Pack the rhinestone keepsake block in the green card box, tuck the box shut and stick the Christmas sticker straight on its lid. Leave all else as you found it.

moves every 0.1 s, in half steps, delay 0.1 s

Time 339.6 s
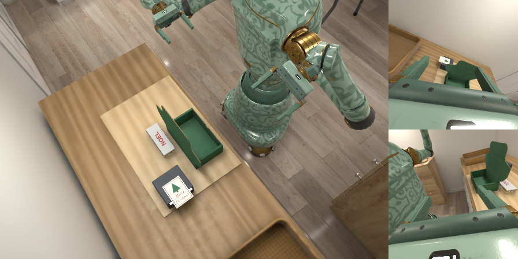C562 R467745491560523423422499438110e467785572 L537701378419533451443479580110e622740385

hold
B501503500
B502510501
L501500498 B503521503
B505531504
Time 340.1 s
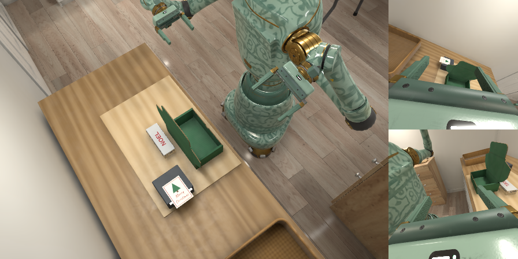C562 R468745489560522423422499438110e468785570 L538701376420533450443480579110e622740384

R504498495 B507540505
B509548506
B509555507
B510559508
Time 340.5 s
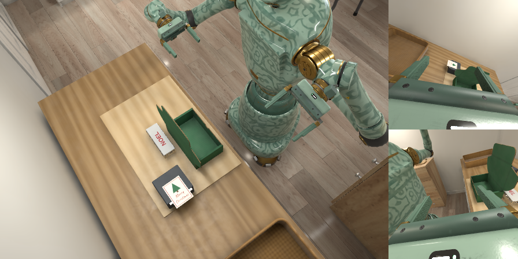C562 R475745470562522425423499437110e473785553 L547701358420533449441479578110e630740369

B510562508
B511563508
B511563508
B510560508
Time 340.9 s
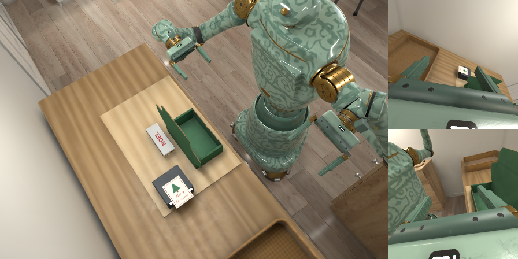C562 R486745442563523426424499435110e482785526 L561701332422533447440479577110e643740346

B509555507
B508548507
B507540506
B505531504
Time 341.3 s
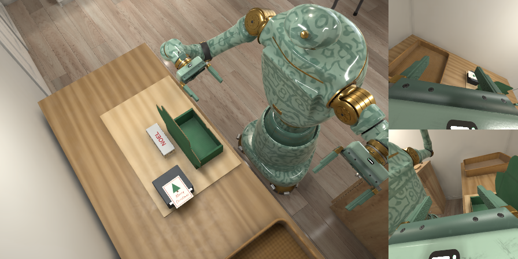C562 R497745418565523428426499433110e490785501 L573701310423533446438479576110e656740324

B504522502
B502512501
hold
hold
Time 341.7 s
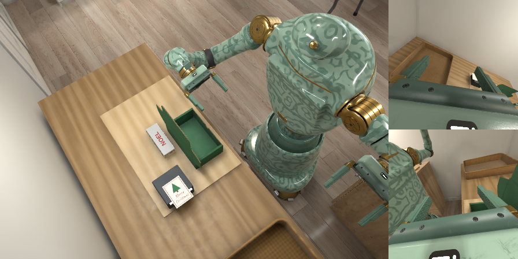C562 R500745410565523428426499433110e494785491 L578701302423533445438479575110e661740316

hold
hold
hold
hold
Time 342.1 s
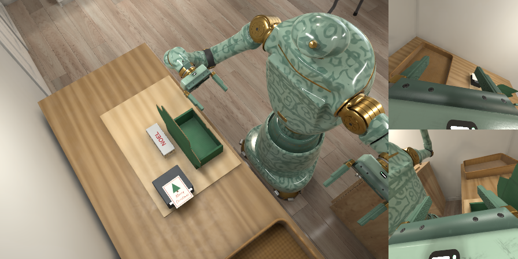C562 R500745410565523428426499433110e494785491 L577701302423533445438479575110e661740316

R502496496499498502500
R503494488500494504500
R504492482502490505500e477474487
R503490475503488508500e469464486
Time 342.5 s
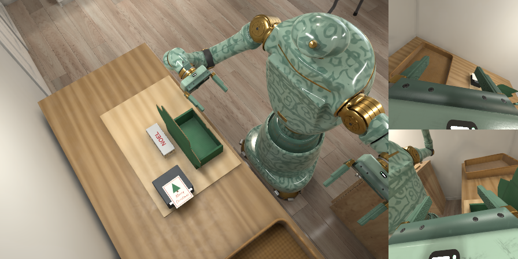C562 R500744409567524430428498430110e493783490 L577701302423533445438479575110e661740316

R502488470503486512500e463454481
R502488466504484515500e460444477
R499488464506484516500e458434476
R494490464510486518500e457424478
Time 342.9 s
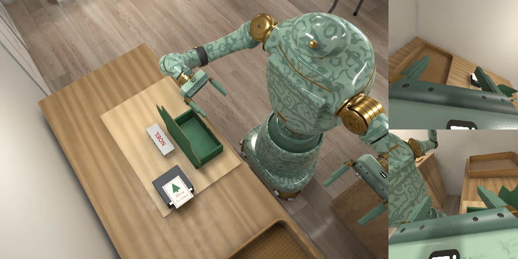C562 R501742403572531438436494424110e485774486 L577701302423533445438479575110e661740316

R487490466511488520500e458414481
R476492467512490521500e464406483
R464492473513496524500e470402489
R453488478513500524500e477398496
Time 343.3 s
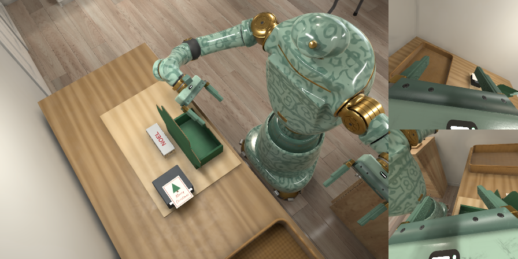C562 R497740394571548449445492417110e477756481 L577701302423533445438479575110e661740316

R440486486511506525500e483398503
R429482496511510525500e491402509
R422476506509512524500e499406513
R418468516507514523500e505410518
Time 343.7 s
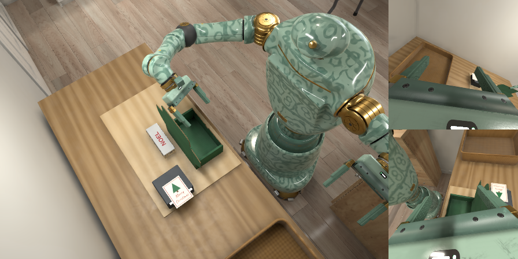C562 R484737392559564451443490418110e473734481 L577701302423533445438479575110e661740316

R419466523505518522500e508420521
R424464527504518520500e512432523
R429462529502516519500e514438522
R438464529501516516500e514450522
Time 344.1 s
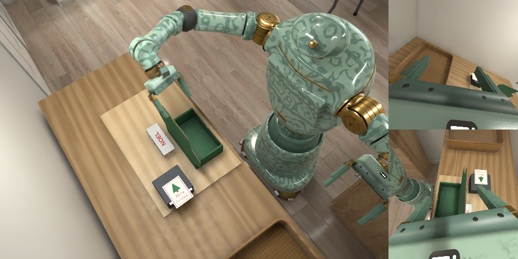C562 R467729397543573447436483425110e475717485 L577701302423533445438479575110e661740316

R450468528500514513500e512464517
R465476524500510509500e509474513
R480484515499504506500e506482507
R491492505
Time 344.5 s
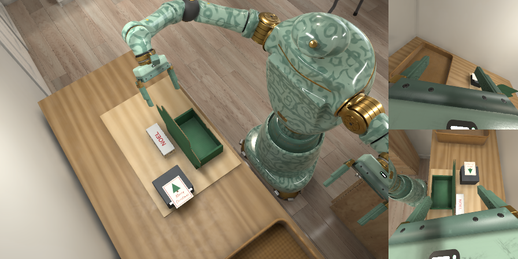C562 R457723402531577444431478431110e477708489 L577701302423533445438479575110e661740316

hold
R502500501
hold
R500500500500502500500
hold
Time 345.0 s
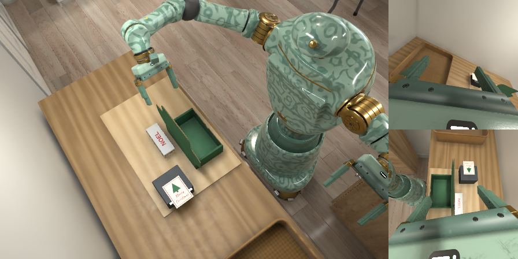C562 R456723402531577444431477431110e477707489 L577701302423533445438479575110e661740316

R497510503502500501476
R480546506505504498500
R465580510511508496500
R457594511512508497500
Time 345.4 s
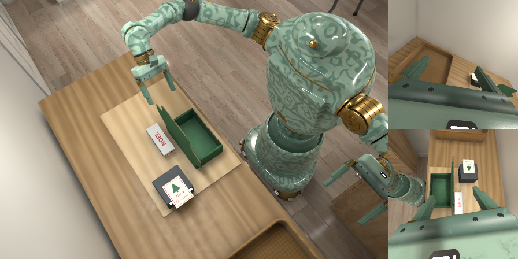C562 R454727403530578445430478432086e477709489 L578701302423533445438479575110e661740316

R457596511512508497500
R458594510512510497500
R457594511514510498500
R457594511513508500500
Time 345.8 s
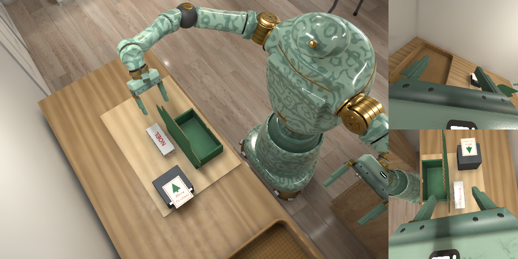C562 R445747405529582450425487435086e475716487 L577701302423533445438479575110e661740316

R457594511512508499500
R459592512512508497500
R459592512512510497500
R458594510513510500500
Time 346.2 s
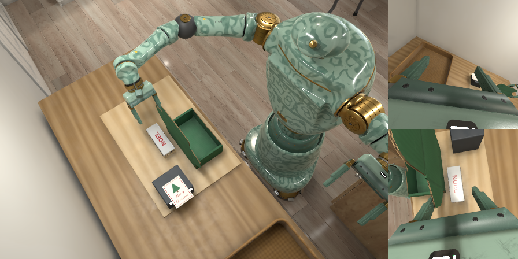C562 R436768407528586456421494439086e474724480 L577701302423533445438479575110e661740316

R464582508512508499500
R480546506
R495512502502502501500
hold
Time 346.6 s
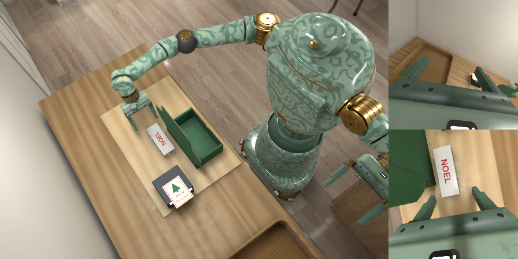C562 R428784408527588461418500443086e474732469 L577701302423533445438479575110e661740316

hold
hold
hold
R499498502
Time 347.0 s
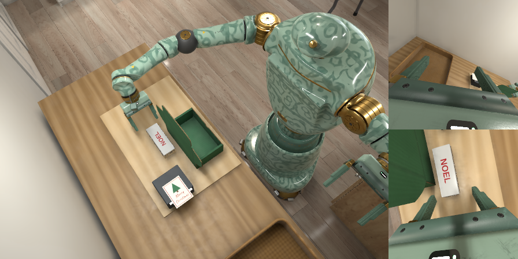C562 R428784408527588461418500443086e474731470 L577701302423533445438479575110e661740316

hold
R500498500
hold
hold
R510526493
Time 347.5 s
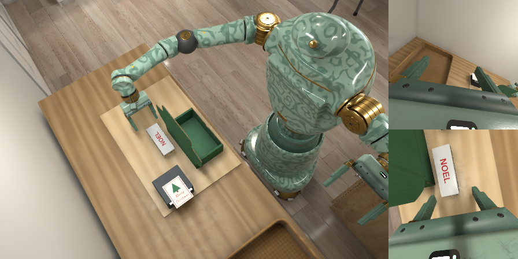C562 R428784408527588461418500443086e474731469 L577701302423533445438479575110e661740316

R520554485500502500500
R522560481
R517550481
R515540482
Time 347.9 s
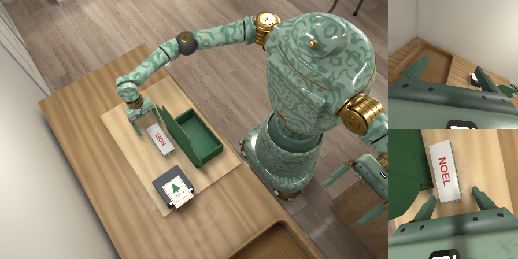C562 R431793406526588461417500444086e474736471 L577701302423533445438479575110e661740316

R511532485
R506518492
hold
hold
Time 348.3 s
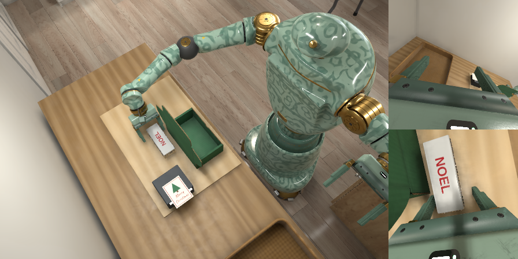C562 R433800403527588461417500444086e475740469 L577701302423533445438479575110e661740316

R499498502500500500460
R500500500500500500460
R500500500500500500471
hold
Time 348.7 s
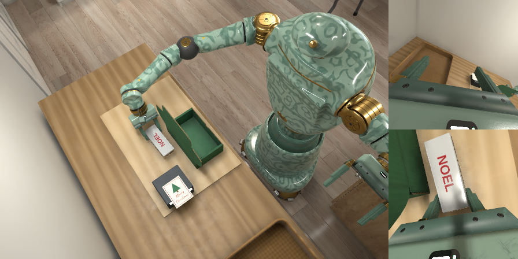C562 R433800403527588461417500444057e475740469 L577701302423533445438479575110e661740316

hold
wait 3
R502500501
hold
hold
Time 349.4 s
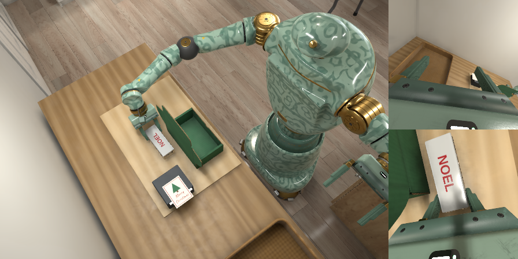C562 R433800403527588461417500444056e475740469 L577701302423533445438479575110e661740316

R488480512
R472460527
R456454553499504502500
R450462576500510504500
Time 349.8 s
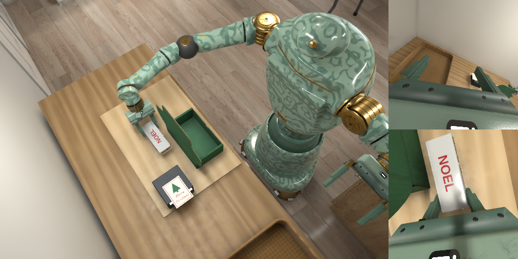C562 R429795407526588461417500444056e474738469 L577701302423533445438479575110e661740316

R450464591500512504500
R453464597500510504500
R460464598502508505500
R471462599503506503500
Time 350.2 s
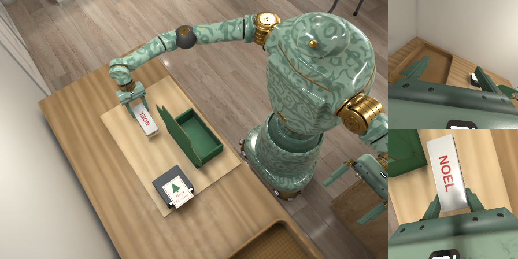C562 R418788426520590460413497451056e473734477 L577701302423533445438479575110e661740316

R488458600502502501500
R505456599502498501500
R539456584502490501500
R571458561502484501500
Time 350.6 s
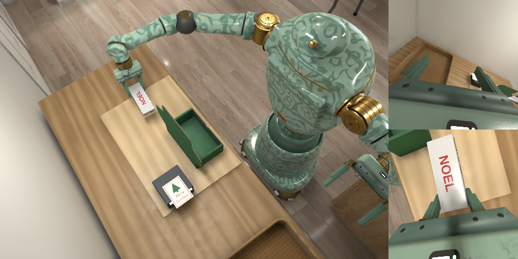C562 R417779447518591462413496451056e474728492 L577701302423533445438479575110e661740316

R596464526503484499500e533476601
R606474493502484496500e529484572
R604482464501486494500
R596488443499488493500
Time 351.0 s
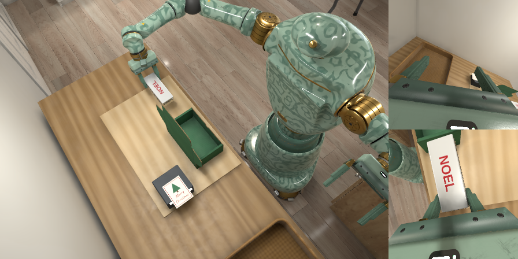C562 R437773451522591466419498441056e481724514 L577701302423533445438479575110e661740316

R588492428498490495500
R583496419498494495500
R577498412495498496500
R573500408495500496500
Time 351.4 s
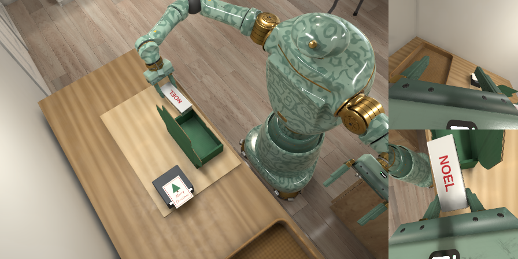C562 R454772436527591467423500437056e481724515 L577701302423533445438479575110e661740316

R567502405495502496500e481498454
R561504400495504496500e479498444
R553506397495508498500e480502438
R547506403495510498500e482504437
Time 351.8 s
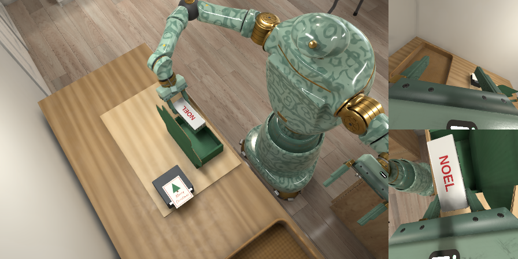C562 R468773416528589465421500439056e477724506 L577701302423533445438479575110e661740316

R528502438
R513500475
hold
hold
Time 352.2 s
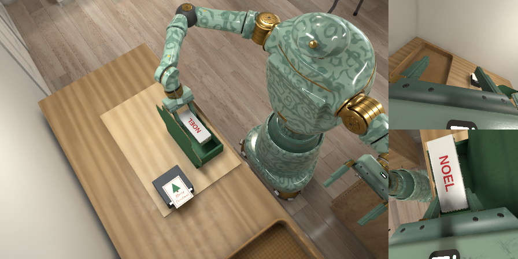C562 R472774406527589462419500442056e475724497 L577701302423533445438479575110e661740316

hold
hold
R502524501
R503550499
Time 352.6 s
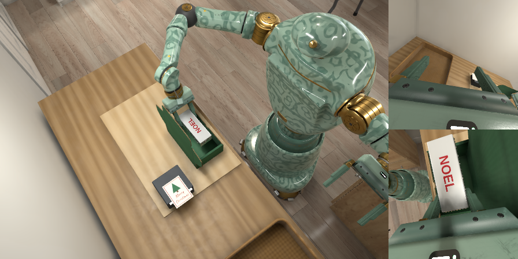C562 R472774405527588462419500442056e475724497 L577701302423533445438479575110e661740316

R503564499
R503566499
R502566501
R501562503
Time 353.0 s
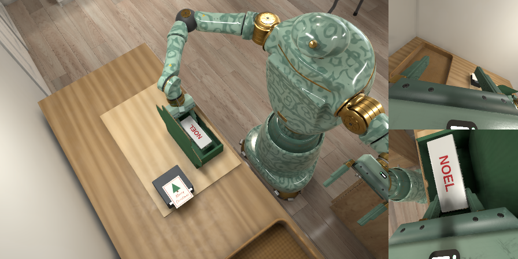C562 R473787405527588462419500442056e475730496 L577701302423533445438479575110e661740316

R501548503
R502534501500500500514
R502516501
R500504500
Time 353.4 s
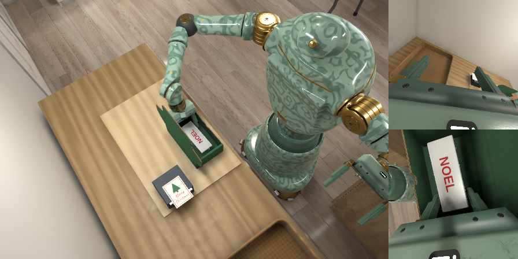C562 R473799405527589462419500442070e475735495 L577701302423533445438479575110e661740316

hold
hold
hold
R502478501 L502498501500500500460
R502452501 L502498501500500500460
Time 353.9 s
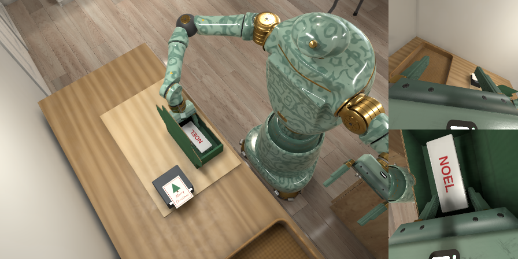C562 R473798405527588462419500442070e474736495 L577701302423533445438479575105e661740316

R500428500 L502498501500500500460
R502418501498500499460 L502500501500500500460
R506420501486502492500
R511432505474502484500
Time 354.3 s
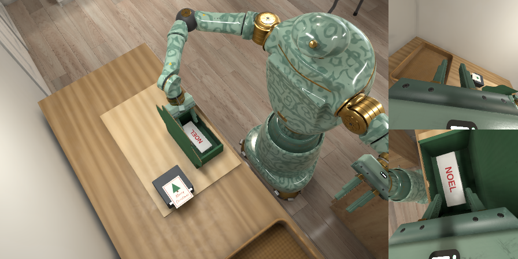C562 R473785405527588462419500442058e475730497 L577701302423533445438479575030e661740316

R503446517470500480500
R492458532470498480500 L499498502
R479470546470498480500
R466482559471496478500
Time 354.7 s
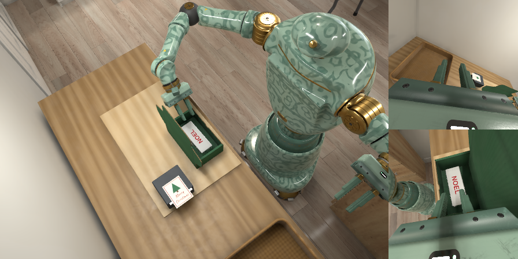C562 R473772410539572443419498442030e477732507 L577701302423533445438479575030e661740316

R453494569471494478500
R444504569471494478500
R435510565471494478500e502520501
R426514556471494478500e490522474
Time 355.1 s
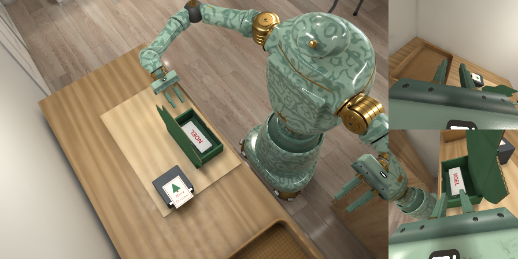C562 R464771422550554432420499440030e481737516 L577701302423533445438479575030e661740316

R423512533471498476500
R424508503474500475500
R432494465475504478500
R445484438478508481500
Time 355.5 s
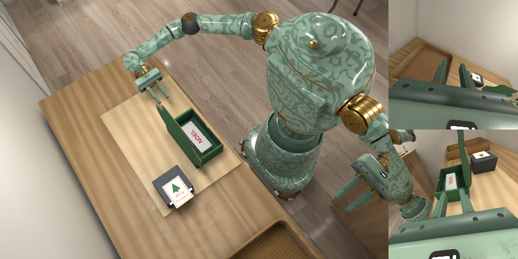C562 R445773429559525424421500439030e478743505 L577701303423533445438479575030e661740316

R468486450485508489500
R488496477
hold
hold
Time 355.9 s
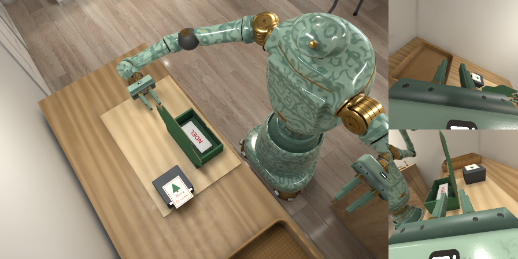C562 R439771421557514419418500442030e475748488 L577701302423533445438479575030e661740316

hold
hold
hold
R503498499
hold
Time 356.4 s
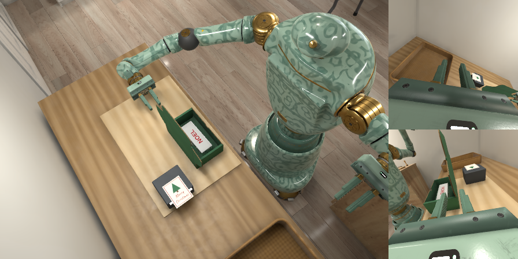C562 R439771421557514419418500442030e475748488 L577701302423533445438479575030e661740316

R500498500
hold
hold
hold
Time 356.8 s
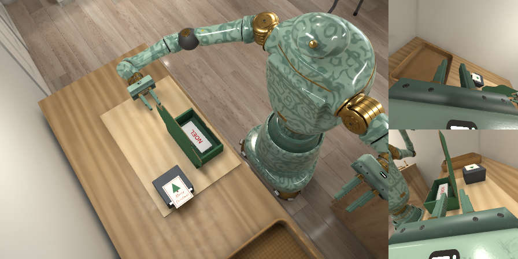C562 R439771421557514419418500442030e475747488 L577701302423533445438479575030e661740316

L500504500501502498500
L495510498502506496500
L489518495502510495500
L483528494506516492500e493520497
L478536495508520488500e487522494
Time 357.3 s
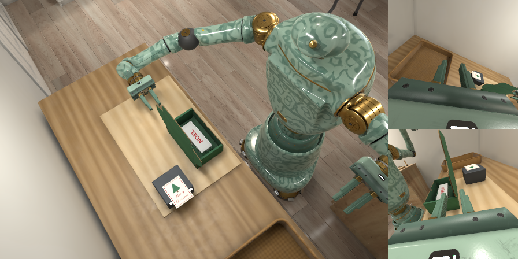C562 R439771421557514419418500442030e475747488 L576703302422535449440480578030e661741316

L471544496508526488500e485526495
L466550498508532488500e482530496
L460554501509538489500e478532495
L453558507510542492500e472534494
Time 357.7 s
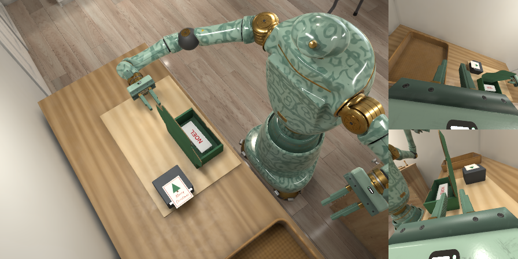C562 R439771421557514419418500442030e475747488 L571711301418544463451480585030e658746315

L445560515511546496500e466538493
L437560522511550500500e466538493
L432560528511552505500e457540494
L428558538508554510500e451538493
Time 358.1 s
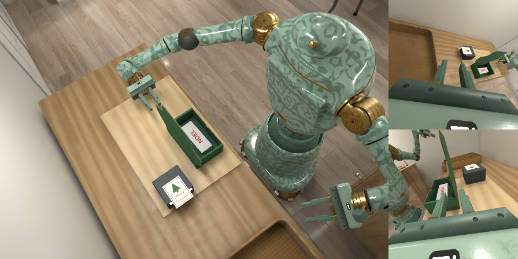C562 R439771421557514419418500442030e475748488 L558725303413550500485474595030e651753313

L423554544509554515500e446534493
L420550551510552518500e440530492
L417546557510550522500e436526495
L415544560509548524500e434522496
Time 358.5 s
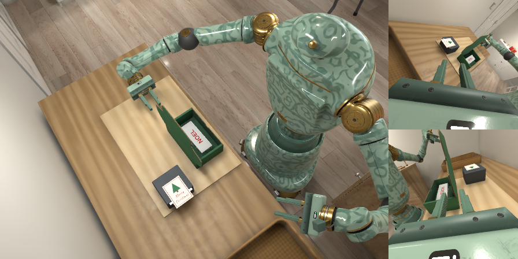C562 R439771421557514419418500442030e475748488 L541737312417540537526468591030e640761311

R502500501 L416540563508542526500e431516497
L417540566506536525500e431512497
L420540565504530524500e432508500
L425540565503526523500e434502501
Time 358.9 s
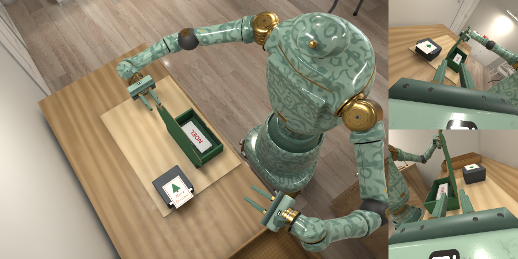C562 R439771421557514419418500442030e475748488 L523746325428523565559471576030e624764311

L428542562502522521500e436496501
L433542560499518517500e437492502
L438542553495512515500e444488503
L446542546493510515500e449486505
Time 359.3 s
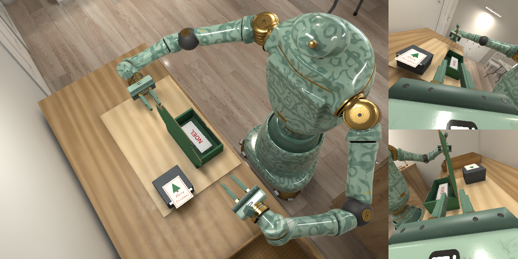C562 R439771421557514419418500442030e475748488 L508754337437513577574479564030e610764311

L454542538492508512500e454486505
L459540532491504511500e459484503
L466536526490502508500e465484504
L473530521490502507500e472486505
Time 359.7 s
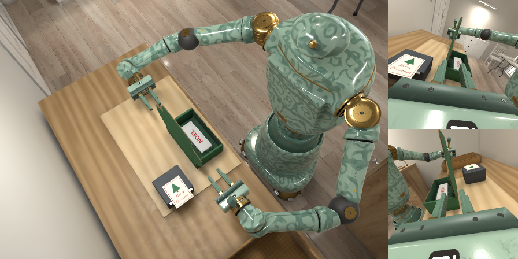C562 R439771421557514419418500442030e475748488 L496764347442510581580492559030e599761312

L478524514491500505500e477488503
L482520510492500503500e484490501
L490512507495500502500e488492501
L496506505497500501500
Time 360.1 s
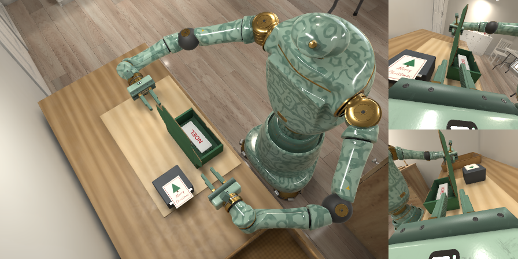C562 R439771421557514419418500442030e475748488 L490770350442513580581499559030e594758313

hold
hold
hold
hold
hold
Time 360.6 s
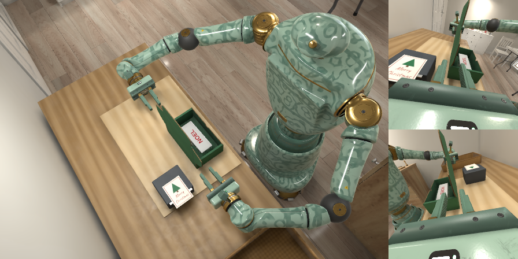C562 R439771421557514419418500442030e475748488 L489771351442514580581500559030e593758313

hold
L502498501
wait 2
R510500487 L491498516
R519502473 L479500532499502502500
R521502468 L473502540
R520502470500502500497 L475502537498502499497
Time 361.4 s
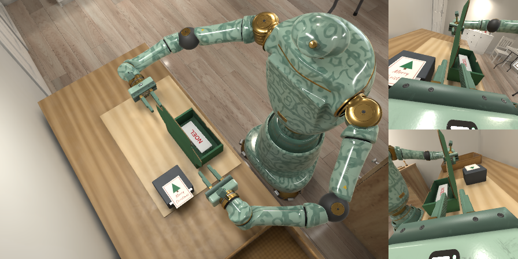C562 R441771418557514419419500442030e475748489 L487771354442514581581500558030e591758314

R518502475 L482502529
R514502484500500500497 L489502519500500500497
R508500493 L496502509
R503498497500500500497 L499500502499498502497
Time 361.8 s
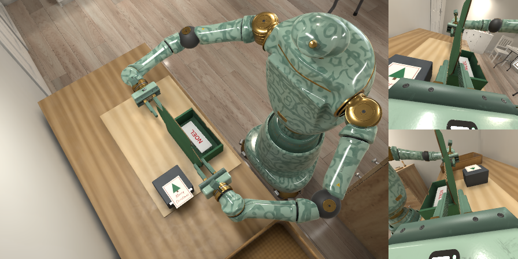C562 R445772413557514419418500442024e476749491 L483772360443514581582500557024e586759317

R502498501
R501498503500500500497 L502498501500500500497
hold
R500500500500500500497 L500498500500500500497
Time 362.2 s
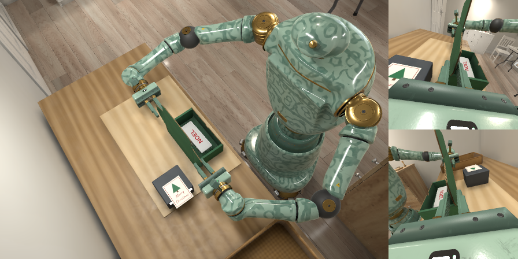C562 R445772412557514419418500442018e476749491 L483772361443514581582501558018e586759317

hold
R502498501500500500497 L502498501500500500497
R502498501
R502498501500500500497 L502498501500500500497
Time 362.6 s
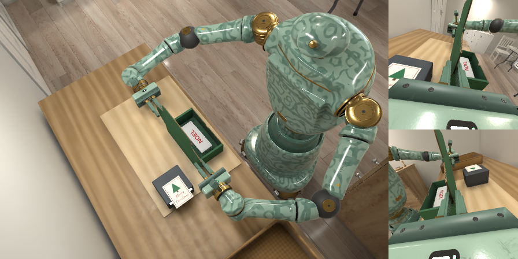C562 R445772412557514419418500442012e476749491 L482772361443514581582500558012e586759317

hold
R504500502500510500497 L503500503500490500497
R507500503499524502500 L505500504500476500500
R511500505499534502500e524498597 L507500508500466500500
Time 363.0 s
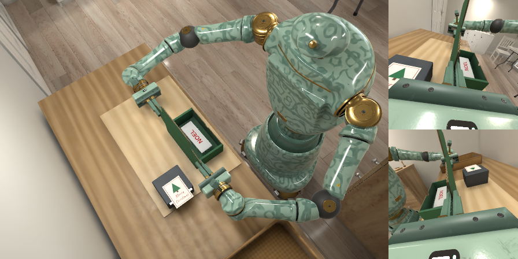C562 R445772412555514418417501445002e476749494 L483772361441514579580500560002e588759316

R511500505500538500500e528494594 L509500509500462500500
R512500503501538498500e532492585 L509500509500462500500
R512498503500538500500 L507500510500462500500
R510498502500538500500 L505500509500464500500
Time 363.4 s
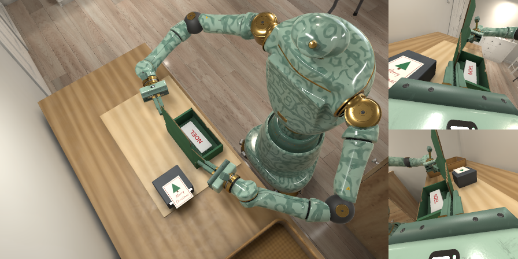C562 R447772413531514406405500468002e482748513 L484772362422514561561501579003e597759312

R511498500500538500500 L505498509500464500500
R511498500500538500500 L505498509500464500500
R512498499500536500500 L506498507500462500500
R512498499500536500500 L504500506498462499500
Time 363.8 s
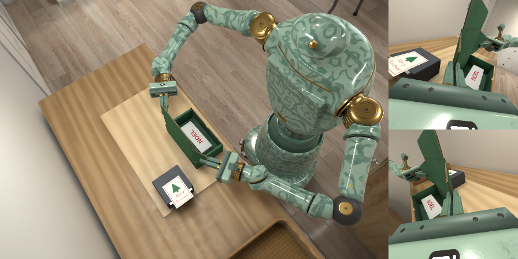C562 R449772414503514401400500497002e488747525 L485772364408513537538500593003e595744308

R512498499500536500500 L501500507498462499500
R510498498500536500500 L500500509498464499500
R511498496500536500500 L500500511498464499500
R511498496499536502500 L500500511498464499500
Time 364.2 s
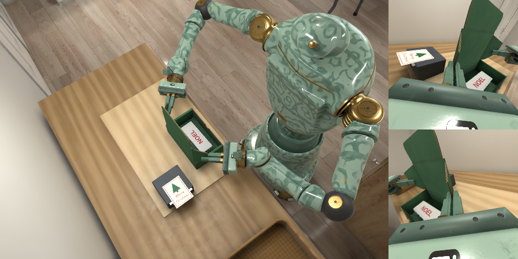C562 R451772413476514404403500524003e493749531 L486772366401513510510500599003e588741311

R510498498499536502500e531578494 L499500513498462499500
R508498497499536502500e528580482 L499500513500462500500
R506496496499538502500 L499498513499464502500
R505496494497538501500 L497498512497464501500e454554554
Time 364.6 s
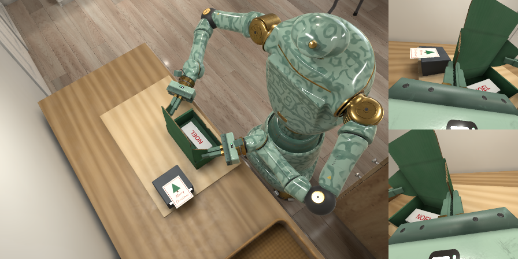C562 R453772413451515414413500549003e500765530 L486772368403514483482500598003e578750318

R505498494497536501500 L495498511498464499500e455554561
R506498496499536502500 L497500512498464499500e463558567
R510500498499534502500 L500500513497466501500e470560570
R513504500497532501500 L506504516498468504500e477560571
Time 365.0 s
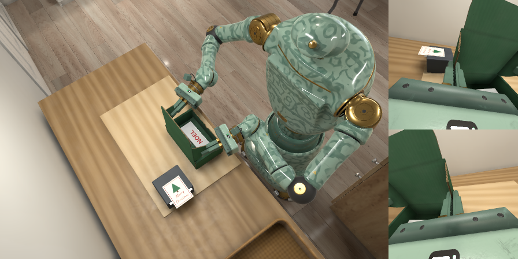C562 R455772411429514431430500572003e505782519 L485772370411514457457500590003e569763331

R517510501497530501500 L510510518500470504500
R517514506496522500500 L512514517500478504500
R517520510496510500500 L516522514
R515526511497502501500 L517526512499498502500
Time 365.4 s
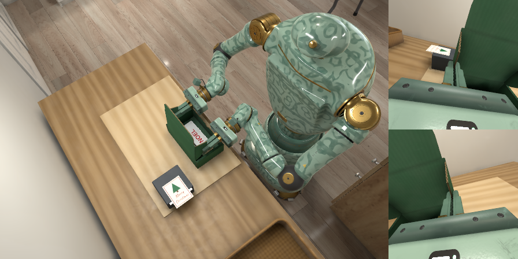C562 R458774412416512447447502585003e513795508 L486774373422512439438499579003e566774344

R513528510497498501500 L516528509501500503500
R511530509496498498500 L512530508501502503500
R508532506496500498500 L511532505502502501500
R505526504 L507526503
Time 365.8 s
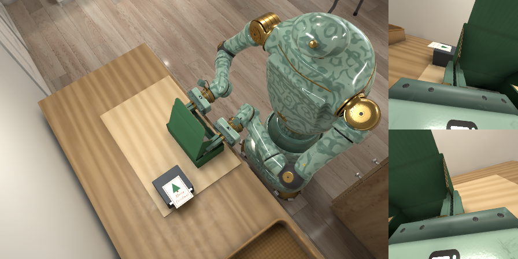C562 R461778414416509446447503584003e517795512 L489778375422509439438497579003e568778346

L502516501503500499500
R498508499
hold
hold
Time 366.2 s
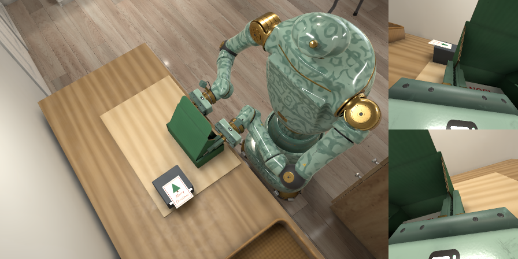C562 R462781414416507447447504585003e519796513 L490781376421507439439497579003e568779346

R498510499500498500500 L500510500501500498500
R502518501498498504500 L502518501499500502500
R502518501 L502518501498500504500
R500514500501500498500 L500514500
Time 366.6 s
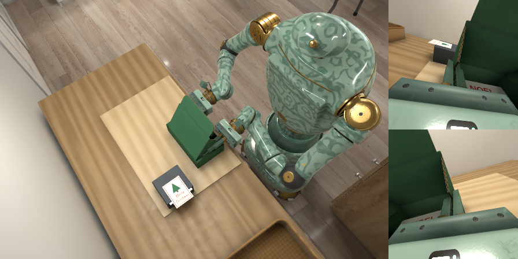C562 R462783415416504446446504584003e520796514 L491783376421505439439497579003e569779347

hold
hold
R498506499503500499523
hold
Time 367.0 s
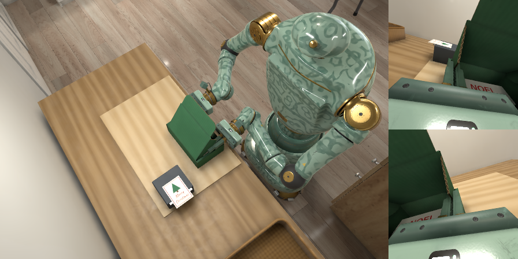C562 R463783415416504446446505584008e521796515 L491783376421504439439496579003e569780347

R499502497501500498500
R524494515501490498500
R561486541501474498528
R564482553500464500500
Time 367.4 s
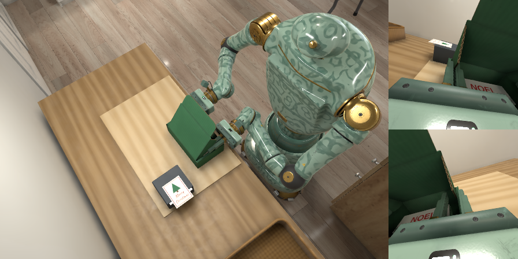C562 R466783417419505442442504582040e521795517 L491783376421504439438496579003e569780347

R537480545497460503500
R510480535498460504500
R498476530500462504500
R491472524501462507500
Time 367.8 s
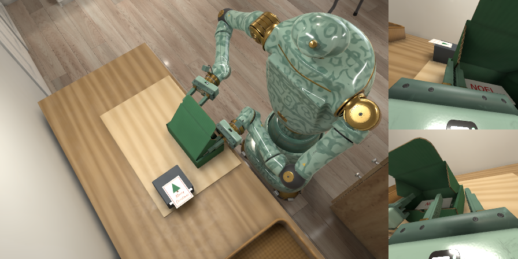C562 R472779427438503422422504562054e518772540 L491783376421504439438496579003e569780347

R486468516505464509500
R478468510508464510500
R472466505510466511500
R466466502512468512500
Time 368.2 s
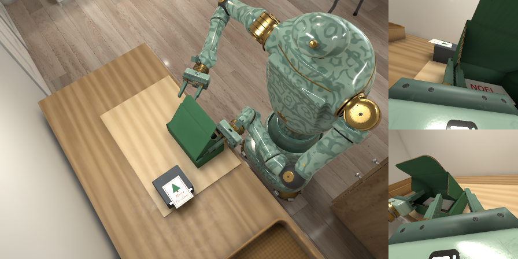C562 R470772430458503409409497542054e519760547 L491783376421504439438496579003e569780347

R465464495514470513500
R466462487518470513500
R469464481520470514500
R469464477520472514500
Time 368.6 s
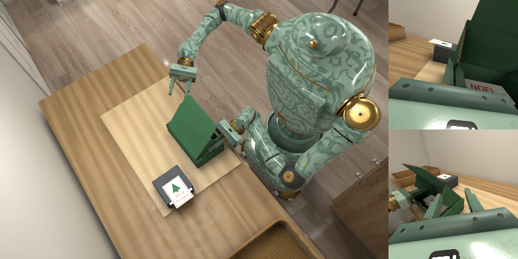C562 R461764429482512402403484516054e514763543 L491783376421504439438496579003e569780347

R470464473521474512500e431458464
R476464471525476512500e437474456
R479466469525478512500
R484468467525478512500
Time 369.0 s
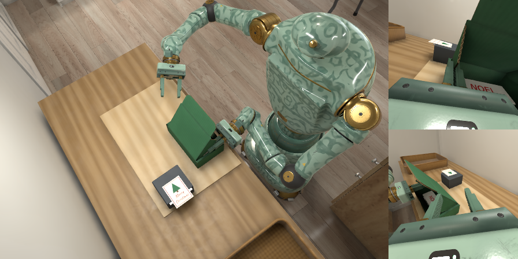C562 R456756423499528404404474493054e499755535 L491783376421504439438496579003e569780347

R492468464527478512500
R500472461530480511500
R507474459531482510500
R516476459532484508500
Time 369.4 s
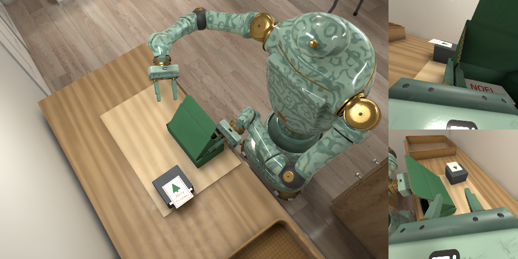C562 R455751415511547413409470472054e487753521 L491783376421504439438496579003e569780347

R527480460532484508500
R536484459532484506500
R544486461533484504500
R555490461534484502500
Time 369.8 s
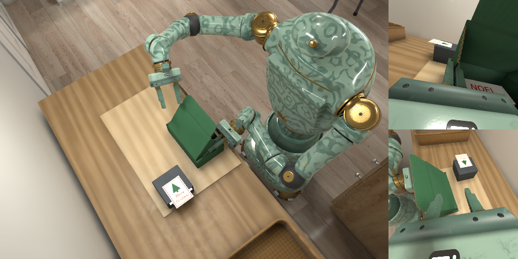C562 R461747406518568429415475454054e478745506 L491783376421504439438496579003e569780347

R564494461534486502500
R553496471525490503500
R525496487
hold
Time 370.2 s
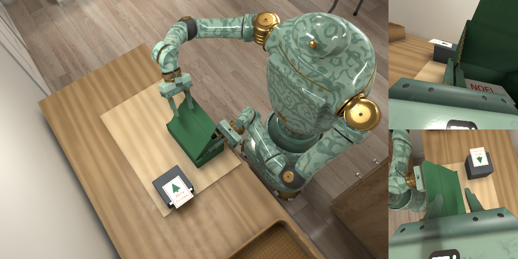C562 R473746399522581446420484442054e474737492 L491783376421504439438496579003e569780347

hold
hold
hold
R532526517496498505500
R559552534491498511500
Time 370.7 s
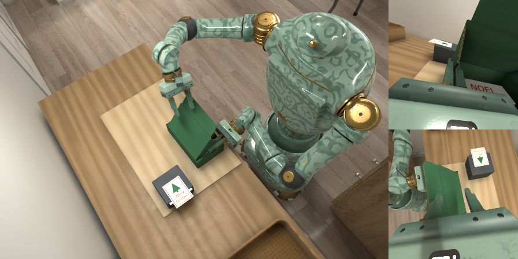C562 R473746399523581446420484442054e474736491 L491783376421504439438496579003e569780347

R551560532
R529562518
R505562502
R491556491504500495490 L499498497
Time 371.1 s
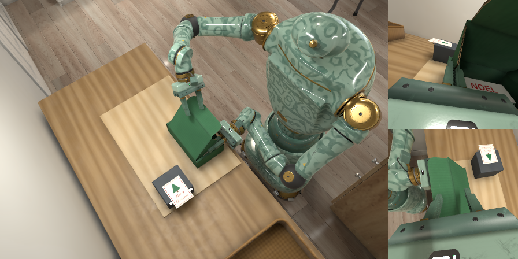C562 R481757405518580442421477443053e477744502 L491784377421505439439496579003e569780347

R485542489509500489500
R483530488514500484497
R487522490516500479500
R490516493517500477500
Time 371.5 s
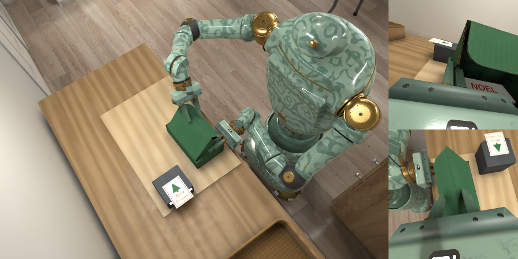C562 R479766403525581447420487442041e477747499 L491784376421505439438497579003e569780347

R495514496514500484500
L500498500500502500523
hold
hold
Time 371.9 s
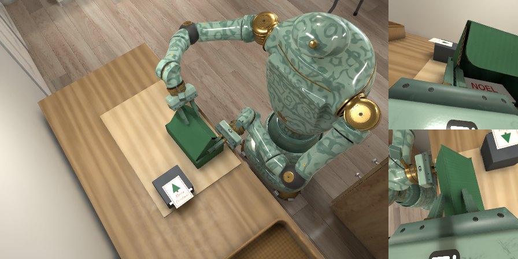C562 R478767402534582454419500441041e476746494 L491784376421505439439497579004e569780347

L500500500
R497508497500500500490 L506500505500502500500
R495508496498500504500 L536494527500516500500
R497508497494500508500 L568488544500530500500e525496461
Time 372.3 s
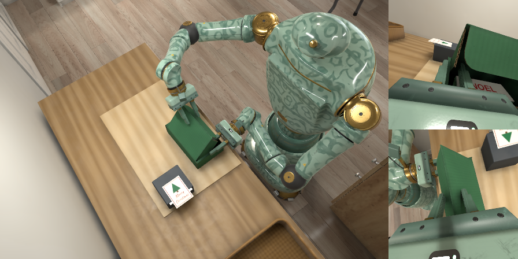C562 R478767402534582454419500441033e476746494 L491784377420506440440497580026e569780346

R505514502488502517500 L581486510500538500500
R512522508483502523500 L573492465503538499520
R514526508481500527500 L548504452510534492500
R515528511480500528500 L524518462517528486500
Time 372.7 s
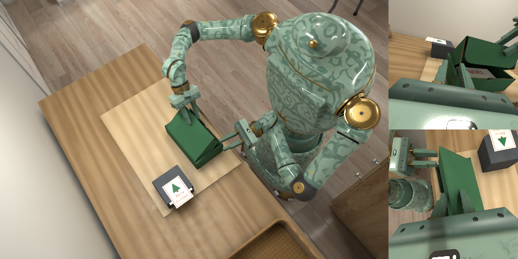C562 R479770403525581447420487442032e477749500 L506781379408505462462496592040e578773331

R513528510480500528500 L514526469518526484500
R513530510481500527500 L515530472519526482500
R511528509482498525500 L519532478520526485500
R511528509483498523500 L518530484519524487500
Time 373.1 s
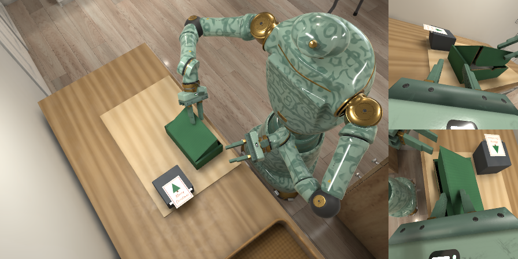C562 R482776405508576435425462446033e482753510 L511786372403519484481487597046e587757315

R506518505 L512518492513516491500e523458478
R504506502498500504500
hold
hold
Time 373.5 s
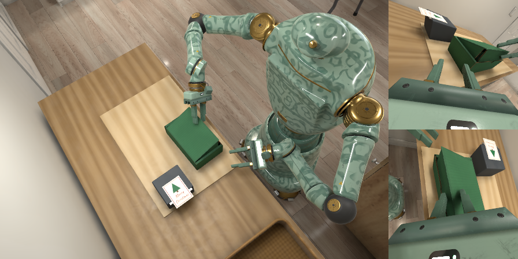C562 R483779406501571429430450449033e485755516 L513790370403525497492479597046e593748310

R486500496510498487504
R479500493518498475518
R487500494522498471500
R503502503522500471532
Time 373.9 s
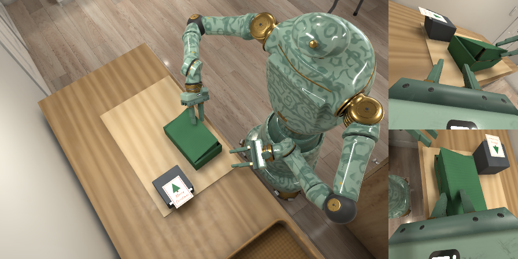C562 R481779405508575434426460445032e483754512 L513790370403526497492479597046e593748310

R515506511521500472500
R518512513516500479534
R514520508509500489500
R510532507504500495500
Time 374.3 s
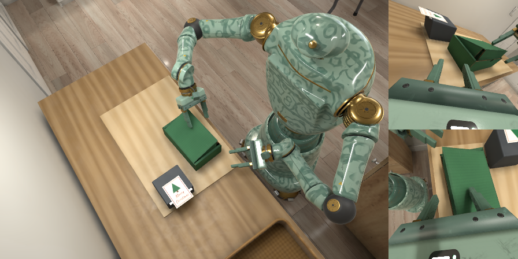C562 R483780407523581446421483441074e480753506 L513790370403526497492479597046e593748310

R502536501
R494532495
R492520494
R495508496500500500503
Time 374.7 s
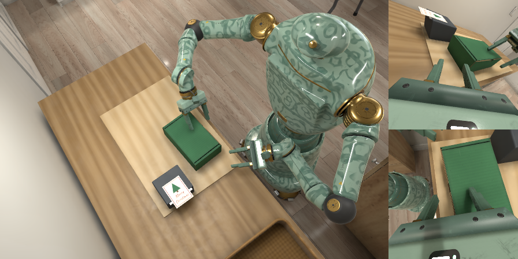C562 R484786407525581447421486441074e481756506 L513790370403526497492479597046e593748310

hold
hold
hold
hold
R500480500 L476464504
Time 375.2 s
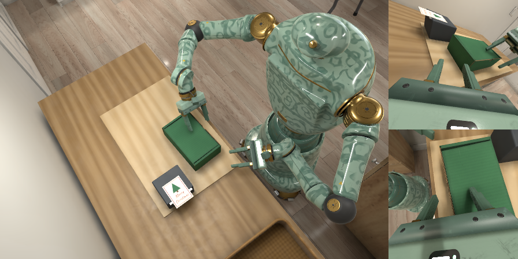C562 R483787407525581447421486441076e481756506 L513790370403526497492479597046e593748310

R500454500501500498460 L451428511500498500500
R501434498500500500460 L441412515e455442512
R503436497500500500460 L448418514498498499500e458440514
R505458498500500500460 L468446507e476464509
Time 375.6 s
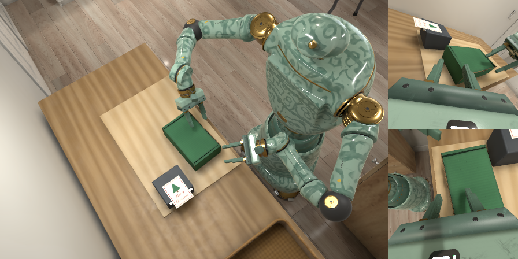C562 R483779406525581447421486441041e480753505 L505778372403526497491479597046e587741311

Le492488503
hold
R500498500
hold
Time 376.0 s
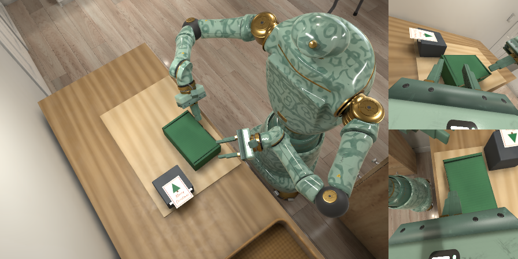C562 R483774406525581447421486441000e479750504 L501771373404526496490479597046e584736313

hold
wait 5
R501500503 B500499495
B501496481
B502492464
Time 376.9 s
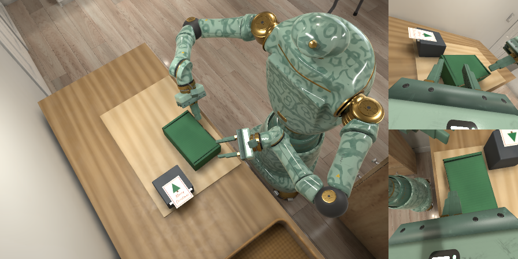C562 R483774408525581447420486441000e479750505 L500771374403526497492479597046e583736313

B503488449
B503487442
B503488444
B503490454
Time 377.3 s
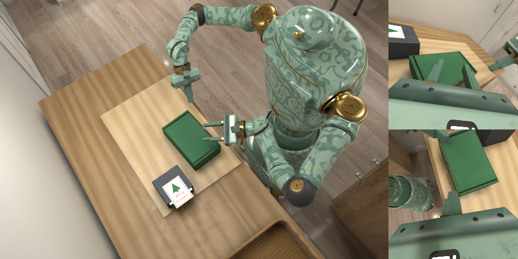C562 R475774431517581444412486454000e485750525 L486772395404526512506479598046e562736320

B502493470
hold
hold
hold
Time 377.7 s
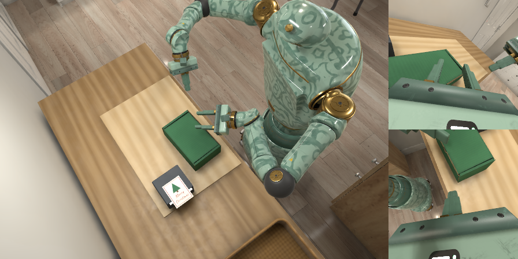C562 R472774442512581443409486461000e491750538 L481772405405526519513480597046e548736327

hold
hold
hold
hold
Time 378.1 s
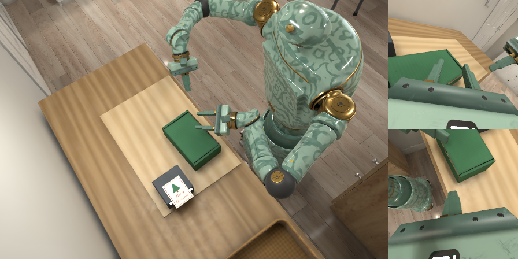C562 R472774441512581443409486461000e491750538 L481772405405526519513479597046e548736327

L497482479506492487500
L491464456511486476500
L490456445513484471500
L488460440516484470500
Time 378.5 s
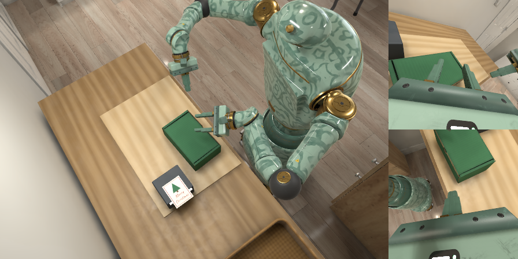C562 R472774441513581443409486461000e491750538 L480768400407533515507475597046e550731325

L485464436518484471500
L483466431520486472500
L481470426522488471500
L482476419522490471500
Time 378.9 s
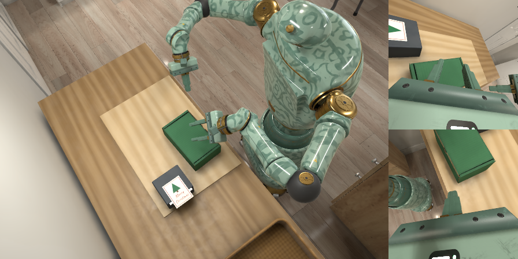C562 R472774441512581443409486461000e491750538 L477759385416553511488461591046e560718319

L480482414523492473500
L481488412527494475500
L482496408530496477500
L483504407530500478500
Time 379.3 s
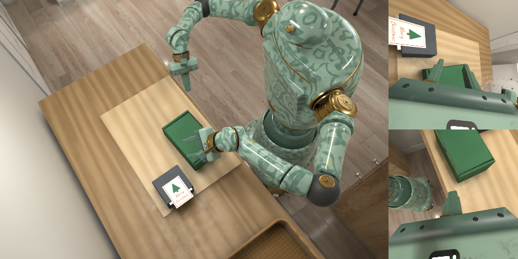C562 R472774441512581443409486461000e491750538 L472756366427565519475448582046e571713315

L486512406531504481500
L489518407532506482500
L496524408533506484500
L501528410533508486500
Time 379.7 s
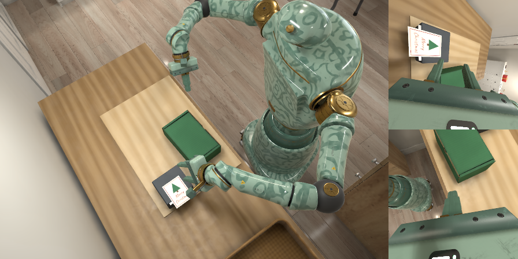C562 R472774441512581443409486461000e491750538 L469758345437569536468435569046e575720312

L508532414534508489500
L514536416535510490500e477558507
L521542420535510492500e470568513
L525544426532510493500e457566522
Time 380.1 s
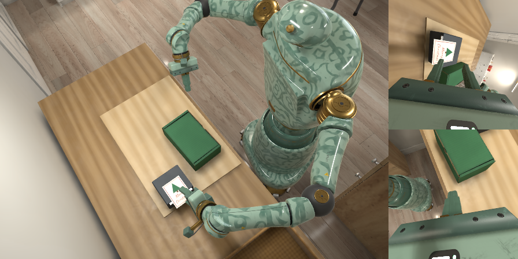C562 R472774441512581443409486461000e491750538 L471766326446562557466422553046e572731312

L519528454520506496500
L507510485
hold
hold
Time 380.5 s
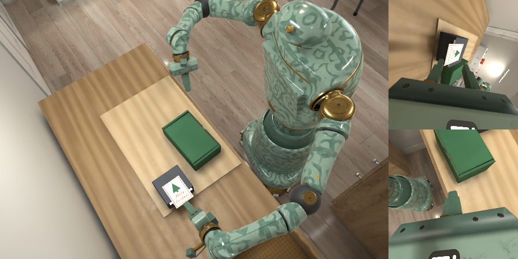C562 R472774441512581443409486461000e491750538 L474771318449555566466417544046e566740315

L495508520500502500500
L488518536500506500500e492520507
L485530537e487528509
L484538530e489532510
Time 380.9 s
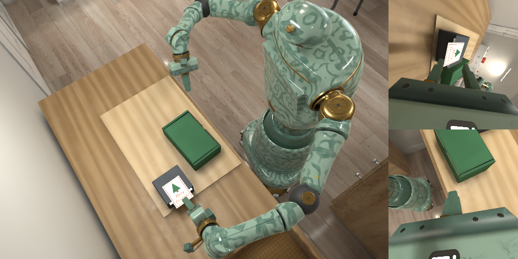C562 R472774441512581443409486461000e491750538 L472774323451556567467417545046e565742316

L483542527e488534512
L481538527e484534517
L481520527e485522513
L486500522e490510508
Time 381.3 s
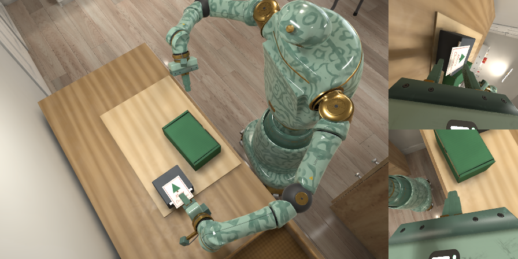C562 R472774441512581443409486461000e491750538 L469782328451556567467417545046e562749319

L492494512
hold
hold
L502498501500500500460
L502498501500500500460
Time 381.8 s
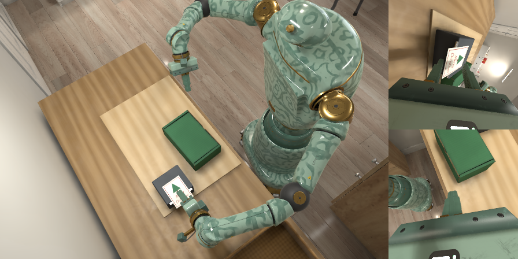C562 R472774441512581443409486461000e491750538 L466782331451556567467417545046e561750320

L502498501500500500460
L498498504500502500484
hold
hold
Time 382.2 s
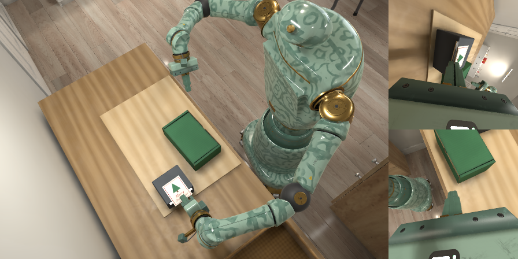C562 R472774441512581443409486461000e491750538 L467781330451556567467417545000e561750320

hold
hold
hold
L502488501505500502500
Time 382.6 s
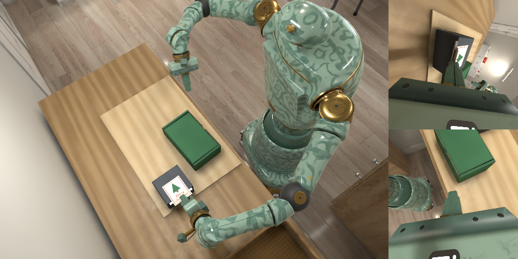C562 R472774441512581443409486461000e491750538 L467781330451556567468417545000e561750320

L504472495510498507500e508510497
L509452489517500512500e510516498
L513444486518498513500e512518497
L508448493506486505500e533514486
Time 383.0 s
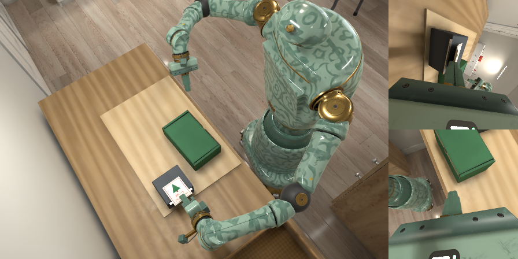C562 R472774441512581443409486461000e491750538 L468776329449549571472413540000e562751320

L501456503492472499500
L497462512486466496500
L493466516484464497500
L484470521482464501500
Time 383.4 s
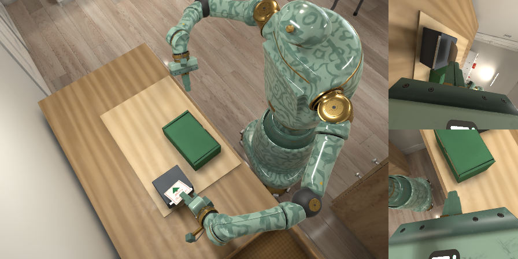C562 R472774441512581443409486461000e491750538 L468766329437549560467413536000e571752316

L480474528483466503500
L475478539484466506500
L472482547484466510500
L469492558487466514500
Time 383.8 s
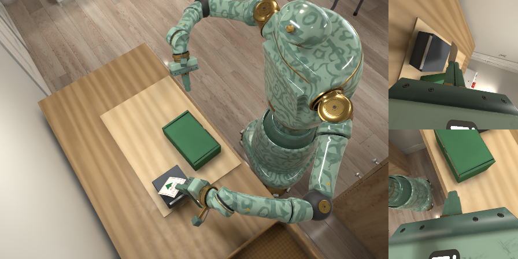C562 R472774441513581443409486461000e491750538 L464760335423554535458417537000e576749313

L469498567490466517500
L474504576493466521500
L479510580497466521500
L489514583502466521500
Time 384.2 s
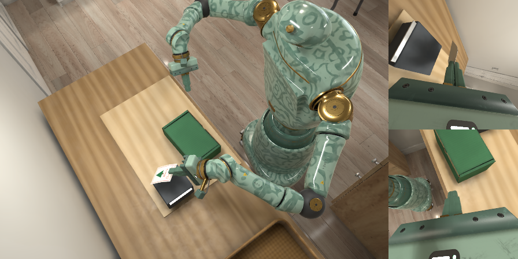C562 R472774441512581443409486461000e491750538 L458760347413548514459415534000e571752316

L498514582504466520500
L508514578507464519500
R499498493 L516516575508464517500
R486496458494498493500 L524516573511464514500
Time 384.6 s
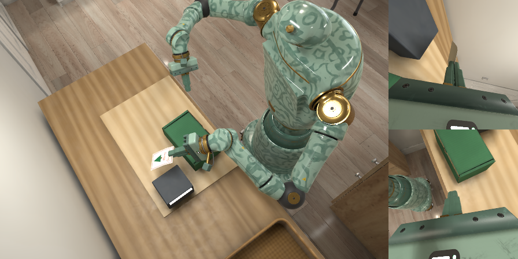C562 R472774441512581443409486461000e491750538 L457764367407534490464409520000e560767327

R474494422491494487500 L530516569512464512500
R467492404490492484500 L536516565511464509500
R464490400487494485500 L542514563512464508500
R466490401487494485500 L547514561513462506500
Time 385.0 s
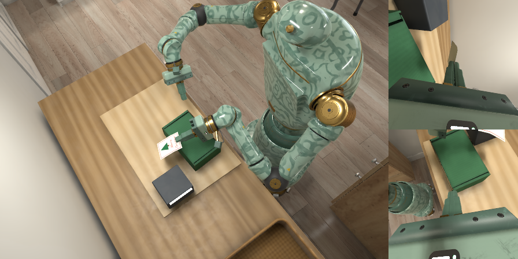C562 R467773428521577440410492458000e485752524 L463768382409528468469405503000e554783348

R466492401487494485500 L550514558511462505500
R464490400487494485500 L554512555510464502500
R469490409489496486500 L552512550510466502500
R483494442493498492500 L534506531506478501500
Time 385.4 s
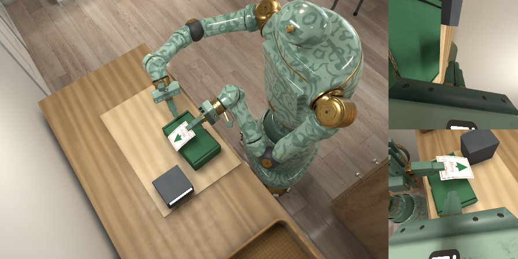C562 R460771406533568434411499454000e480752502 L473771394420529448474404486000e554794375

R495498478
R499498497
L500502500500500500500
hold
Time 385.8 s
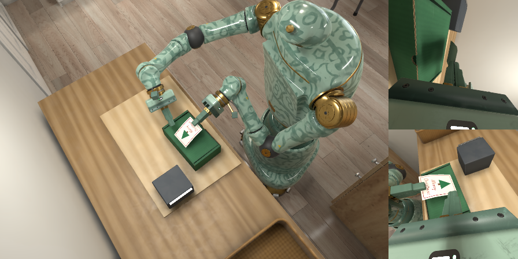C562 R458770399537564433412500452000e480751493 L478772398425531441476405481000e555797384

R503500497 L502502501
R517508481500498500500 L503518497500502500500
R532516464 L506536496502504501500
R540524456 L510542498
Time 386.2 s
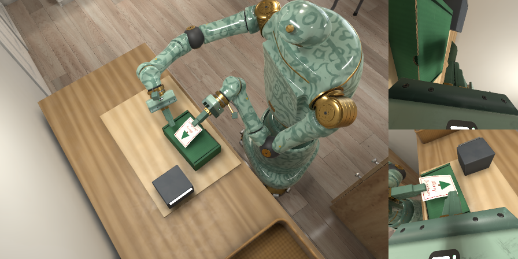C562 R459771398537564433412500452000e480751492 L478774398425531441476405481000e556797383

R540530456 L511536505e516508485
R532542464 L511534509
R526548472 L508530506
R516542485 L505518502
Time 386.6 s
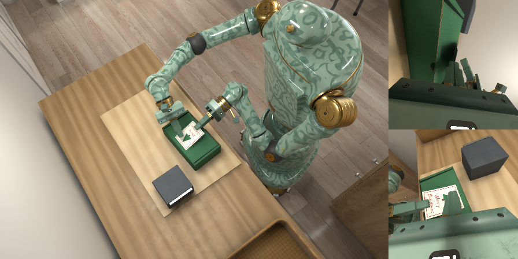C562 R467778388537564433412501452000e482756487 L480782399424531442476405481000e560799380

R508528497 L502504501500500500514
R501514503 L502494501
R501506503 L502490501
hold
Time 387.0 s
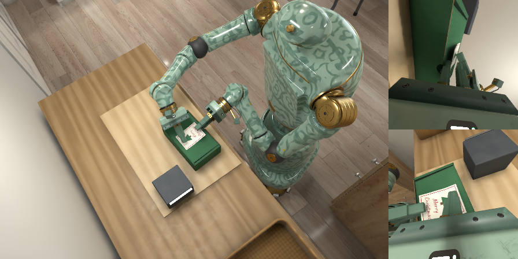C562 R469784387537564433412500452000e484759486 L480784399424531442476405481014e561800379

hold
L500498500
hold
hold
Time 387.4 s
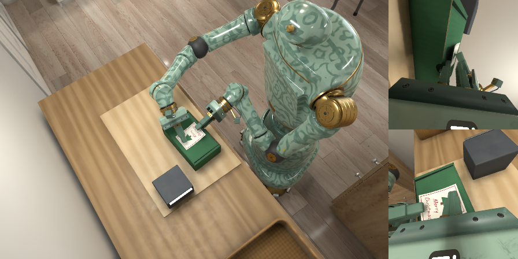C562 R469784387537564433412500452000e484760486 L481783399424531442476405481014e561800380

L519490515
R501504503 L538482528
R512498512 L531486523
R526492521 L512492503499500502540
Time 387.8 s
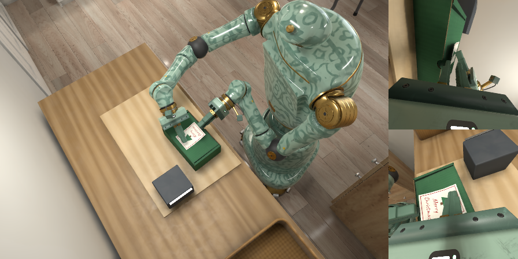C562 R469784387537564433412500452000e484760487 L483782401424531442476405480014e563801383

R531498523 L508480477497500503540
R529508522 L516462455495498506540
R518508515 L522454442492498507526e501496454
L521452439492498507500e500494452
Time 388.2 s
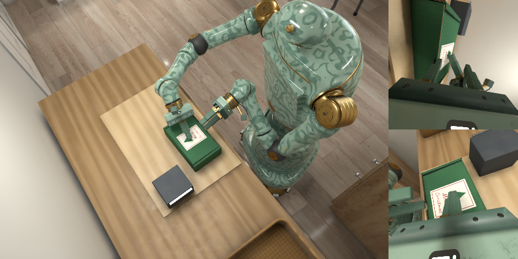C562 R474785391537564433412500452000e484762493 L487777398424528442478404482062e564801381

R500504500 L519454438494498508500e502494452
L520454441494498508500e503494455
L520452441494498508500e503492455
R502502501 L518454447495498506500e502490457
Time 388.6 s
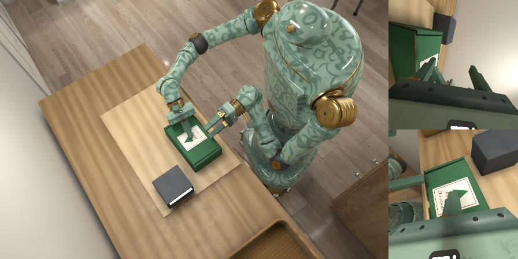C562 R475785392537564433412500452000e484763494 L492767385423521440484402487080e564800370

R513496510e504508511 L511472466496498505500e501492474
R524492520 L505490489
R530498525
R529508522
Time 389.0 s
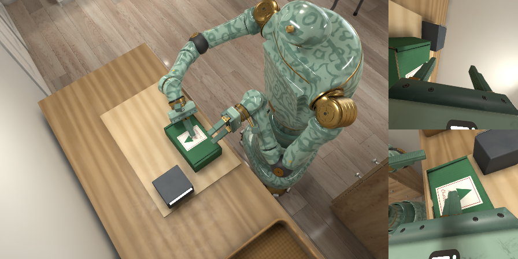C562 R478784394537564433412500452000e485764497 L495761378423516439487401490080e565799364

R518510513
hold
hold
hold
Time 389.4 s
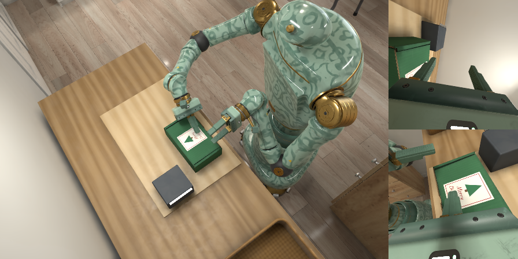C562 R482785397537564433412500452000e486766501 L495761378423516438488401490080e565799365

hold
R494482504
R484458510500500500540
R465434519499500502540
R449426530500500500540
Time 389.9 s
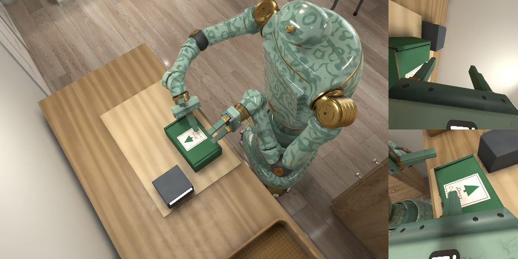C562 R480781398537564433412500452009e485764501 L495761378423516438487401490080e565799365

R438424540500500500540
R439432543500500500531
R461456528
R487484509
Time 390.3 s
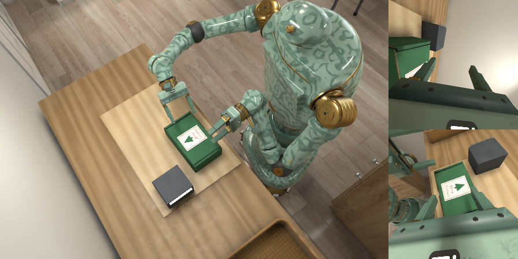C562 R468766406537564433412500452080e481753504 L495761378423516438488401490080e565799365

hold
hold
hold
hold
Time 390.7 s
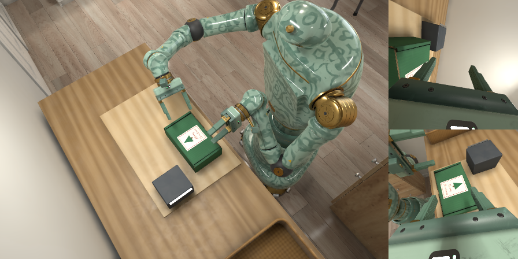C562 R466764407537564433412500452080e480751504 L495761378423516438487401490080e565799365

hold
R502500501
hold
hold
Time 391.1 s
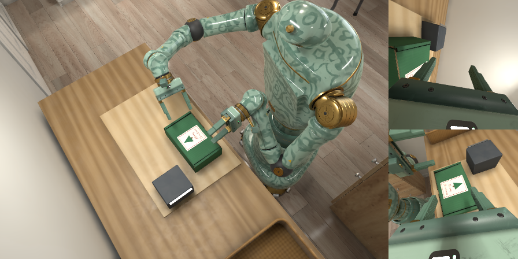C562 R466764407537564433412500452080e480752504 L495761378423516438487401490080e565799365

hold
hold
hold
hold
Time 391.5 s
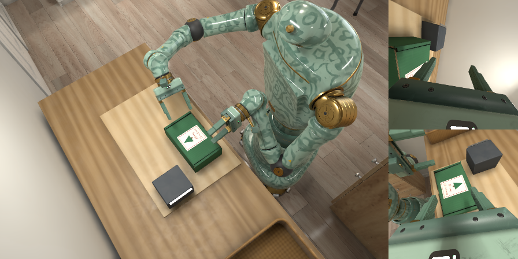C562 R466764407537564433412500452080e480752504 L495761378423516438487401490080e565799365

done
